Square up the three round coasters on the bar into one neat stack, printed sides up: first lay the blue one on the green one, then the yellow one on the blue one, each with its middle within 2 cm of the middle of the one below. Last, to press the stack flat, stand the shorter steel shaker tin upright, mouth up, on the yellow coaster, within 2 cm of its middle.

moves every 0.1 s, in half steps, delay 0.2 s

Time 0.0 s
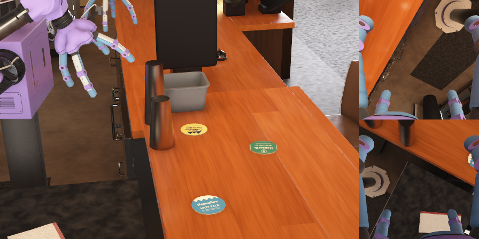C525 R433656677544587519490526404195t500390679i609500679m500609679r391500679 L420673883500600500494500400195t500610679i610500679m500390679r390500679

hold
Ri503500499r497500499
Ri513500494r487500494
Ri523500489r477500489
Ri526500486r474500486
Ri521500486r479500486
Ri514500489r486500489
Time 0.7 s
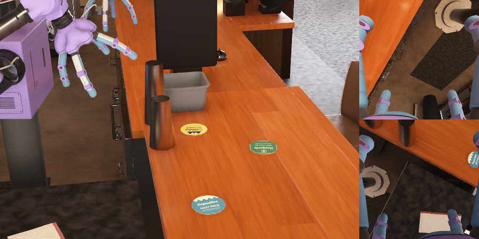C525 R433656677544587519490526404195t500390679i626500672m500609679r374500672 L420673883500600500494500400195t500610679i610500679m500390679r390500679

Ri509500492r491500492
hold
Rt500501500m500499500
R502498500500500498500t500512500m500488500
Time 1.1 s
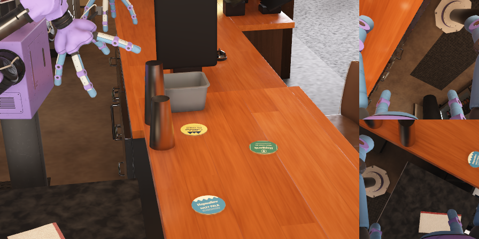C525 R433656677544587519490526404195t500390679i645500659m500609679r355500659 L420673883500600500494500400195t500610679i610500679m500390679r390500679

R508494501502498496500
R508494501503498494500t500510500m500489500
Rt500506499m500490499
Rt500505500m500489500
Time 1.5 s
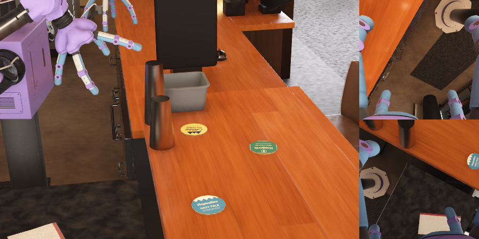C525 R435655677546586521492527404175t500403679i646500657m500597679r354500657 L420673883500600500494500400195t500610679i610500679m500390679r390500679

Rt500506500m500489500
Rt500507500m500488500
Rt500508500m500489500
Rt500508500m500489500
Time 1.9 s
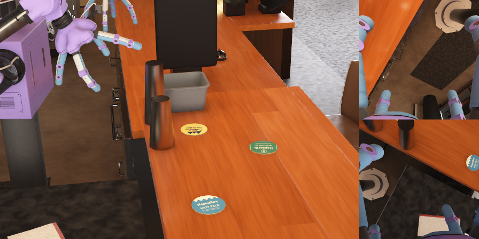C525 R435655677547586521492528404154t500410679i646500657m500584679r354500657 L420673883500600500494500400195t500610679i610500679m500390679r390500679

Rt500508500m500488500
R502500502502500500500t500508500m500495500
R506500505504500500500t500508500m500495500
R508498505506500499500t500508500m500497500
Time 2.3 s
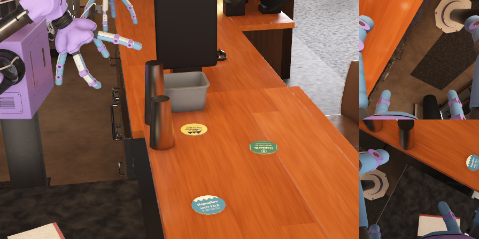C525 R435655677547586521492528404133t500419679i646500657m500571679r354500657 L420673883500600500494500400195t500610679i610500679m500390679r390500679

R509498507508500499500t500508500
R513500509510500497500t500499500i500500501m500496500r500500501
R515498512512502497500t500506499i496500503m500487498r504500503
R519496514514502497500t500501500i500500501m500498500r500500501
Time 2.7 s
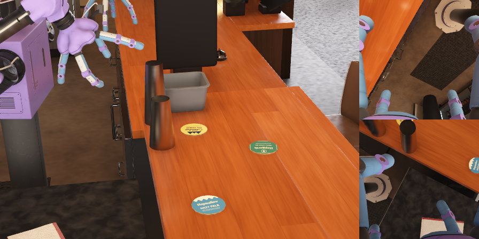C525 R436654679547585525492533406120t500429679i646500657m500568679r354500657 L420673883500600500494500400195t500610679i610500679m500390679r390500679

R521496514516502498500t500504500m500503500
R523494516520504496500
R525494516525504494500m500504500
R528492519527504495500
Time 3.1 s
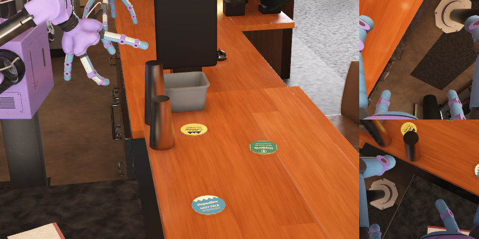C525 R440654682549580533491543410114t500431679i646500658m500565679r354500658 L420673883500600500494500400195t500610679i610500679m500390679r390500679

R530490521528504497500
R532486519530504497500
R534482517533506495500
R536482518537508496500
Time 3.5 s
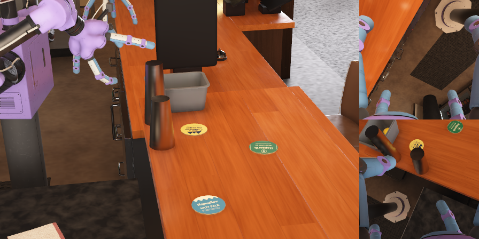C525 R446651687552571547490560421116t500432679i646500657m500567679r354500657 L420673883500600500494500400195t500610679i610500679m500390679r390500679

R537478516540508498500
R539474512542510498500
R541472508546512498500
R544470504550512501500
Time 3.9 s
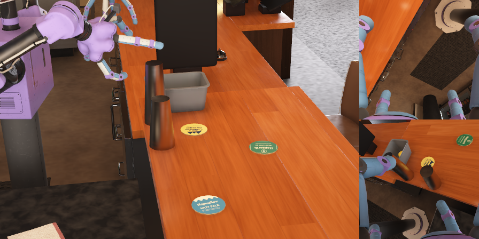C525 R455646691557553563486581444116t500432679i646500657m500567679r354500657 L420673883500600500494500400195t500610679i610500679m500390679r390500679

R547466496552512503500
R547464489554514503500
R550464479558514504500
R553468469562514506500
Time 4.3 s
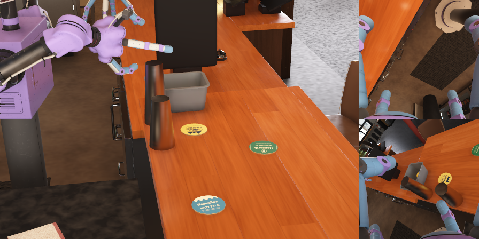C525 R464638691563529572480596479116t500432679i646500657m500567679r354500657 L419673884500600500494500400195t500610679i610500679m500390679r390500679

R554468461564516508500
R555470449565518510500
R559478433569518513500
R558486423571518513500
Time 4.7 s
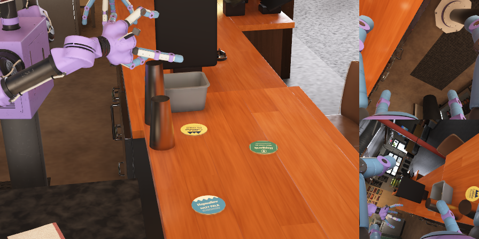C525 R475631683570499571474593526116t500432679i646500657m500567679r354500657 L420673883500600500494500400195t500610679i610500679m500390679r390500679

R559496413573518515500
R558510399577520518500
R559524389579520518500
R556538381578522520500
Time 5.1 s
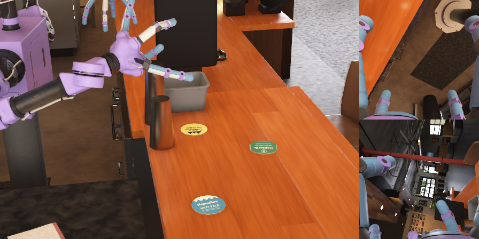C525 R486628667578477558470568567116t500432679i646500657m500567679r354500657 L420673883500600500494500400195t500610679i610500679m500390679r390500679

R552550376580520520500
R544556376579522518500
R536554383575522513500
R527548392571522513500
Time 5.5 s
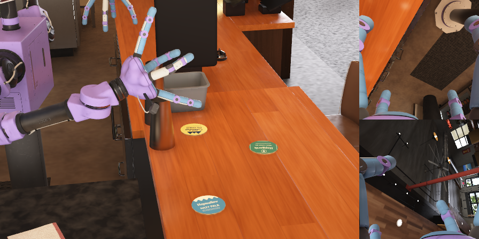C525 R498638637590463524477507597116t500432679i646500657m500567679r354500657 L420673883500600500494500400195t500610679i610500679m500390679r390500679

R519534403565520510500
R514524417562520508500
R513516431558518508500
R509516445553516509500
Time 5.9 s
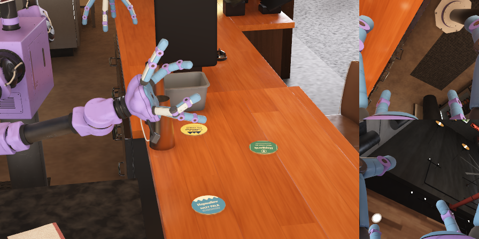C525 R502646615594465493491459591116t500432679i646500657m500567679r354500657 L420673883500600500494500400195t500610679i610500679m500390679r390500679

R508518455551512511500
R511526467553508513500
R512532481553504515500
R513536495549500515500
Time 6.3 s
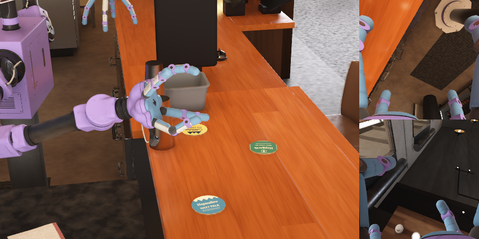C525 R504650605594477476501430571116t500432679i646500657m500567679r354500657 L419673883500600500494500400195t500610679i610500679m500390679r390500679

R511538509547498517500
R514542523546494519500
R512540537544490520500
R509538549542486520500
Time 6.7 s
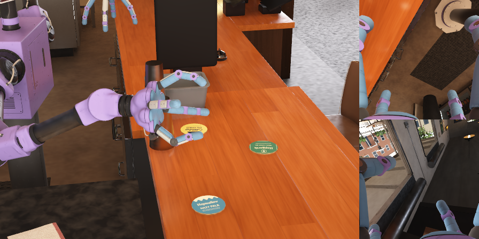C525 R507660606596500473511408538116t500432679i646500657m500567679r354500657 L420673883500600500494500400195t500610679i610500679m500390679r390500679

R507534555538482522500
R505532555528480523500
R504530547516482524500
R505530529498484524500
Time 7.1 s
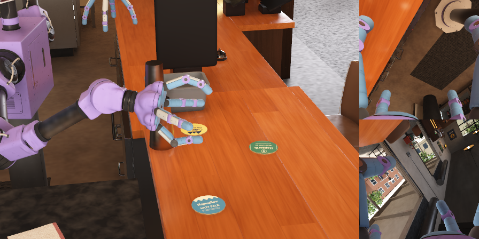C525 R509669618597521487522403513116t500432679i646500658m500567679r354500657 L420673883500600500494500400195t500610679i610500679m500390679r390500679

R508534505479486526500
R510538483463486527500
R511540469455488526500
R511542465453490528500
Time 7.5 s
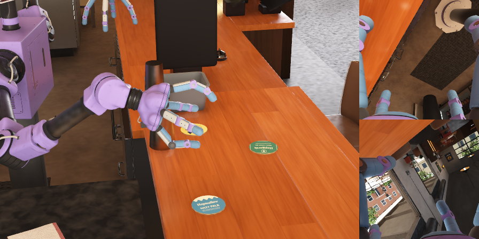C525 R510677620593537494537411528116t500432679i646500658m500567679r354500657 L420673883500600500494500400195t500610679i610500679m500390679r390500679

R511542469455490528500
R511540473455488528500
R508536477457486528500
R508534485461484528500
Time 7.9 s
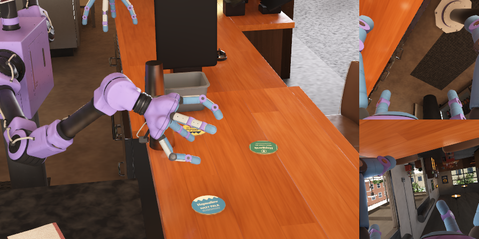C525 R512686613585551488548435558116t500432679i646500658m500567679r354500657 L420673883500600500494500400195t500610679i610500679m500390679r390500679

R507534491463482529500
R507530495465482529500
R504528498467482529500
R504524502471480527500
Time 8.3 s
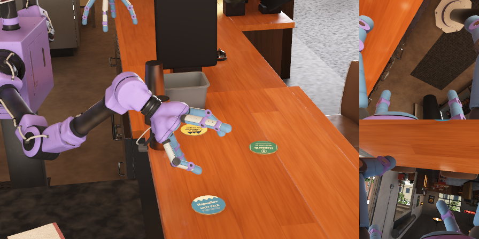C525 R513693610575564483549464580116t500432679i646500658m500567679r354500657 L420673883500600500494500400195t500610679i610500679m500390679r390500679

R504520504473478528500
R503516506475478528500
R501514510475480526500
R501512512478480524500
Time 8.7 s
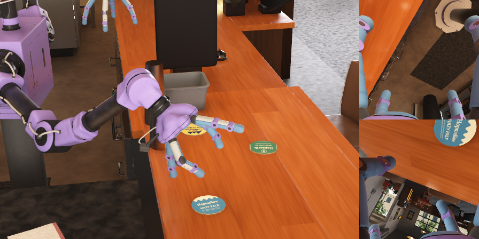C525 R514698611564574480539491592116t500432679i646500658m500567679r354500657 L420673883500600500494500400195t500610679i610500679m500390679r390500679

R499512512480480524500
R499508512482480522500
R499506512484480521500
R499502512486482519500
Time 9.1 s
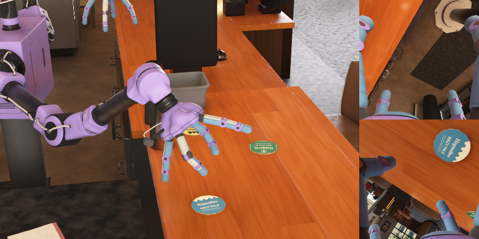C525 R513701614554581478524511596116t500432679i646500658m500567679r354500657 L420673883500600500494500400195t500610679i610500679m500390679r390500679

R499502512486482519500
R499500512488484517500
R499500510490486515500
R499500510491488513500
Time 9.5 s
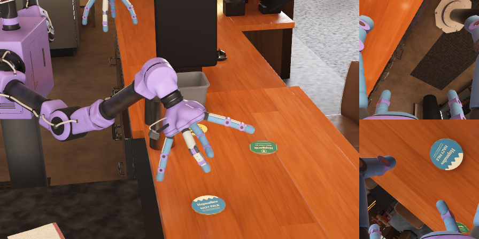C525 R512701616546586476508523597116t500432679i646500658m500567679r354500657 L420673883500600500494500400195t500610679i610500679m500390679r390500679

R497500508491490511500
R499498506493492509500
R499498506495492508500
R500498504497494506500
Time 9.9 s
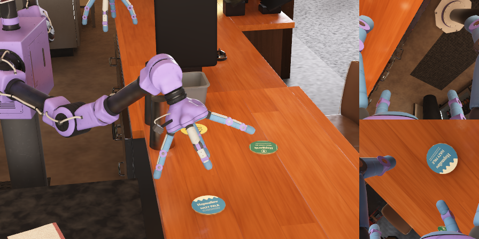C525 R512701617541588474499529596116t500432679i646500658m500567679r354500657 L420673883500600500494500400195t500610679i610500679m500390679r390500679

R498500502
hold
hold
hold
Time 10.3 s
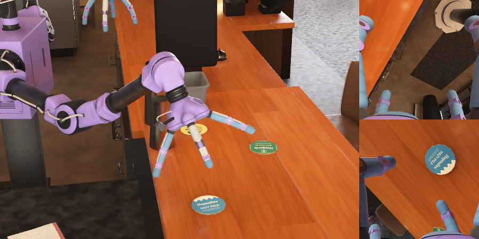C525 R512701618539588474495530595116t500432679i646500658m500567679r354500657 L420673883500600500494500400195t500610679i610500679m500390679r390500679

R507500495500502496500
R513500491501506492500
R522500484501510486500
R528500481502512482500
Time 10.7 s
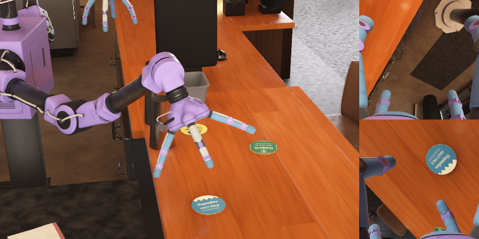C525 R513701617540588474497530595116t500432679i646500658m500567679r354500657 L420673883500600500494500400195t500610679i610500679m500390679r390500679

R535500475502516476500
R541500472503518472500
R543500470503518472500
R543500470505520472500
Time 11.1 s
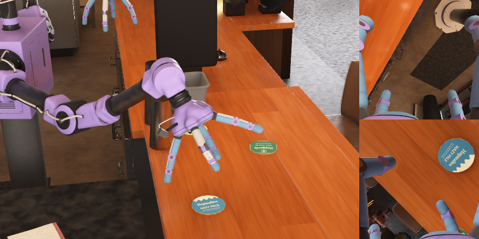C525 R521701612551581471513527596116t500432679i646500658m500567679r354500657 L420673883500600500494500400195t500610679i610500679m500390679r390500679

R545500470505520470500
R545500470503520470500
R545500470501520470500
R545498470503520470500
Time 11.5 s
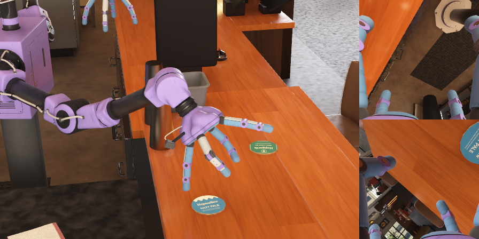C525 R530701606561571465531519593116t500432679i646500658m500567679r354500657 L420673883500600500494500400195t500610679i610500679m500390679r390500679

R545498470503520470500
R545500470503520470500
R545504472503520472500
R543508474503518474500
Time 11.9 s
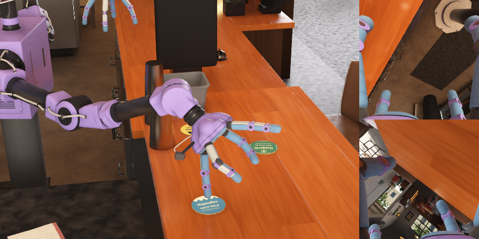C525 R539700600568560459545510589116t500432679i646500658m500567679r354500657 L420673883500600500494500400195t500610679i610500679m500390679r390500679

R528516483500512482500
R513522493499506490500
R504524498
R502518500
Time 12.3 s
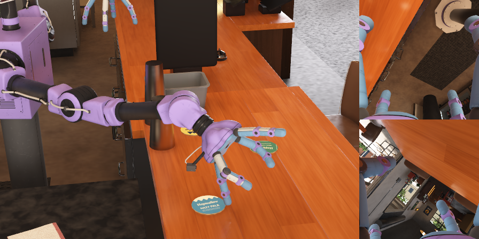C525 R546703595572550452555501584116t500432679i646500658m500567679r354500657 L420673883500600500494500400195t500610679i610500679m500390679r390500679

hold
R500502500
hold
hold
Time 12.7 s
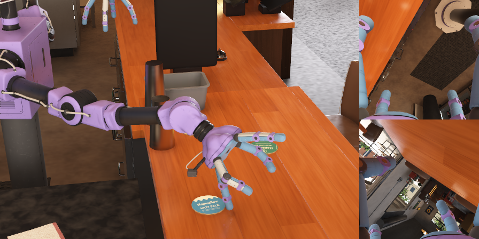C525 R546705595572550452555500583116t500432679i646500658m500567679r354500657 L420673883500600500494500400195t500610679i610500679m500390679r390500679

hold
R500504500
R500508500
R500510500
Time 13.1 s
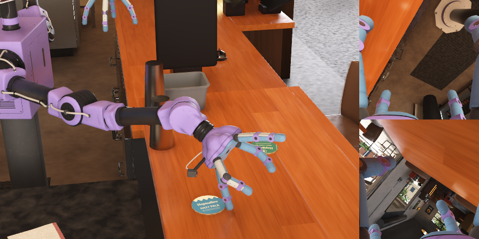C525 R546705595572550452555500583116t500432679i646500658m500567679r354500657 L420673883500600500494500400195t500610679i610500679m500390679r390500679

R500510500
R500510500
R500510500
R500500500
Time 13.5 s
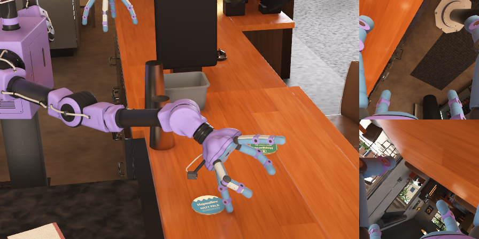C525 R546708595572550452555500583116t500432679i646500658m500567679r354500658 L420673883500600500494500400195t500610679i610500679m500390679r390500679

hold
Ri501500499
hold
hold
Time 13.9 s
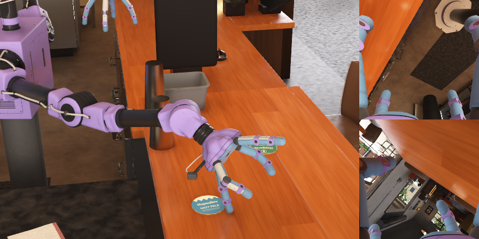C525 R546708595572550452555500583116t500432679i646500658m500567679r354500657 L420673883500600500494500400195t500610679i610500679m500390679r390500679

hold
R496500504
R489500507
R483500508500502500500
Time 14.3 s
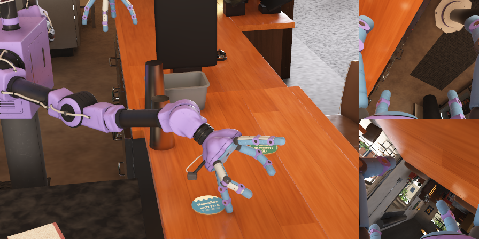C525 R546708595572550452555500583116t500432679i646500657m500567679r354500657 L420673883500600500494500400195t500610679i610500679m500390679r390500679

R479500512
R472500517
R468500521
R468500523
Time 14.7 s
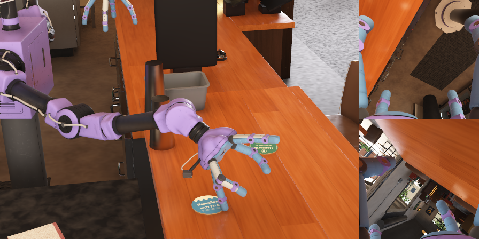C525 R542708597572550451556500583116t500432679i646500657m500567679r354500658 L420673883500600500494500400195t500610679i610500679m500390679r390500679

R468500523
R466500521
R466500521
R468502521
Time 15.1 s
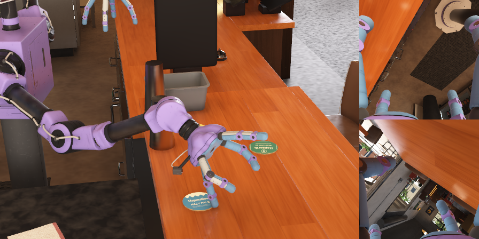C525 R535708602572550451556501583116t500432679i646500657m500567679r354500657 L420673883500600500494500400195t500610679i610500679m500390679r390500679

R468502521
R470502517
R475500514
R483500510
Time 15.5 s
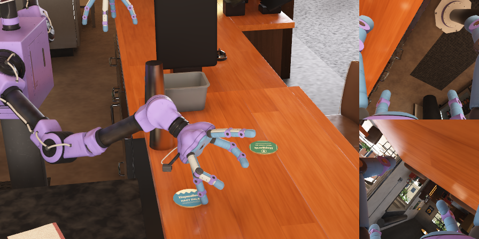C525 R528708607572550451556501583116t500432679i646500658m500567679r354500657 L420673883500600500494500400195t500610679i610500679m500390679r390500679

R487498509
R493492505
R498486502502498502500
R496494502503496508500
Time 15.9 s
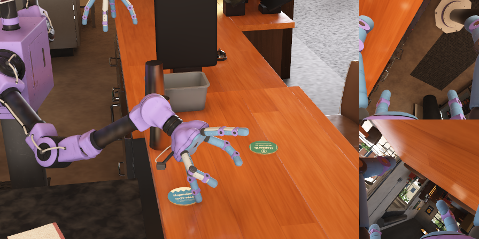C525 R524707609572550451556500583116t500432679i646500658m500567679r354500658 L420673883500600500494500400195t500610679i610500679m500390679r390500679

R489508505504496518500
R485516509505494527500
R483516514509490531500
R478522518509486533500
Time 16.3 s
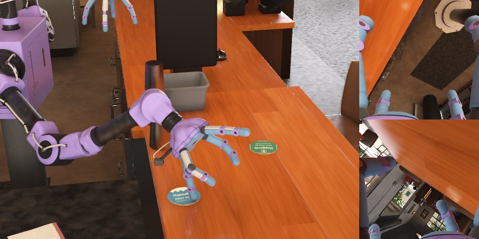C525 R522708611567559455553504585116t500432679i646500657m500567679r354500658 L420673883500600500494500400195t500610679i610500679m500390679r390500679

R476528522509484533500
R474528524507482533500
R474524524507482533500
R472520523507480533500
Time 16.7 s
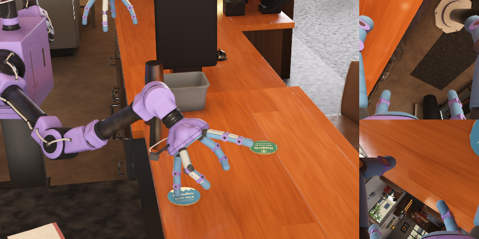C525 R517714615556576466541511591116t500432679i646500657m500567679r354500658 L420673883500600500494500400195t500610679i610500679m500390679r390500679

R474518524507478531500
R472516523505476529500
R472512523505476529500
R472508523505474527500
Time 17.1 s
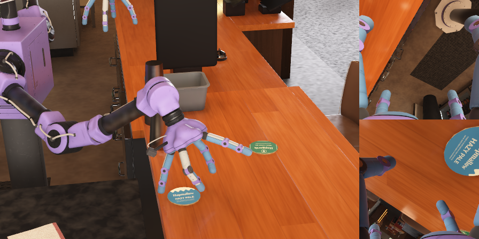C525 R510718621542588477523514596116t500432679i646500657m500567679r354500658 L420673883500600500494500400195t500610679i610500679m500390679r390500679

R472504521503474526500
R470502519504472524500
R472500517504472522500
R472498515502470522500
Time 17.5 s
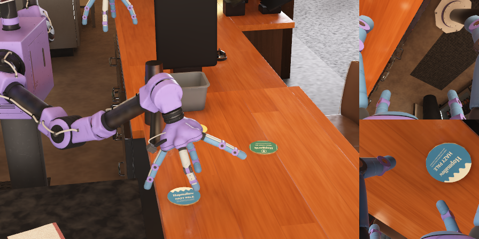C525 R504720626529595486501514599116t500432679i646500657m500567679r354500658 L420673883500600500494500400195t500610679i610500679m500390679r390500679

R475496514502470522500
R477494512502470520500
R477494510502470518500
R479496506500470516500
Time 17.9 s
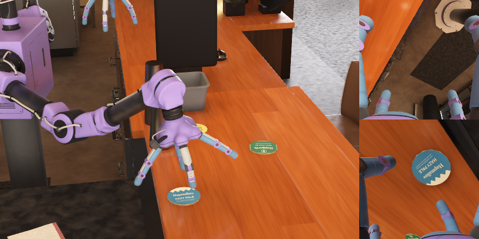C525 R498719629517598493477511597116t500432679i646500657m500567679r354500658 L420673883500600500494500400195t500610679i610500679m500390679r390500679

R484496502499476512500
R488498501499482510500
R492498501501488508500
R496500502500492504500
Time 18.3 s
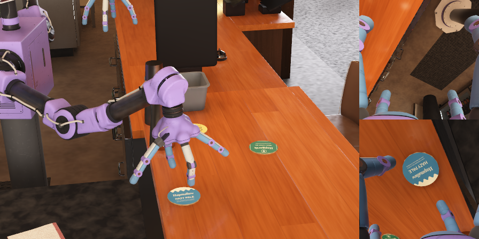C525 R494719630509599495459509591116t500432679i646500657m500567679r354500658 L420673883500600500494500400195t500610679i610500679m500390679r390500679

hold
R500500500500500500500
hold
R500500500
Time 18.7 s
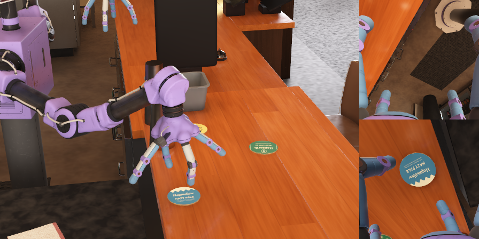C525 R493719630507600495455508589116t500432679i646500657m500567679r354500658 L420673883500600500494500400195t500610679i610500679m500390679r390500679

R500502500t500495500m500505500
R504512498502498502500
R511526495504496504500
R517542492503492506500
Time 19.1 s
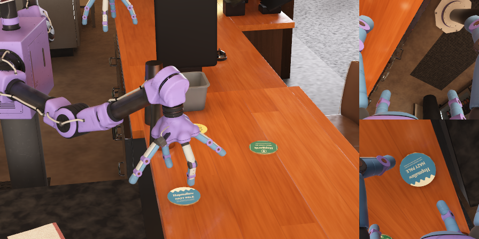C525 R493719630507600496455507589123t500429679i646500657m500571679r354500658 L419673883500600500494500400195t500610679i610500679m500390679r390500679

R521552490503490508500
R519554492503490508500
R515548493502492504500
R509534495
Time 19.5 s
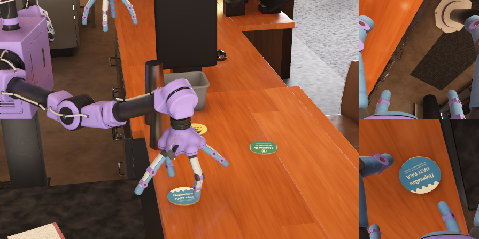C525 R496728629501600499450501587125t500427679i646500657m500572679r354500658 L420673883500600500494500400195t500610679i610500679m500390679r390500679

R506520497500500500500
R504510498
hold
hold
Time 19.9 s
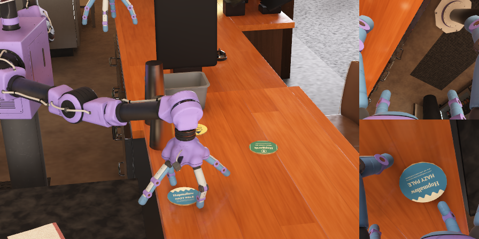C525 R498735628499600500448499585125t500427679i646500657m500572679r354500658 L420673883500600500494500400195t500610679i610500679m500390679r390500679

hold
hold
R500504500
R500508500
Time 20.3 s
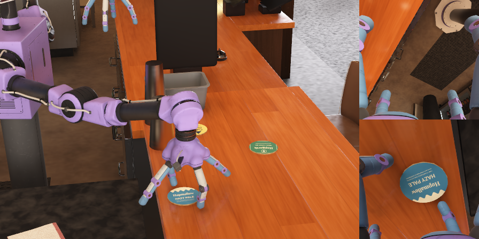C525 R498735628499600500448500585125t500427679i646500657m500572679r354500658 L420673883500600500494500400195t500610679i610500679m500390679r390500679

R500510500
R500508500
R500510500
R500500500
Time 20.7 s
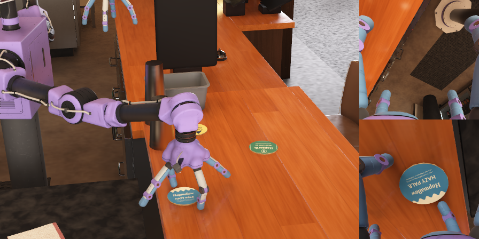C525 R498736628500600500448500585125t500427679i646500657m500572678r354500658 L419673883500600500494500400195t500610679i610500679m500390679r390500679

Rm500501501
hold
hold
hold
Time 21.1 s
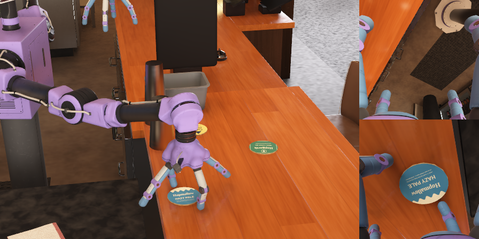C525 R498736628499600500448499585126t500427679i646500657m500572679r354500658 L420673883500600500494500400195t500610679i610500679m500390679r390500679

hold
Rt500501500m500499500
Rt500505500m500495500
hold
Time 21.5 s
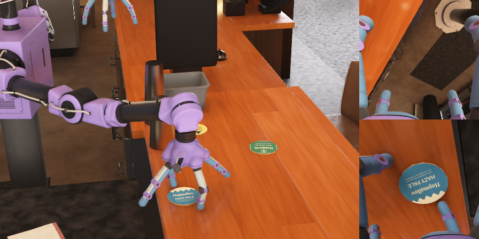C525 R498736628499600500448499585126t500427679i646500657m500572679r354500658 L420673883500600500494500400195t500610679i610500679m500390679r390500679

Rt500505500m500495500
R500504498t500505500m500495500
R500506498t500505500m500495500
R500508498t500505500
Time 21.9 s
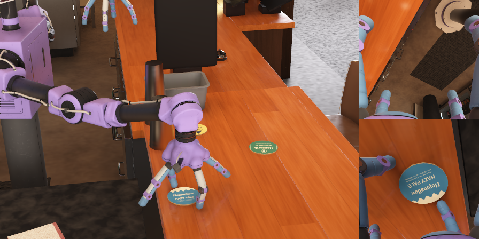C525 R498736628499600500448499585116t500433679i646500657m500569679r354500658 L420673883500600500494500400195t500610679i610500679m500390679r390500679

Rt500505500m500495500
R500510500t500505500
Rt500505500m500495500
Rt500505500m500499500
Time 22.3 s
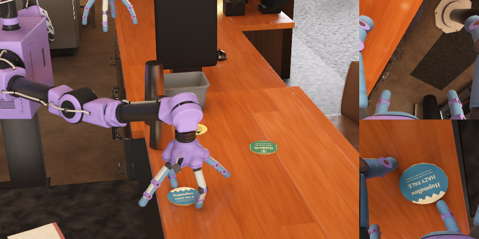C525 R498736628500600500448500585111t500437679i646500657m500567679r354500658 L419673883500600500494500400195t500610679i610500679m500390679r390500679

Rt500505500
Rt500505500
Rt500505500
R500510500t500506500m500500501
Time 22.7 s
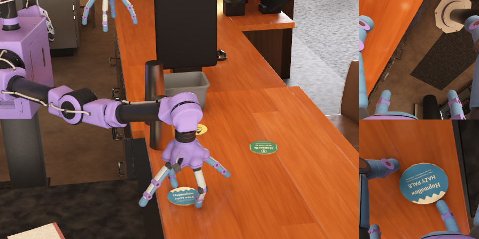C525 R498736628500600500448500585108t500440679i646500657m500568679r354500658 L419673883500600500494500400195t500610679i610500679m500390679r390500679

hold
Rt500506500
Rt500506500
Rt500506500
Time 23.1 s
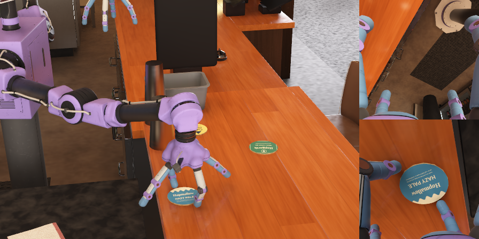C525 R498736628500600500448500585104t500445679i646500657m500568679r354500658 L419673883500600500494500400195t500610679i610500679m500390679r390500679

Rt500506500
Rt500506500
Rt500506500
Rt500506500
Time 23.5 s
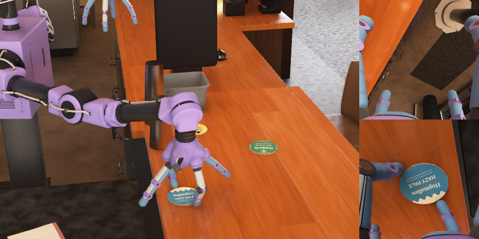C525 R498736628500600500448500585098t500450679i646500657m500568679r354500658 L419673883500600500494500400195t500610679i610500679m500390679r390500679

Rt500506500
Rt500507500
Rt500507500
Rt500507499
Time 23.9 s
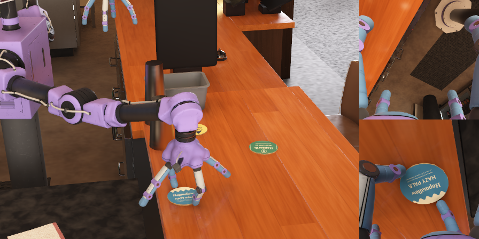C525 R498736628500600500448500585093t500456680i646500657m500568679r354500658 L419673883500600500494500400195t500610679i610500679m500390679r390500679

Rt500507499
Rt500507500
R500510500t500503499i499500501m500495500r501500501
Rt500506497i494500505m500489498r506500505
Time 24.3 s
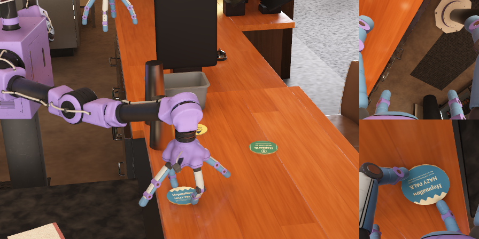C525 R498736628500600500448500585086t500462679i646500657m500568679r354500658 L419673883500600500494500400195t500610679i610500679m500390679r390500679

Rt500507497i492500506m500486498r508500506
Ri492500506r508500506
Ri492500506r508500506
Ri492500506r508500506
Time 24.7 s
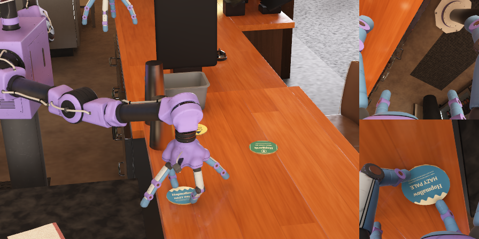C525 R498736628500600500448500585079t500466678i639500663m500564678r362500663 L419673883500600500494500400195t500610679i610500679m500390679r390500679

Ri492500505r508500505
Ri492500505r508500505
Ri492500505r508500505
R500504500i492500505r508500505
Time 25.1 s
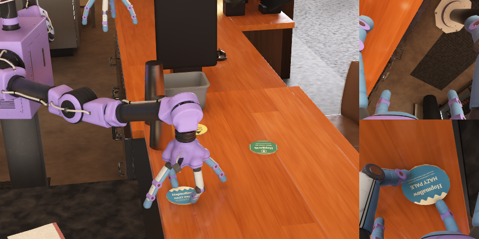C525 R498736628500600500448500585079t500466678i629500670m500565678r371500670 L419673883500600500494500400195t500610679i610500679m500390679r390500679

R500498500i491500504r509500505
R500488500i491500504r508500504
R500480500
R506480505
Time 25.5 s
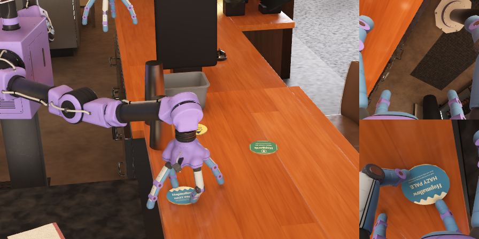C525 R498735628499600500448500585078t500466678i618500675m500563678r381500676 L420673883500600500494500400195t500610679i610500679m500390679r390500679

R513486511498498498500
R522490520496498496500
R530490527496498496500
R541486536497498494500
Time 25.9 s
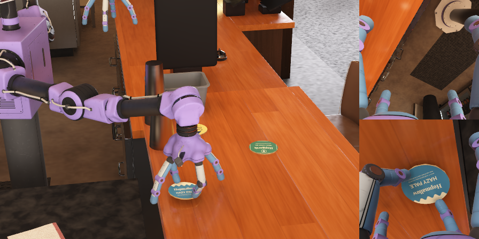C525 R500732630501600499447502585078t500466678i616500676m500563678r383500677 L420673883500600500494500400195t500610679i610500679m500390679r390500679

R548484543497496492500
R552490547495496491500
R553492549495496489500
R553496551495494489500
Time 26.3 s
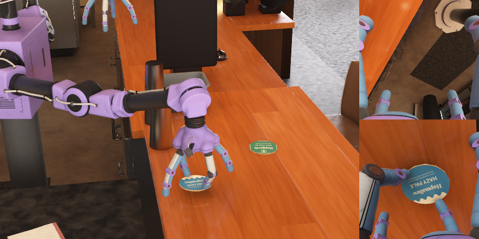C525 R510729638506600496446507584078t500466678i616500676m500563678r383500677 L420673883500600500494500400195t500610679i610500679m500390679r390500679

R553496551495494489500
R553494551495496489500
R551494551495496489500
R549494553495494489500
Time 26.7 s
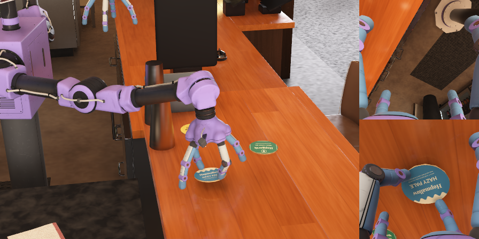C525 R521728649514599493443514581078t500466678i616500676m500563678r383500677 L420673883500600500494500400195t500610679i610500679m500390679r390500679

R549494553495494487500
R549492555495494487500
R547492555495494487500
R547490555493494487500
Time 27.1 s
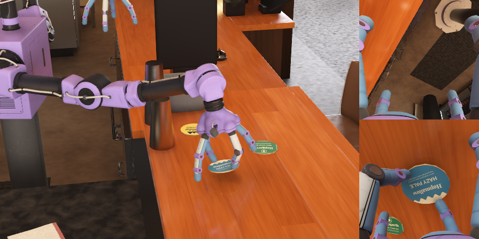C525 R531727659521597490442520579078t500466678i616500676m500563678r383500677 L420673883500600500494500400195t500610679i610500679m500390679r390500679

R545490557495494489500
R545488557495494489500
R545486557495494487500
R543488558495494487500
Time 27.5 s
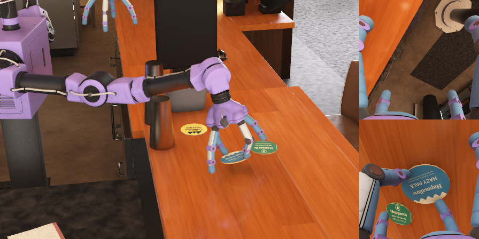C525 R542724672530595487440529575078t500466678i616500676m500563678r383500677 L420673883500600500494500400195t500610679i610500679m500390679r390500679

R541488558495492487500
R540486560495492487500
R539486558493494487500
R538484560493494485500
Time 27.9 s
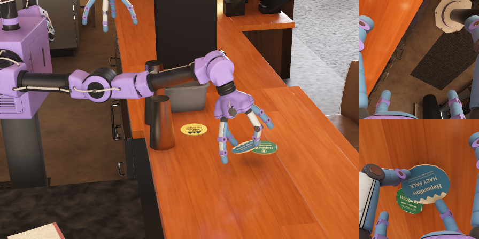C525 R551721685538591486439537570078t500466678i616500676m500563678r383500677 L420673883500600500494500400195t500610679i610500679m500390679r390500679

R536484562495492485500
R533486555495492487500
R529486551497494490500
R522490540497496492500
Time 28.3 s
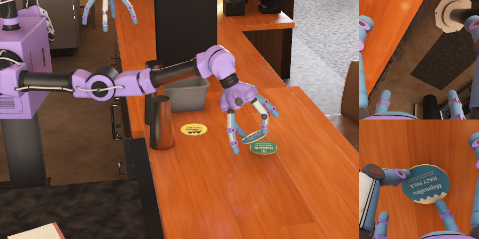C525 R559718697548587484439545565078t500466678i616500676m500563678r383500677 L420673883500600500494500400195t500610679i610500679m500390679r390500679

R517492530497496494500
R510498517
R505498507500498498500
R500498502
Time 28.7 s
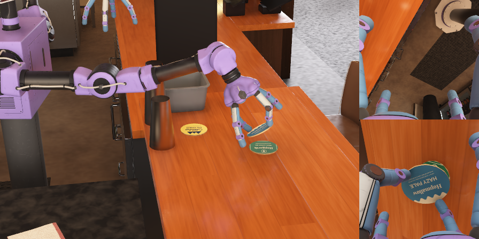C525 R562716703551584484440549563078t500466678i616500676m500563678r383500677 L420673883500600500494500400195t500610679i610500679m500390679r390500679

hold
hold
R500502500
R500508500
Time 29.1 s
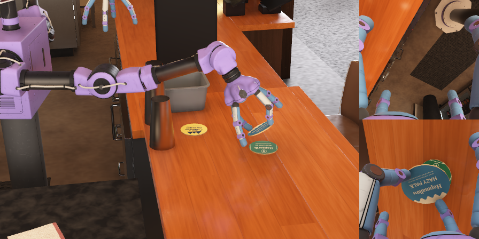C525 R563716704552584484440549563078t500466678i616500676m500563678r383500677 L420673883500600500494500400195t500610679i610500679m500390679r390500679

R500514502
R502524504502500502500
R504530504502500504500
R502532504
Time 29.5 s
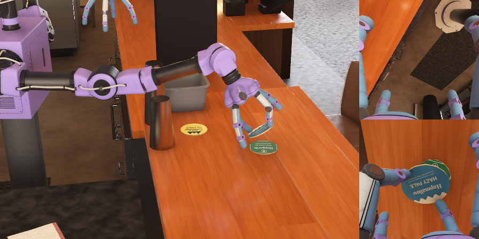C525 R563719704551584485439549563078t500466678i616500676m500563678r383500677 L420673883500600500494500400195t500610679i610500679m500390679r390500679

R501532506502500502500
R502528504
R500516502
R500512500
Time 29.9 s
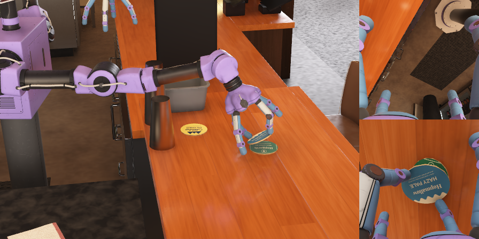C525 R563725705550585485438547563078t500466678i616500676m500563678r383500677 L420673883500600500494500400195t500610679i610500679m500390679r390500679

R500508500
R500504500
hold
hold
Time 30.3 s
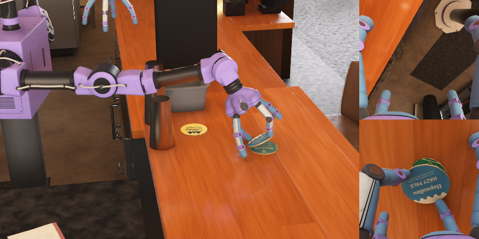C525 R563727706550585486438547563078t500466678i616500676m500563678r383500677 L420673883500600500494500400195t500610679i610500679m500390679r390500679

hold
Rt500502498i503500499r498500499
Rt500491500i514500493m500494499r487500493
Rt500482501i518500490m500497500r479500487
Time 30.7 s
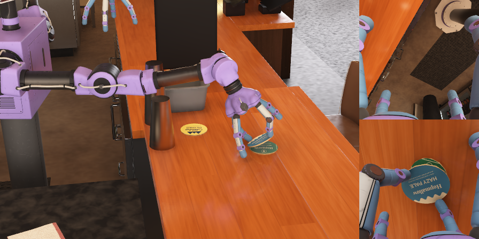C525 R563727705550585486438547563078t500465678i616500676m500563678r383500677 L420673883500600500494500400195t500610679i610500679m500390679r390500679

Rt500480501i522500486m500500501r478500486
Rt500483500i519500486r484500489
Ri512500491r489500492
Ri506500495
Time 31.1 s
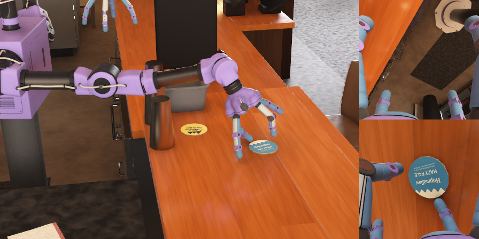C525 R563727705550585486438547563095t500446679i637500665m500560679r362500664 L420673883500600500494500400195t500610679i610500679m500390679r390500679

hold
Rr498500498
hold
hold
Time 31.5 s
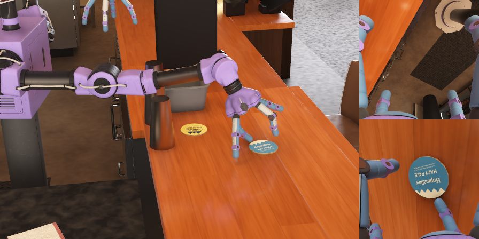C525 R563727705550585486438547563102t500440679i646500658m500561679r356500659 L420673883500600500494500400195t500610679i610500679m500390679r390500679

R500492500
R500482500t500494501m500506500
R498470502500502500500t500493501m500507500
R497464506504506500500t500494500
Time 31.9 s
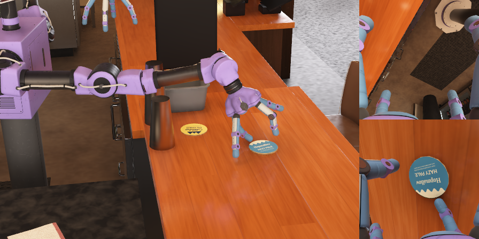C525 R563726705550585486438547563104t500438679i646500658m500562679r356500659 L420673883500600500494500400195t500610679i610500679m500390679r390500679

R496470516510514499500
R494482525516524500500
R491496531520530500500
R491494531522530502500
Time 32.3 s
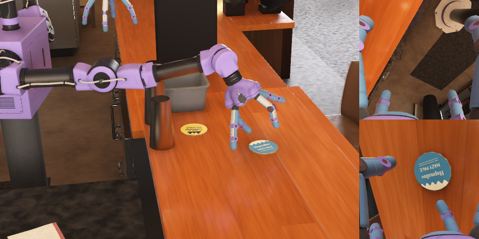C525 R562720708549586486443544570115t500433679i646500658m500567679r356500660 L419673883500600500494500400195t500610679i610500679m500390679r390500679

R485498533522528504500
R483494534520528504500
R478504538520530506500
R476502538520530506500
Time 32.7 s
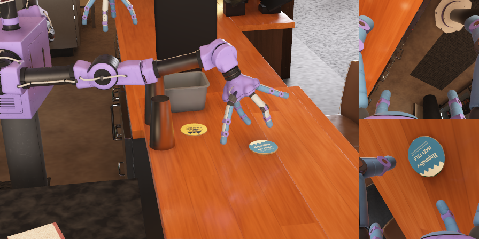C525 R559719716545589490463529588116t500432679i646500657m500568679r356500660 L419673883500600500494500400195t500610679i610500679m500390679r390500679

R472502537519530508500
R468504537519528508500
R464504539517528510500
R460506538517530512500
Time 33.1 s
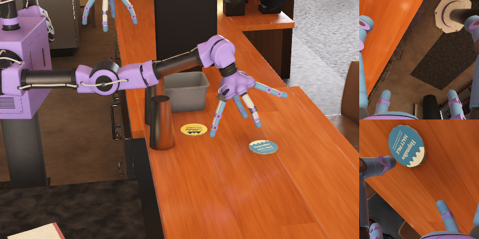C525 R554719724539592493483515597116t500432679i646500657m500568679r356500660 L420673883500600500494500400195t500610679i610500679m500390679r390500679

R456504536517530514500
R448506535515530513500
R440508534513530513500
R435510532509530515500
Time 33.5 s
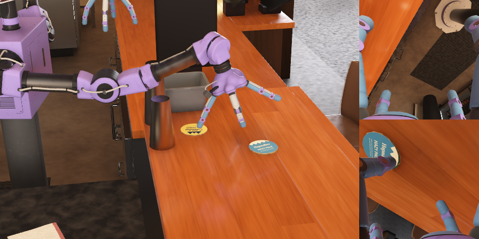C525 R544720732531595496505503600116t500432679i646500657m500568679r356500660 L420673883500600500494500400195t500610679i610500679m500390679r390500679

R436510522507528515500
R440510514503526512500
R451508507501520508500
R463506504499514506500
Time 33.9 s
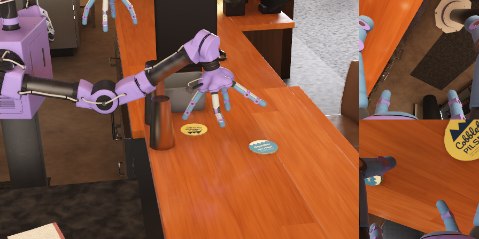C525 R531722737523597495526499596116t500432679i646500657m500568679r356500660 L420673883500600500494500400195t500610679i610500679m500390679r390500679

R480504500
hold
hold
hold
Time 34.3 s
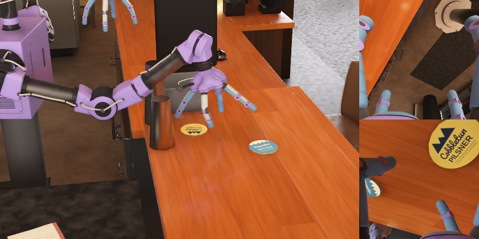C525 R526723737521598493532499595116t500432679i646500657m500568679r356500660 L420673883500600500494500400195t500610679i610500679m500390679r390500679

R498518498
R496536496
R496546496498500498500
R496540496
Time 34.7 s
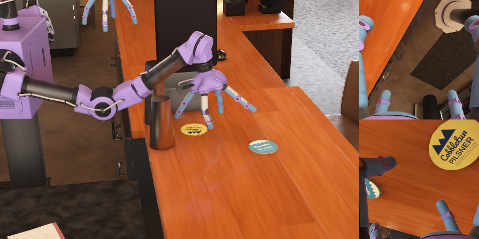C525 R525725737520598494532500595116t500432679i646500657m500568679r356500660 L419673883500600500494500400195t500610679i610500679m500390679r390500679

R496524500
R500508498
R500502500
hold
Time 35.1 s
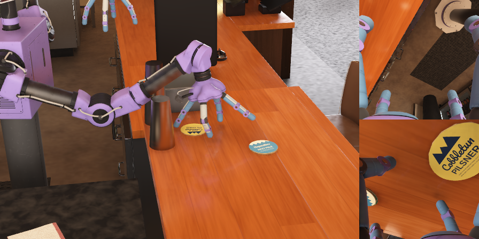C525 R525732736521597493532500595116t500432679i646500657m500568679r356500660 L420673883500600500494500400195t500610679i610500679m500390679r390500679

hold
R500504500
R500508500
R500510500
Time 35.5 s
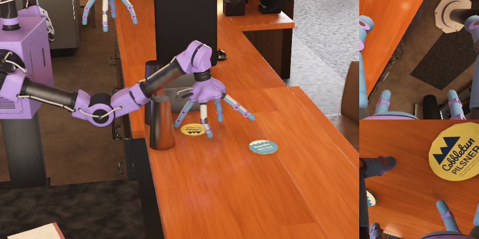C525 R525732736521597493532500595116t500432679i646500657m500568679r356500660 L420673883500600500494500400195t500610679i610500679m500390679r390500679

R500510500
R500508500
R500510500
R500498500
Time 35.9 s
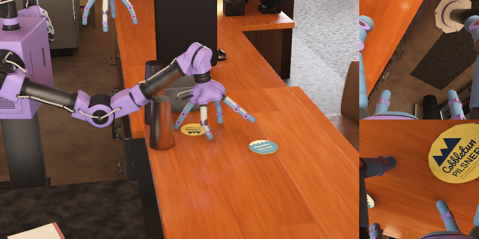C525 R525734736521597493532500595116t500432679i646500657m500568679r356500660 L420673883500600500494500400195t500610679i610500679m500390679r390500679

hold
Ri499500501
hold
hold
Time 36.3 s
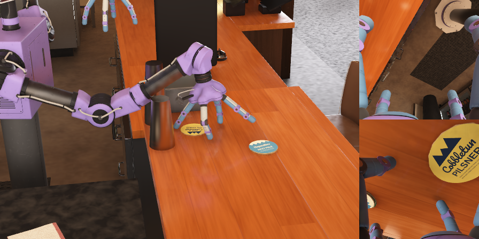C525 R525734736521598493532500595116t500432679i646500657m500568679r356500660 L419673883500600500494500400195t500610679i610500679m500390679r390500679

hold
R506500499500500498500
R512500497
R518500496
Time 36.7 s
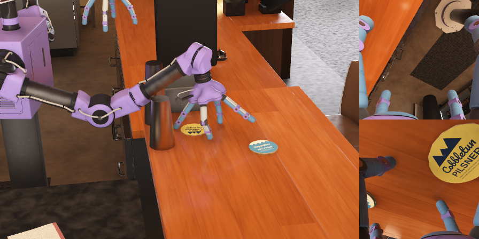C525 R525734736521597493532500595116t500432679i647500657m500568679r356500660 L419673883500600500494500400195t500610679i610500679m500390679r390500679

R523500494
R529498491
R533498489498500496500i498500502
R535496489499500494500
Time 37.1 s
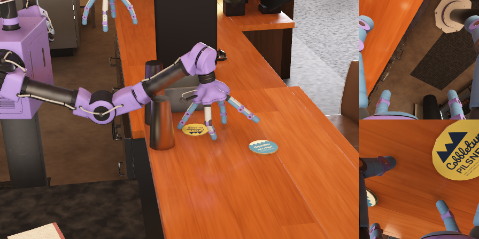C525 R530734735521598493532500595116t500433679i647500657m500568679r356500660 L420673883500600500494500400195t500610679i610500679m500390679r390500679

R535496491499500494500
R537494492499500494500i499500501
R537494492499500494500
R535494491499500492500i500500499
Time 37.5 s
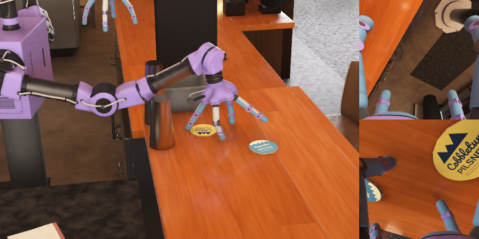C525 R538733733523597492532500595116t500432679i647500657m500568679r356500660 L420673883500600500494500400195t500610679i610500679m500390679r390500679

R535492491497500492500
R533492493497500492500i499500500
R529494495
R521498494499500494500i502500498
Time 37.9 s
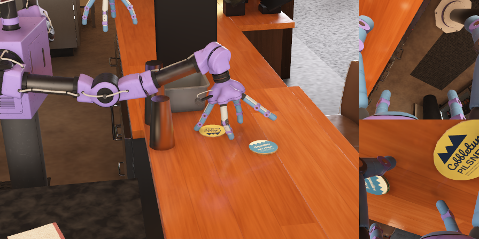C525 R545731731527596491532500595116t500432679i644500659m500568679r356500660 L420673883500600500494500400195t500610679i610500679m500390679r390500679

R515496495
R508492499i502500498
R504484500498498496500i502500497
R498482504498492500500i505500495
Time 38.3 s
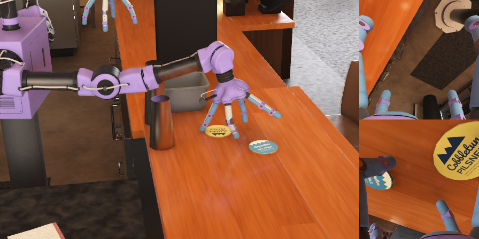C525 R548730730528595491532500595116t500432679i643500660m500568679r356500660 L420673883500600500494500400195t500610679i610500679m500390679r390500679

R491482505498484504500i505500496
R485478509497476508500
R483474510497470510500i504500496
R481478510497466510500i501500499
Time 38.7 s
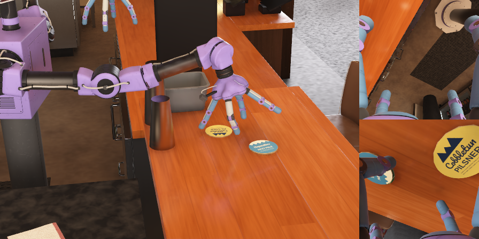C525 R546726731527596492522502598116t500432679i645500659m500568679r356500660 L420673883500600500494500400195t500610679i610500679m500390679r390500679

R479488510497466510500
R479496510497466512500
R481494510497466512500
R481492510497466510500
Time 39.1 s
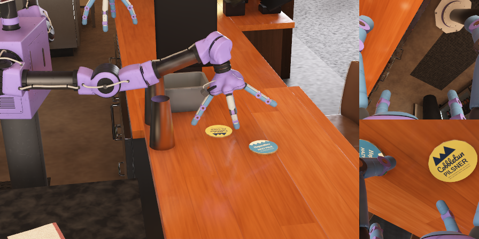C525 R542723734522597495496505600116t500432679i646500658m500568679r356500660 L420673883500600500494500400195t500610679i610500679m500390679r390500679

R481494508497466508500
R481494508497464508500
R481494508497464508500
R483492506497466508500
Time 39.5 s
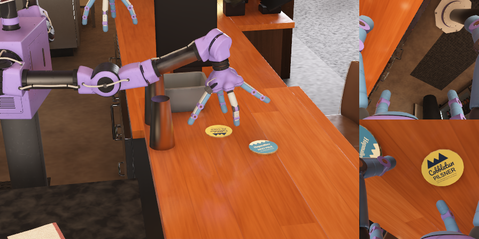C525 R538721736517599498470507595116t500432679i646500658m500568679r356500660 L420673883500600500494500400195t500610679i610500679m500390679r390500679

R483494506497466508500
R483494504497466508500
R483494504497464508500
R483494504499464506500
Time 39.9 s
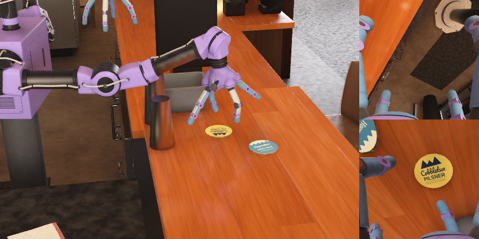C525 R534720737512599499446507584116t500432679i646500658m500568679r356500660 L420673883500600500494500400195t500610679i610500679m500390679r390500679

R483494504499466506500
R486496503497466506500
R488494503498466504500
R488496501498468504500
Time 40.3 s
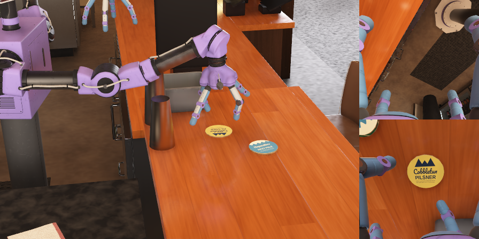C525 R530719738508600501426505567116t500432679i646500658m500568679r356500660 L420673883500600500494500400195t500610679i610500679m500390679r390500679

R490500499500474504500
R492500501500480504500
R494500501500486502500
hold
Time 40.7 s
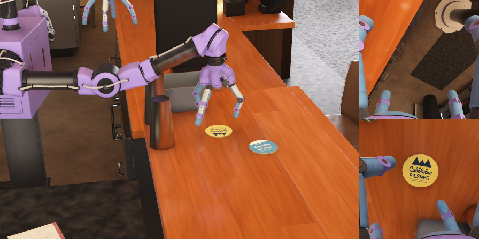C525 R528718738506600501415504552116t500432679i646500658m500568679r356500660 L420673883500600500494500400195t500610679i610500679m500390679r390500679

R500500500500498500500
R500502500
hold
R500502500t500495500m500505500
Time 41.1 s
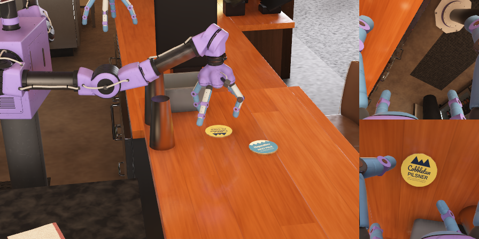C525 R528718738505600501412504548116t500432679i646500658m500568679r356500660 L420673883500600500494500400195t500610679i610500679m500390679r390500679

R502512502500502502500
R502526504500506504500
R503544508499508506500
R505556511499510506500
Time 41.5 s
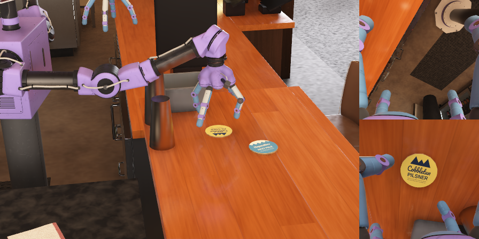C525 R528720738504600501413503549124t500428679i646500658m500572679r356500660 L419673883500600500494500400195t500610679i610500679m500390679r390500679

R505556511500510504500
R505548507500506502500
R504534504
R502520502500502500500
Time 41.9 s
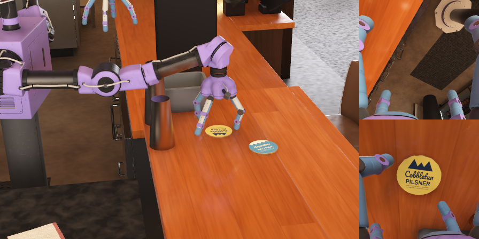C525 R529732740500600501416499555125t500428679i646500658m500572679r356500660 L420673883500600500494500400195t500610679i610500679m500390679r390500679

hold
hold
hold
R500502500
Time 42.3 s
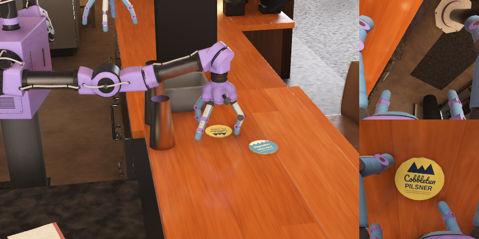C525 R529735741500600500417499555125t500428679i646500658m500572679r356500660 L420673883500600500494500400195t500610679i610500679m500390679r390500679

R500506500
R500510500
R500510500
R500500500
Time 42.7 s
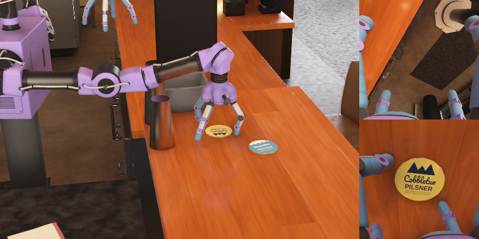C525 R529736741500600501417499555125t500428679i646500658m500572679r356500660 L420673883500600500494500400195t500610679i610500679m500390679r390500679

hold
hold
hold
hold
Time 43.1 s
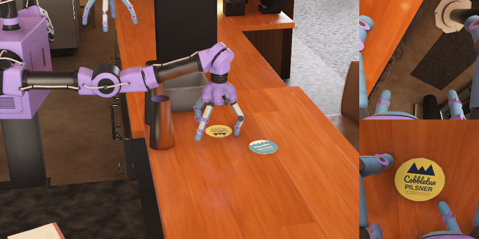C525 R529736741500600501417499555125t500428679i646500658m500573679r356500660 L420673883500600500494500400195t500610679i610500679m500390679r390500679

hold
Rt500504500m500497500r498500498
Rt500505500m500495500
Rt500505500
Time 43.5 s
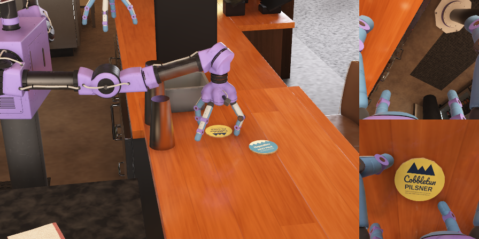C525 R529736741500600501417499555125t500428679i646500658m500572679r356500660 L420673883500600500494500400195t500610679i610500679m500390679r390500679

Rt500505500m500495500
Rt500505500m500495500
R500504498t500505500m500495500
R500506498t500505500m500495500
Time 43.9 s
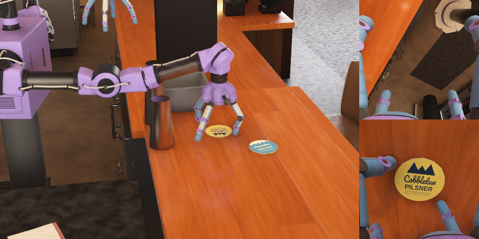C525 R529736741500600501417499555112t500435679i646500658m500567679r357500660 L420673883500600500494500400195t500610679i610500679m500390679r390500679

R500510500t500505500m500495500
R500512500t500505500m500495500
Rt500505500
Rt500505500m500495500
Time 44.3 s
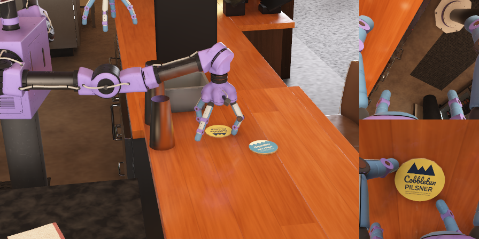C525 R529736741500600501417500555107t500439679i646500658m500566679r357500660 L419673883500600500494500400195t500610679i610500679m500390679r390500679

Rt500505500
R500512500t500505500m500495500
Rt500505500m500495500
Rt500505500m500499500
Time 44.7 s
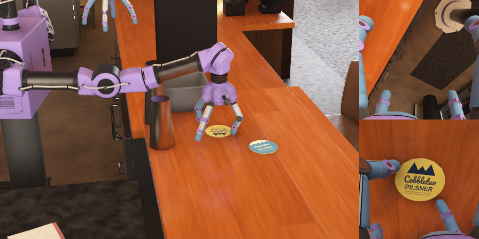C525 R529736741500600501417500555103t500442679i646500658m500565679r357500660 L419673883500600500494500400195t500610679i610500679m500390679r390500679

Rt500506500
Rt500506500
Rt500506500
Rt500506500
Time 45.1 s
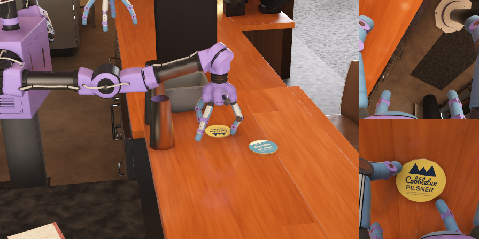C525 R529736741500600500417500555098t500447679i646500658m500565679r357500660 L419673883500600500494500400195t500610679i610500679m500390679r390500679

Rt500506499
Rt500506499
Rt500506499m499500500
R498510500t500505500
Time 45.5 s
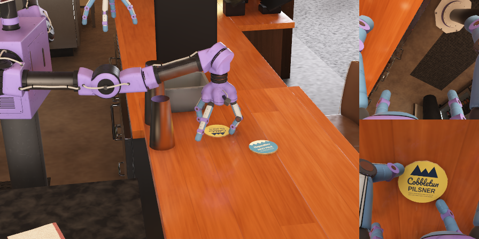C525 R529736741500600500417500555093t500452679i646500658m500564679r357500660 L419673883500600500494500400195t500610679i610500679m500390679r390500679

hold
Rt500504500
R498512500t500505500
hold
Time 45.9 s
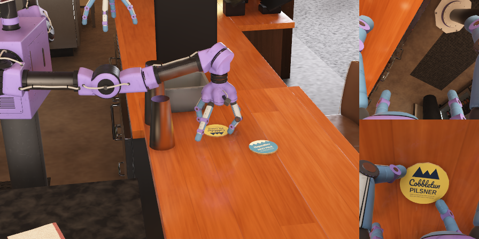C525 R529736741500600500417500555090t500455679i646500658m500565678r357500660 L419673883500600500494500400195t500610679i610500679m500390679r390500679

Rt500501500
Rt500502499i498500501m500495500r498500498
Rt500504498i495500504m500491499r501500501
Ri492500506r504500503
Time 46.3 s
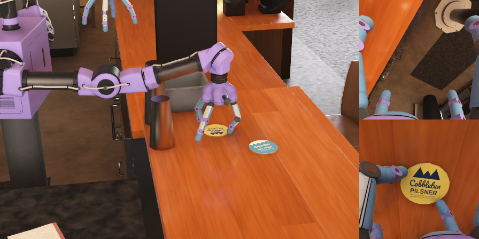C525 R529736741500600500417500555088t500457679i645500658m500565678r357500660 L419673883500600500494500400195t500610679i610500679m500390679r390500679

R500512500t500505498i492500506m500491499r505500504
Rt500505499i492500506m500491500r506500505
Rt500505499i492500505m500490499r508500506
Rt500505499i492500505r508500506
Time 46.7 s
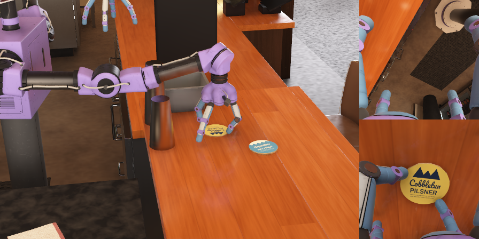C525 R529736741500600501417499555082t500460677i636500665m500562678r362500665 L419673883500600500494500400195t500610679i610500679m500390679r390500679

Rt500505499i492500505m500490499
Rt500505499i493500504r504500502
Ri493500504r502500501
R498506500i493500504
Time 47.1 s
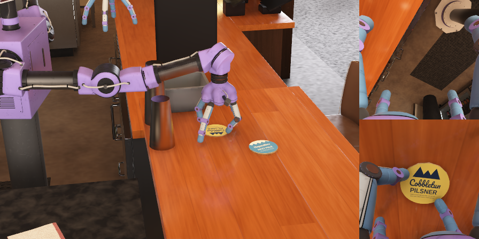C525 R529736741500600501417500555079t500463677i627500671m500561678r370500671 L419673883500600500494500400195t500610679i610500679m500390679r390500679

R498498500i494500503r505500503
R500490500i494500503
R500480498i495500503
R505478494500500498500
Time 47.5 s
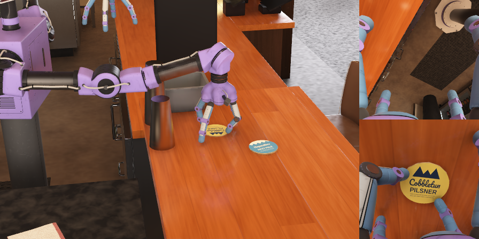C525 R529735741500600501417499555078t500462678i619500675m500559678r375500673 L420673883500600500494500400195t500610679i610500679m500390679r390500679

R511482489501500494500
R520482482503500490500
R528478477503502488500
R537478467502502484500
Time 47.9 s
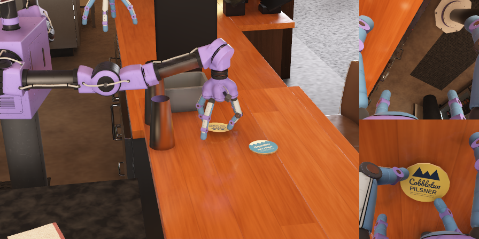C525 R531731739504600501417502555078t500461678i616500677m500559678r376500674 L420673883500600500494500400195t500610679i610500679m500390679r390500679

R546482460502502478500
R549486453500502476500
R549484451498500476500
R547482450496500476500
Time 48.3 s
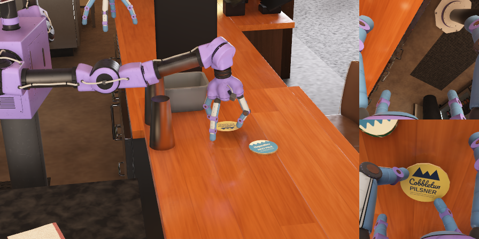C525 R540727731517599503418512557078t500461678i616500677m500559678r376500674 L420673883500600500494500400195t500610679i610500679m500390679r390500679

R547480450496500476500
R545480448496500476500
R543478448494500477500
R541478448492500477500
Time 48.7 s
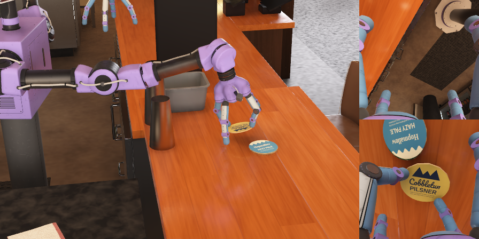C525 R549724722531595501421525556078t500461678i616500677m500559678r376500674 L420673883500600500494500400195t500610679i610500679m500390679r390500679

R539476446492498477500
R535480449492498479500
R530482457492500481500
R523486468493500485500
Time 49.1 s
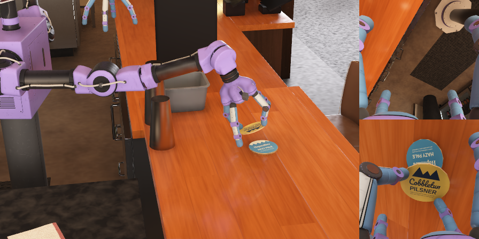C525 R558719710545589497425539554078t500461678i616500677m500559678r376500674 L420673883500600500494500400195t500610679i610500679m500390679r390500679

R516490475495500489500
R512494485497500494500
hold
hold
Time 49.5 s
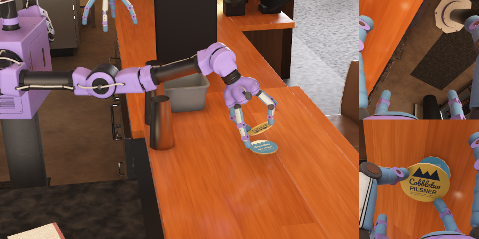C525 R562716703553585493429548552078t500461678i616500677m500559678r376500674 L420673883500600500494500400195t500610679i610500679m500390679r390500679

R500500500
hold
R500506502
R500516504
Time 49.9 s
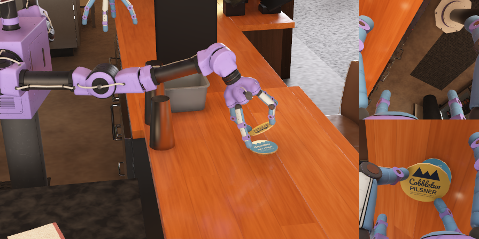C525 R563716703553585493429548551078t500461678i616500677m500559678r376500674 L420673883500600500494500400195t500610679i610500679m500390679r390500679

R499530506500500502500
R499540508502500504500
R499538506502500504500
R502530504
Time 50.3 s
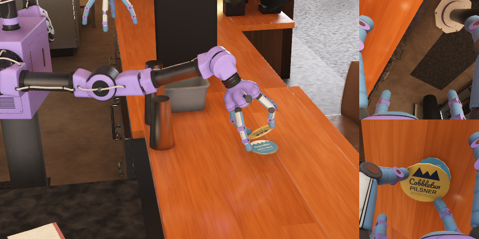C525 R562720704552585493429548551078t500461678i616500677m500559678r376500674 L420673883500600500494500400195t500610679i610500679m500390679r390500679

R500520502500500502500
R500514502
hold
R500502500
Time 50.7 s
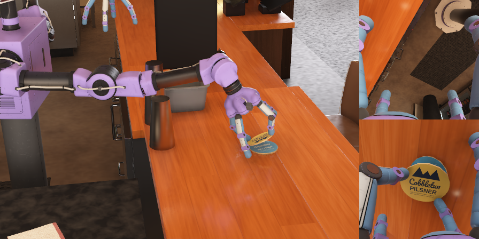C525 R562726705550586494428546552078t500461678i616500677m500559678r376500674 L420673883500600500494500400195t500610679i610500679m500390679r390500679

hold
hold
Rr501500500
Rt500500499i505500497m500494499r497500498
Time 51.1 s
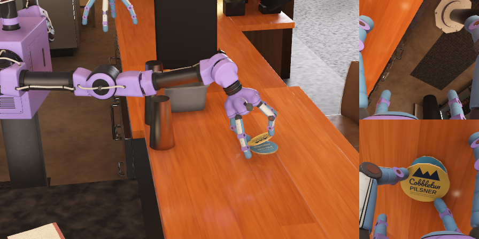C525 R562727705550586494428546552078t500461678i616500677m500559678r376500674 L420673883500600500494500400195t500610679i610500679m500390679r390500679

Rt500489501i517500491m500498500r487500492
Rt500480501i517500490m500501500r480500486
Rt500480501i520500487m500504501r483500487
Rt500488500i516500488r490500491
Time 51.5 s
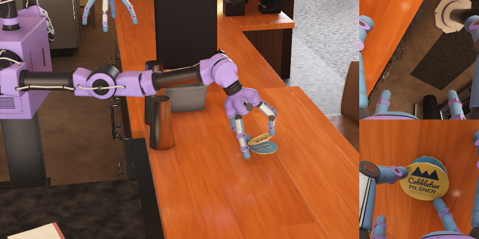C525 R562727705550586494428546552086t500451679i629500670m500557678r365500667 L420673883500600500494500400195t500610679i610500679m500390679r390500679

Ri512500490r492500493
Rr494500494
Rr497500497
Rr496500496
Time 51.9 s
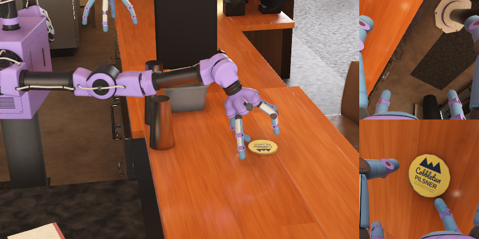C525 R562727705550586494428546552102t500439679i644500658m500560679r357500660 L420673883500600500494500400195t500610679i610500679m500390679r390500679

Rr495500496
Rr495500496
Rr496500496
R500498500
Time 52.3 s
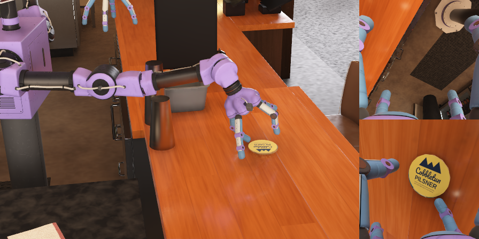C525 R562727705550586494428546552102t500439679i646500657m500560679r355500659 L420673883500600500494500400195t500610679i610500679m500390679r390500679

R498482500r498500498
R496458502r496500496
R490430501
R482416502
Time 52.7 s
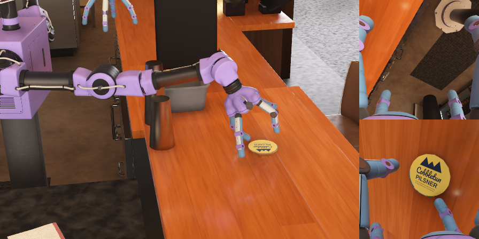C525 R562723705550586494428546552102t500439679i646500657m500560679r357500660 L420673883500600500494500400195t500610679i610500679m500390679r390500679

R484438500
R492474501
hold
R500500500
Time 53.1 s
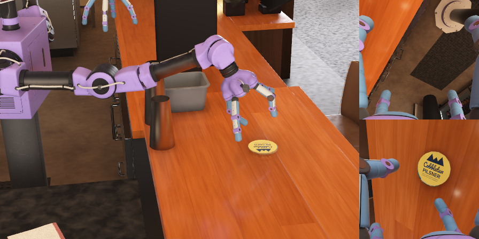C525 R559710705551586494428546552102t500439679i646500657m500561679r357500660 L419673883500600500494500400195t500610679i610500679m500390679r390500679

Rr497500497
Rt500495501i497500503m500505501r501500500
Rt500485504i487500511m500520504r511500508
Rt500463503i474500517m500536502r522500513
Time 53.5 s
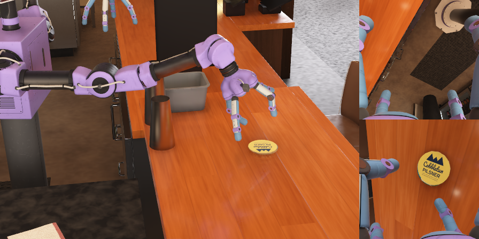C525 R559710705550586494428546552104t500438679i645500658m500561679r358500661 L420673883500600500494500400195t500610679i610500679m500390679r390500679

Rt500463500i469500518m500539499r526500513
Rt500472497i476500512m500530496r519500508
Rt500485497r510500504
Rt500491498
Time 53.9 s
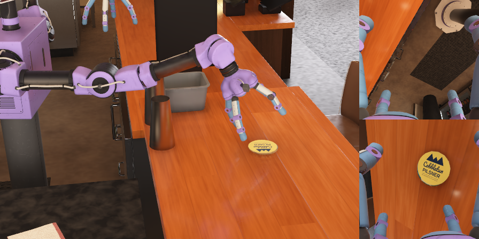C525 R559710705550586494428546552179t500401682i618500675m500599682r384500677 L420673883500600500494500400195t500610679i610500679m500390679r390500679

Rr502500501
Rt500504499i496500500m500497499r505500500
R504490500500500496500t500513500i488500500m500488500r513500500
R508474501499500492500i488500500m500488500
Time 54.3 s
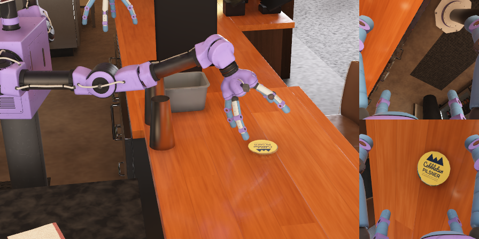C525 R559710705550586494428546552195t500390679i609500679m500608679r391500679 L420673883500600500494500400195t500610679i610500679m500390679r390500679

R510454499497502486500t500509500i489500500m500488500r511500500
R514440499498504480500t500506500i490500500m500496500r509500500
R512424501499504472500t500505500i496500500m500496500r504500500
R510408503497504468500t500506500i496500500m500496500r504500500
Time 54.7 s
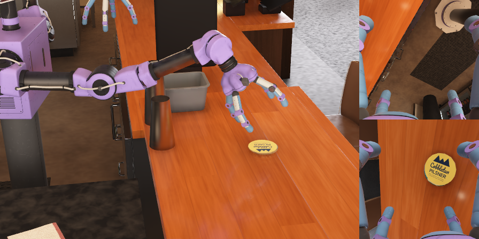C525 R562701705558581492433553552170t500405679i594500679m500594679r406500679 L420673883500600500494500400195t500610679i610500679m500390679r390500679

R500404504497504466500t500497500i496500500m500495500r504500500
R491402507500504464500t500498500i498500500m500498500r501500500
R479408506500506464500t500499500m500499500r501500500
R469412507500506464500t500506500i494500501m500494501r506500501
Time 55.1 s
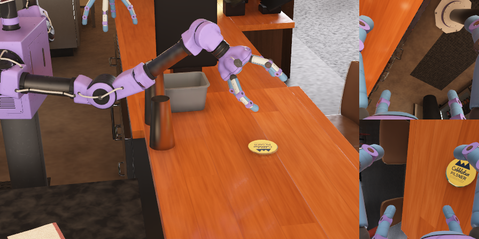C525 R563681706576564489450568553165t500406679i589500679m500590679r410500679 L420673883500600500494500400195t500610679i610500679m500390679r390500679

R457420510500504464500t500502500i499500500m500499500r500500499
R445428511501504464500t500504500i495500500m500494500r505500500
R433438512504504462500t500501499i503500499m500503499r497500499
R422446513503504464500
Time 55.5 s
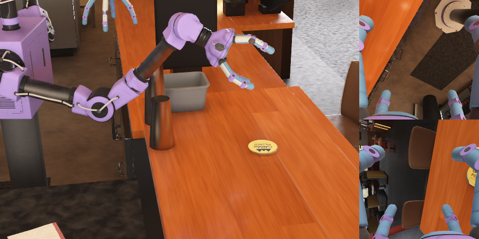C525 R554662708590542486472579555158t500410679i586500679m500587679r413500679 L420673883500600500494500400195t500610679i610500679m500390679r390500679

R412460514503504466500
R406472513505504468500
R402490513507504471500
R400504512506502475500
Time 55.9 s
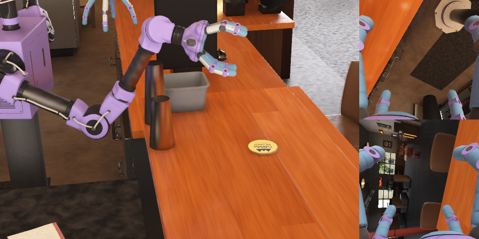C525 R536652711597519484494582558159t500411678i589500679m500589679r411500679 L420673883500600500494500400195t500610679i610500679m500390679r390500679

R401520510506502478500
R401530508508502483500
R405540507508502485500
R411550505509502489500
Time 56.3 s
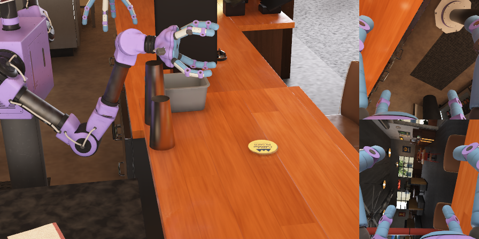C525 R515655713598503483509578562159t500411678i589500679m500590679r411500679 L420673883500600500494500400195t500610679i610500679m500390679r390500679

R417560504509502493500
R421566502508502497500
R432564501508502499500
R446560499508502503500
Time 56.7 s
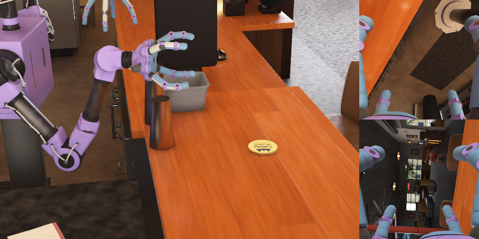C525 R498664714598497481514574566159t500411678i589500679m500590679r411500679 L420673883500600500494500400195t500610679i610500679m500390679r390500679

R462550500
R474538499504502502500
R484522500
hold
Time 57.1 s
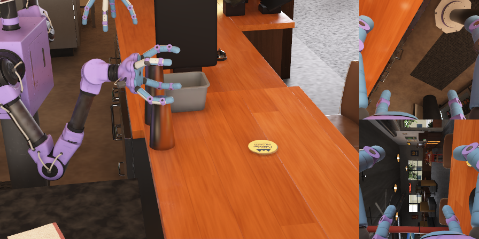C525 R487675714598499480515571569159t500411678i589500679m500590679r411500679 L420673883500600500494500400195t500610679i610500679m500390679r390500679

R500502500
hold
hold
R502512500
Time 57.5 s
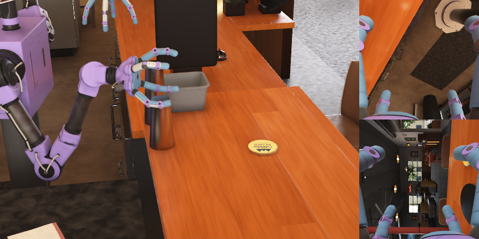C525 R486677714598499479515571569159t500411678i589500679m500590679r411500679 L420673883500600500494500400195t500610679i610500679m500390679r390500679

R504528500
R504548500
R506566501
R508584501
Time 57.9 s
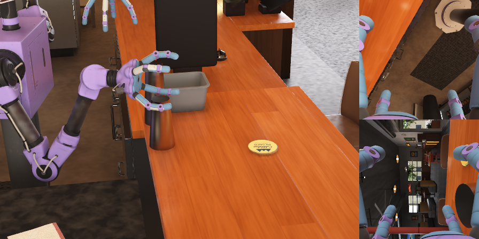C525 R487683714598499479515571569159t500411678i589500679m500590679r411500679 L420673883500600500494500400195t500610679i610500679m500390679r390500679

R510598501
R508604501
R506604501
R504588500
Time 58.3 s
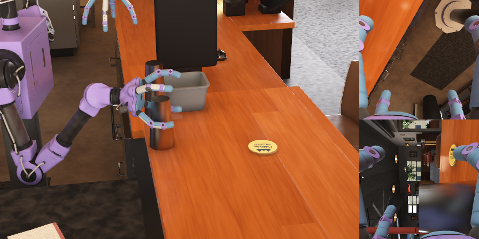C525 R489702714598499479515571569159t500411678i589500679m500590679r411500679 L420673883500600500494500400195t500610679i610500679m500390679r390500679

R502566500
R502542500
R502526500
R502512500
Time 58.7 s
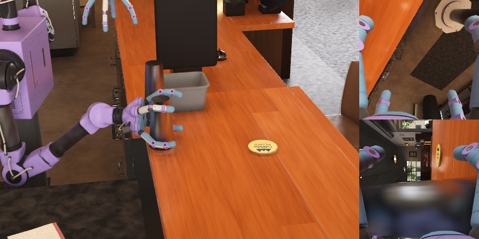C525 R489717714598499479515571569159t500411678i589500679m500590679r411500679 L420673883500600500494500400195t500610679i610500679m500390679r390500679

hold
hold
R500500500t500505500i496500500m500495500r504500500
Rt500506500i494500500m500494500r506500500
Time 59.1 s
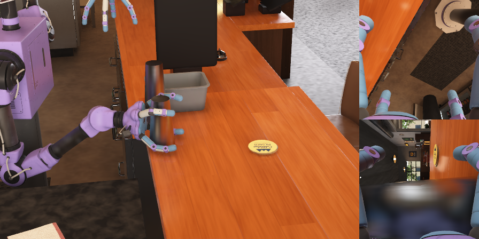C525 R489718714598499479515571569159t500411678i589500679m500590679r411500679 L420673883500600500494500400195t500610679i610500679m500390679r390500679

Rm500494500r506500500
Ri494500500m500494500r506500500
Ri494500500m500494500r506500500
Rt500501500i494500500m500494500r506500500
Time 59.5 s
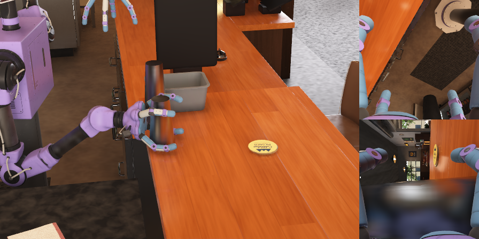C525 R489718714598499479515571569147t500416678i583500679m500583678r417500678 L420673883500600500494500400195t500610679i610500679m500390679r390500679

Rt500503500i494500500m500494500r506500500
Rt500504500i494500500m500494500r506500500
Rt500505500i494500500m500494500r506500500
Rt500504500i495500500m500494500r506500500
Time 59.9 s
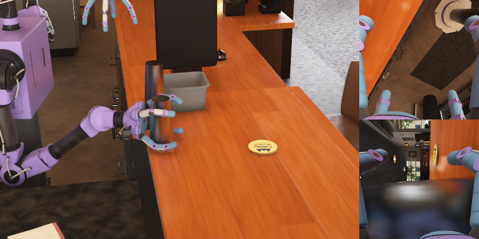C525 R489718714598499479515571569139t500418678i577500678m500577678r423500678 L420673883500600500494500400195t500610679i610500679m500390679r390500679

Rt500504500i495500500m500495500r505500500
Rt500504500i495500500m500495500r505500500
Rt500506500i495500500m500495500r505500500
Rt500505500i495500500m500495500r505500500
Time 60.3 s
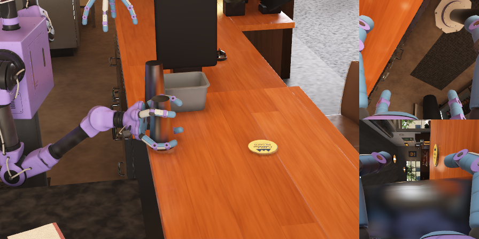C525 R489718714598499479515571569127t500424678i571500678m500570678r430500678 L420673883500600500494500400195t500610679i610500679m500390679r390500679

Rt500505500i495500500m500495500r505500500
Rt500505500i495500500m500495500r505500500
Rt500505500i495500500m500495500r505500500
Rt500505500i495500500m500495500r505500500
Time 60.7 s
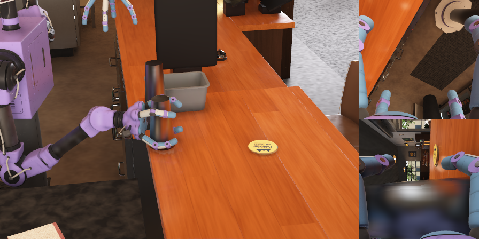C525 R489718714598499479515571569115t500430678i565500679m500565678r435500678 L420673883500600500494500400195t500610679i610500679m500390679r390500679

Rt500505500i495500500m500495500r505500500
Rt500505500i495500500m500496500r504500500
Rt500504500i495500500m500496500r505500500
Rt500504500i495500500m500496500r504500500
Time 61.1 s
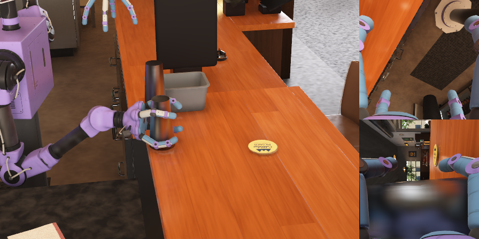C525 R489718714598499479515571569102t500437678i559500679m500558679r441500679 L420673883500600500494500400195t500610679i610500679m500390679r390500679

Rt500504500i495500500m500496500r504500500
Rt500504500i495500500m500496500r504500500
Rt500504500i496500500m500496500r504500500
Rt500504500i496500500m500496500r504500500
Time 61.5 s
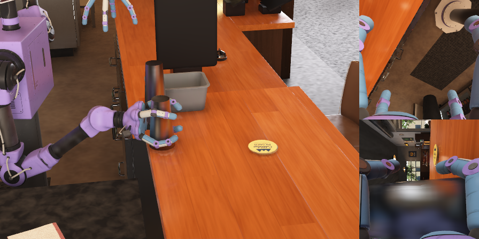C525 R489718714598499479515571569092t500442678i553500679m500554679r446500679 L420673883500600500494500400195t500610679i610500679m500390679r390500679

Rt500504500i496500500m500496500r504500500
Rt500504500i496500500m500496500r504500500
Rt500504500i501500500m500496500r504500500
Rt500504500m500496500r504500500
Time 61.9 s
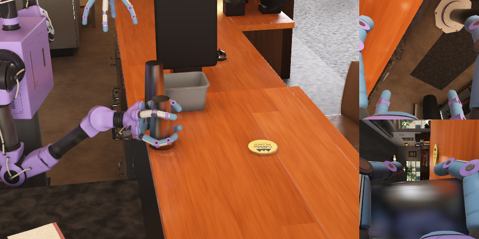C525 R489718714598499479515571569083t500447678i548500679m500549678r451500678 L420673883500600500494500400195t500610679i610500679m500390679r390500679

Rt500504500m500496500r504500500
Rt500504500m500496500r504500500
Rt500504500m500496500r504500500
Rt500504500m500496500r504500500
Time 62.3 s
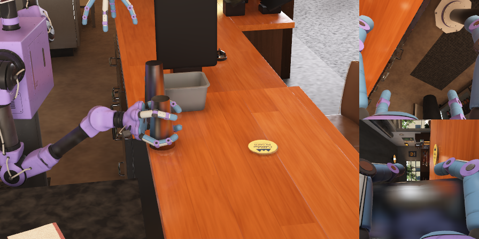C525 R489718714598499479515571569073t500452678i550500679m500545678r456500678 L420673883500600500494500400195t500610679i610500679m500390679r390500679

Rt500504500m500496500r504500500
Rt500504500m500496500r504500500
Rt500504500m500496500r504500500
Rt500504500m500496500r504500500
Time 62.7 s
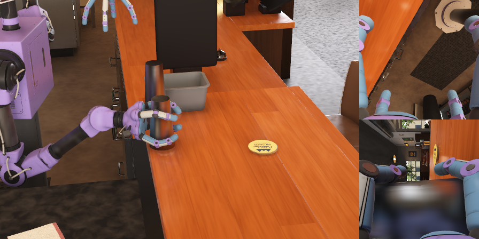C525 R489718714598499479515571569063t500457678i550500679m500540678r460500678 L420673883500600500494500400195t500610679i610500679m500390679r390500679

Rt500504500m500501500r504500500
Rt500504500r504500500
Rt500499500r504500500
Rr504500500
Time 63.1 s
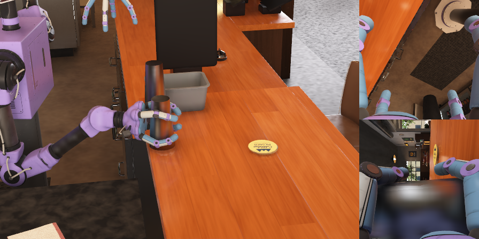C525 R489718714598499479515571569058t500462678i550500679m500539679r465500679 L420673883500600500494500400195t500610679i610500679m500390679r390500679

Rr504500500
Rr504500500
Rr504500500
Rt500499500r504500500
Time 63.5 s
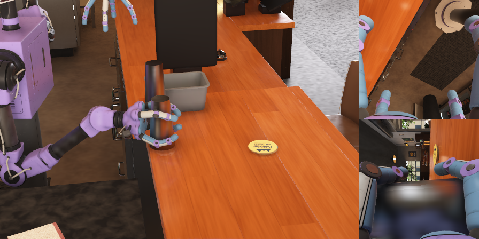C525 R489718714598499479515571569060t500460678i550500679m500540679r469500679 L420673883500600500494500400195t500610679i610500679m500390679r390500679

Rr504500500
Rr505500500
Rr505500500
Rr505500500
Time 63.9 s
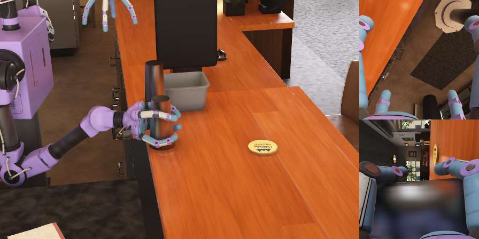C525 R489718714598499479515571569061t500459679i550500679m500540679r474500679 L420673883500600500494500400195t500610679i610500679m500390679r390500679

Rt500504499i493500499m500494498r506500497
Rt500510496i485500495m500485494r513500492
Rt500515494i477500492m500479491r520500488
Ri483501494m500484493r517499490
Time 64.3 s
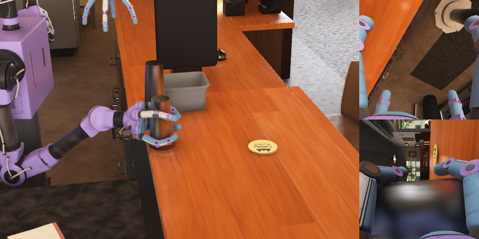C525 R489718714598499479515571569053t500462677i545500677m500534677r479501677 L420673883500600500494500400195t500610679i610500679m500390679r390500679

Ri492502498m501492497r512498494
Ri495504500m503495499r507496497
Rt500505498m504495499
R500500500i494504499
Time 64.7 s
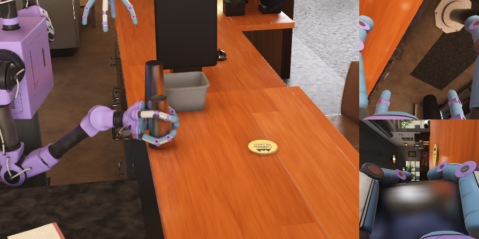C525 R489718714598500480514571569038t500469674i536497674m497526673r487502672 L420673883500600500494500400195t500610679i610500679m500390679r390500679

R502482500i493505498r507495496
R508458499
R531438491i492505498m505494498r505496498
R554430483502500500500m505493498r503497499
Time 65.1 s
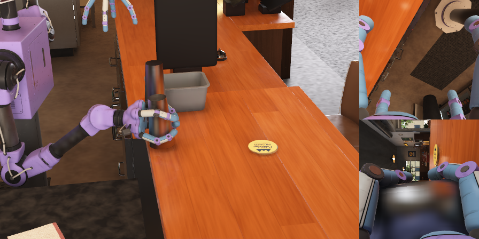C525 R490715714598500480515571569036t500471674i537498674m497526673r488500671 L420673883500600500494500400195t500610679i610500679m500390679r390500679

R546450486518500498500
R519476494541500492500
R500496500566500486500m506494498
R500500500586500482500m506493497r503497499
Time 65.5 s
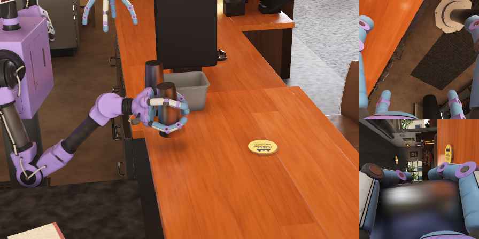C525 R498705712598500480516560579036t500471674i537498674m497526673r488500672 L419673883500600500494500400195t500610679i610500679m500390679r390500679

R500500500594500481500
R500498500594500481500i492505497
R500500500594500483500m507494498
R500500500594500483500
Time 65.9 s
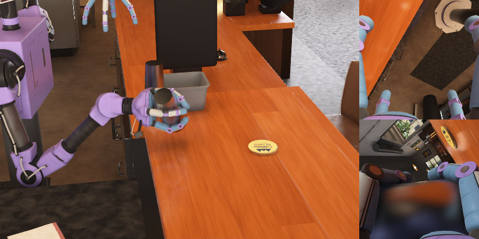C525 R498705712598499480520497598036t500471674i536498674m497526673r487500673 L420673883500600500494500400195t500610679i610500679m500390679r390500679

R498498500594500481500
R500498500594500481500
R500500500594500483500
R500500500594500483500
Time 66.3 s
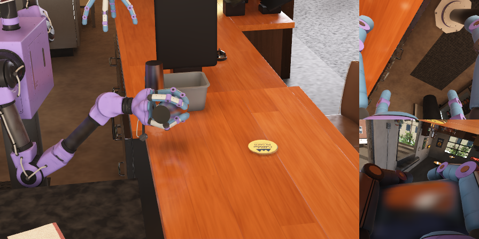C525 R498705712598500480515432572036t500471674i536498673m498526673r487500673 L420673883500600500494500400195t500610679i610500679m500390679r390500679

R500500500594500481500t499504499i493506499m508494498r503496499
R500500500594500481500
R500500500596500481500
R500498500594500481500
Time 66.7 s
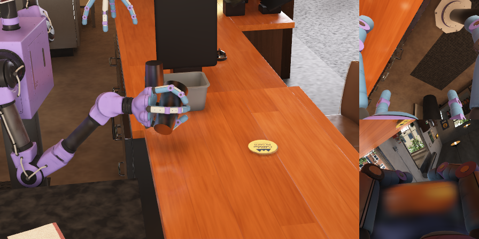C525 R498705712598500480502401511036t500471674i537498674m498526673r487499673 L420673883500600500494500400195t500610679i610500679m500390679r390500679

R500498500592500483500
R500500500582500484500
R500500500568500486500
R506500499545500492500
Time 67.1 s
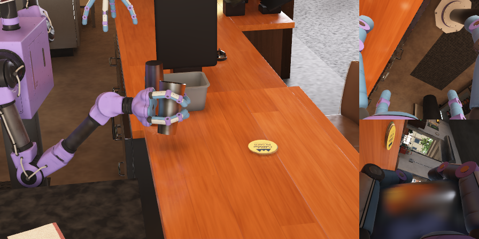C525 R498705712598500480489416447036t500471674i537498674m498526673r487499673 L420673883500600500494500400195t500610679i610500679m500390679r390500679

R520500498520500496500t499504498i492507497m509494497r503497499
R537500496
R555500493
R573500489500500502500
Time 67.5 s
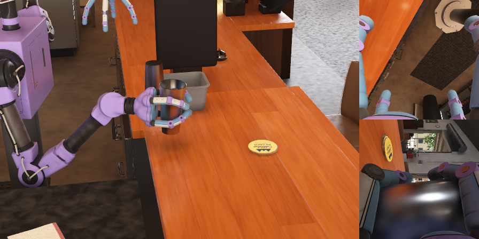C525 R502705711598500480486429431035t500471674i536498674m498526673r487499674 L420673883500600500494500400195t500610679i610500679m500390679r390500679

R588500486
R596500487
R600500488
R600500488t499503499m509494498
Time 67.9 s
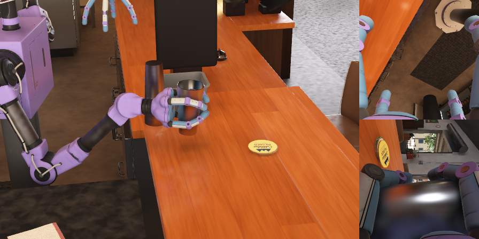C525 R520705709598500480486429431035t500471674i536498674m498526672r487499674 L420673883500600500494500400195t500610679i610500679m500390679r390500679

R600500486t499503499
R598500485t499503498
R598500487t499504498
R600500488t499504499i493507498
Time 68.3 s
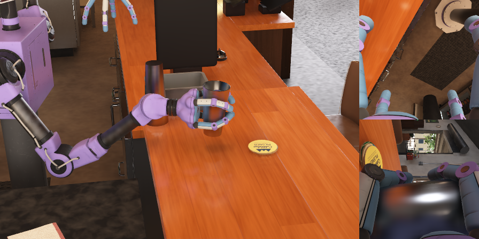C525 R541705705598500480486429431035t500471674i536498674m498526673r487499674 L420673883500600500494500400195t500610679i610500679m500390679r390500679

R600500488t499503499m510494498
R598500487t498503499
R598502487t498504498
R588508488t498503498i493508498
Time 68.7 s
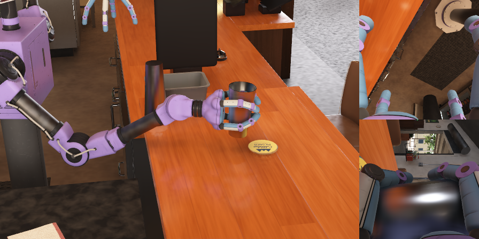C525 R563705702598500480486429431035t500471674i536498674m498526673r487499674 L420673883500600500494500400195t500610679i610500679m500390679r390500679

R565518492t498503499m509493497
R541524496t498503499
R520524498t498503499
R506518501t498503499
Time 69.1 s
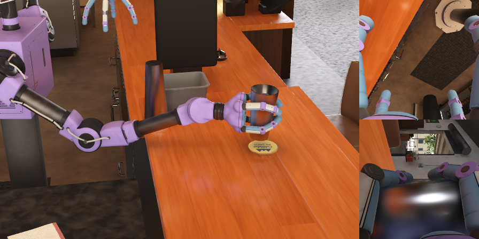C525 R577709700598500480486429431035t500471674i536499674m498526673r487499674 L420673883500600500494500400195t500610679i610500679m500390679r390500679

Rt498503499
Rt498503499
R502500500t498503499
R502500500502500500500t498503499
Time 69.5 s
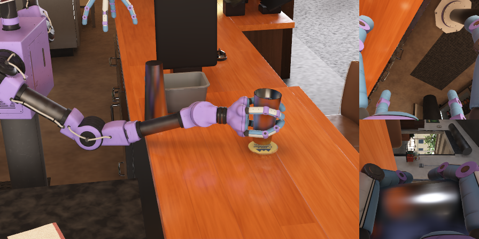C525 R578711700598500480486429431035t500471674i536499674m498526673r487499674 L420673883500600500494500400195t500610679i610500679m500390679r390500679

Rt498503499
Rt498504499
R498500500t498504499
R498504498498500498500t498503498i492508498m510493497
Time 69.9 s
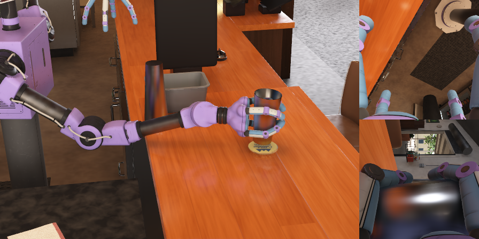C525 R578711700598500480486429431035t500471674i536499674m498526673r487499674 L420673883500600500494500400195t500610679i610500679m500390679r390500679

R498508498499500494500t498503498
R498512498499500494500t498503498
R498510498499500494500t498503499
R496508498497500494500t498503499
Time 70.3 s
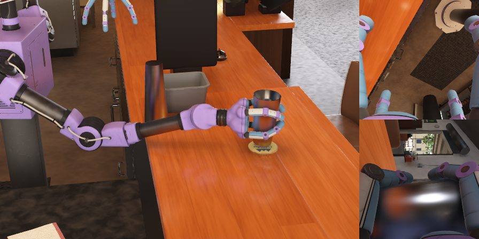C525 R578712700598497480484429431035t500471673i536499674m498526673r487499674 L420673883500600500494500400195t500610679i610500679m500390679r390500679

R498510500t498503499
R500510500t498503499
R500508502t498503499
R500508500t498503499
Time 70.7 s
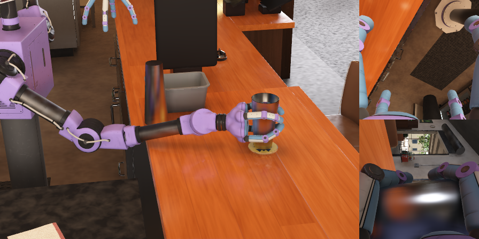C525 R577714700598494480482429432035t500471673i536499674m498526673r487499674 L420673883500600500494500400195t500610679i610500679m500390679r390500679

R500512500t498503499
R500500500t498503499i491509497r502497499
Rt498502499
Rt498502499
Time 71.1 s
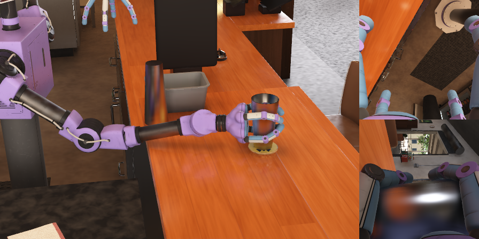C525 R577714700598493480482429432035t500472674i537499674m499526673r487500674 L419673883500600500494500400195t500610679i610500679m500390679r390500679

Rt498502499
Rt498503499
Rt498503499
Rt499502499i494504498m504495498r502498499
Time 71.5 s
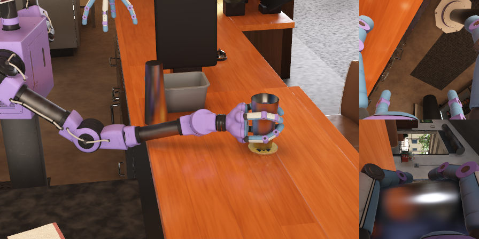C525 R577714700598494480482429432035t500471674i536499674m499526673r487500674 L420673883500600500494500400195t500610679i610500679m500390679r390500679

Rt500501500i498502500m502498500r501499500
Rt500499500i501500500m500501500r499500500
Rt500497500i503501500m501503500r497500500
Rt500495500i505501500m501505500r495499500
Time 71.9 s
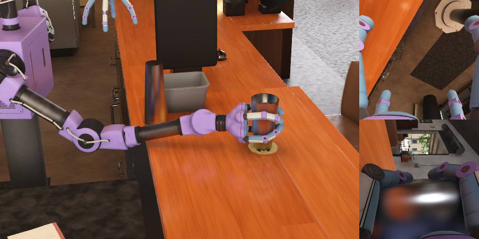C525 R577714700598494480482429432037t500471674i537498674m498527673r486500674 L420673883500600500494500400195t500610679i610500679m500390679r390500679

Rt500478503i522502503m502523503r472499502
Rt500465504i541502504m503542504r452500503
Rt500458504i549502503m502548504r449500505
Ri529501501m501532502r459500502
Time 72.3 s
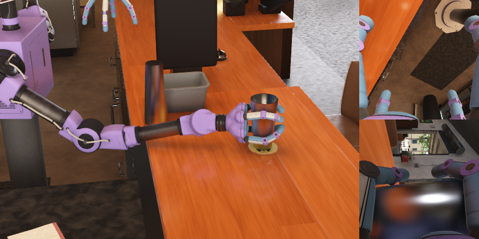C525 R577714700598494480482429432065t500456676i550499676m499541675r471500675 L420673883500600500494500400195t500610679i610500679m500390679r390500679

Ri508500500r477500501
R500500500500500498500i494500501
Ri493500501
Rr498500500
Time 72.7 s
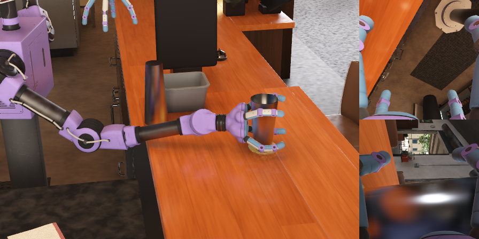C525 R577714700598494480482429432139t500421679i586500678m500579678r423500679 L420673883500600500494500400195t500610679i610500679m500390679r390500679

Ri498500500
hold
hold
R498486500t500490500i510500500m500510501r490500500
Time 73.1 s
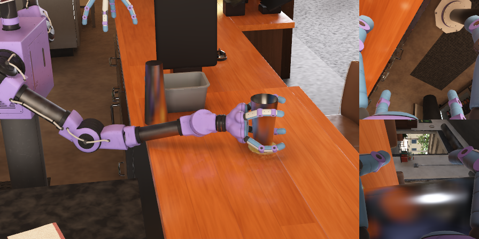C525 R577714700598493480481429432140t500421679i580500679m500580678r421500679 L420673883500600500494500400195t500610679i610500679m500390679r390500679

R496470502
R492450501t500492500
R490434503
R488416503
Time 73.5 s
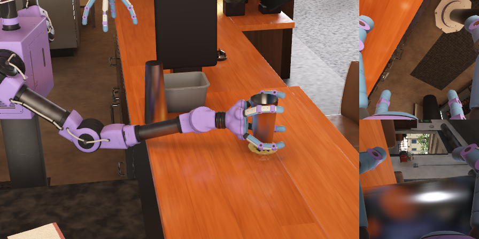C525 R576709700598493480481429432158t500411679i589500679m500589679r412500679 L420673883500600500494500400195t500610679i610500679m500390679r390500679

R488406503
R488400503
R486402503
R476406504
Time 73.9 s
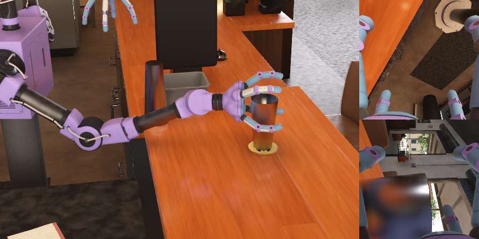C525 R574692701598493480481429432159t500411679i590500679m500589679r411500679 L420673883500600500494500400195t500610679i610500679m500390679r390500679

R461418508
R439436512
R420454516
R420470514
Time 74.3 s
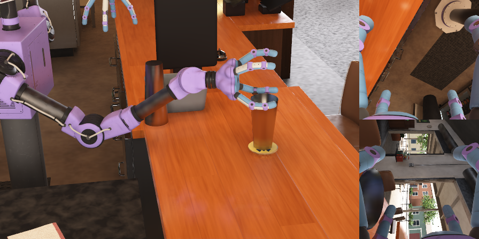C525 R565672702598493480481429432159t500411679i590500679m500589679r411500679 L420673883500600500494500400195t500610679i610500679m500390679r390500679

R430476513
R449482509
R465486507
R482494502
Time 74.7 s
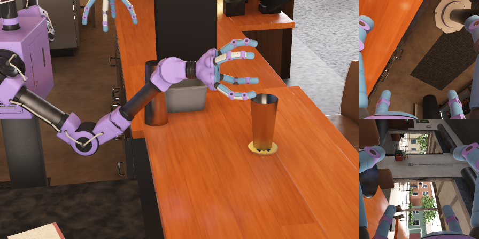C525 R550666705598493480481429432159t500411679i590500679m500589679r411500679 L420673883500600500494500400195t500610679i610500679m500390679r390500679

hold
hold
hold
hold
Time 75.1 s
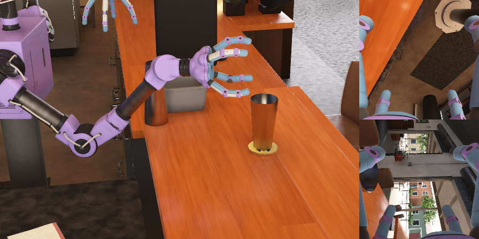C525 R548666706598493480481429432159t500411679i590500679m500589679r411500679 L420673883500600500494500400195t500610679i610500679m500390679r390500679

hold
hold
hold
hold
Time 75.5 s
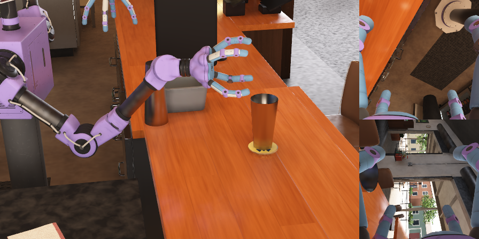C525 R548666706598493480481429432159t500411679i590500679m500589679r411500679 L420673883500600500494500400195t500610679i610500679m500390679r390500679

hold
hold
hold
hold
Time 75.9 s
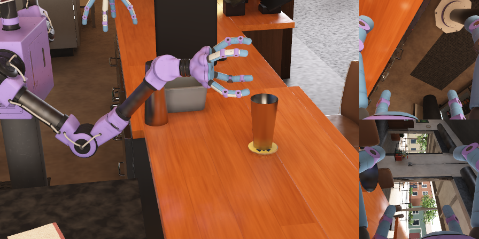C525 R548666706598493480481429432159t500411679i590500679m500589679r411500679 L420673883500600500494500400195t500610679i610500679m500390679r390500679

hold
hold
hold
hold
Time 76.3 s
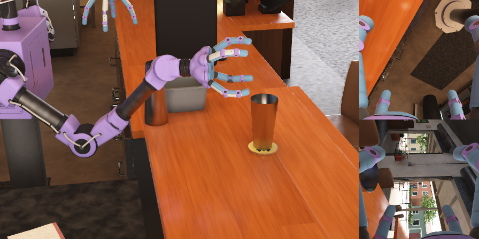C525 R548666706598493480481429432159t500411679i590500679m500589679r411500679 L420673883500600500494500400195t500610679i610500679m500390679r390500679

hold
hold
hold
hold
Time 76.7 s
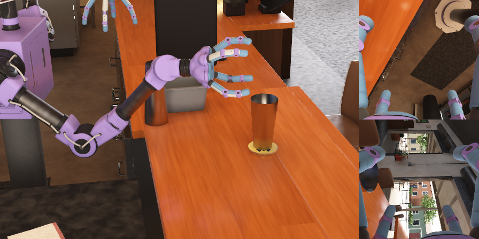C525 R548666706598493480481429432159t500411679i590500679m500589679r411500679 L420673883500600500494500400195t500610679i610500679m500390679r390500679

done
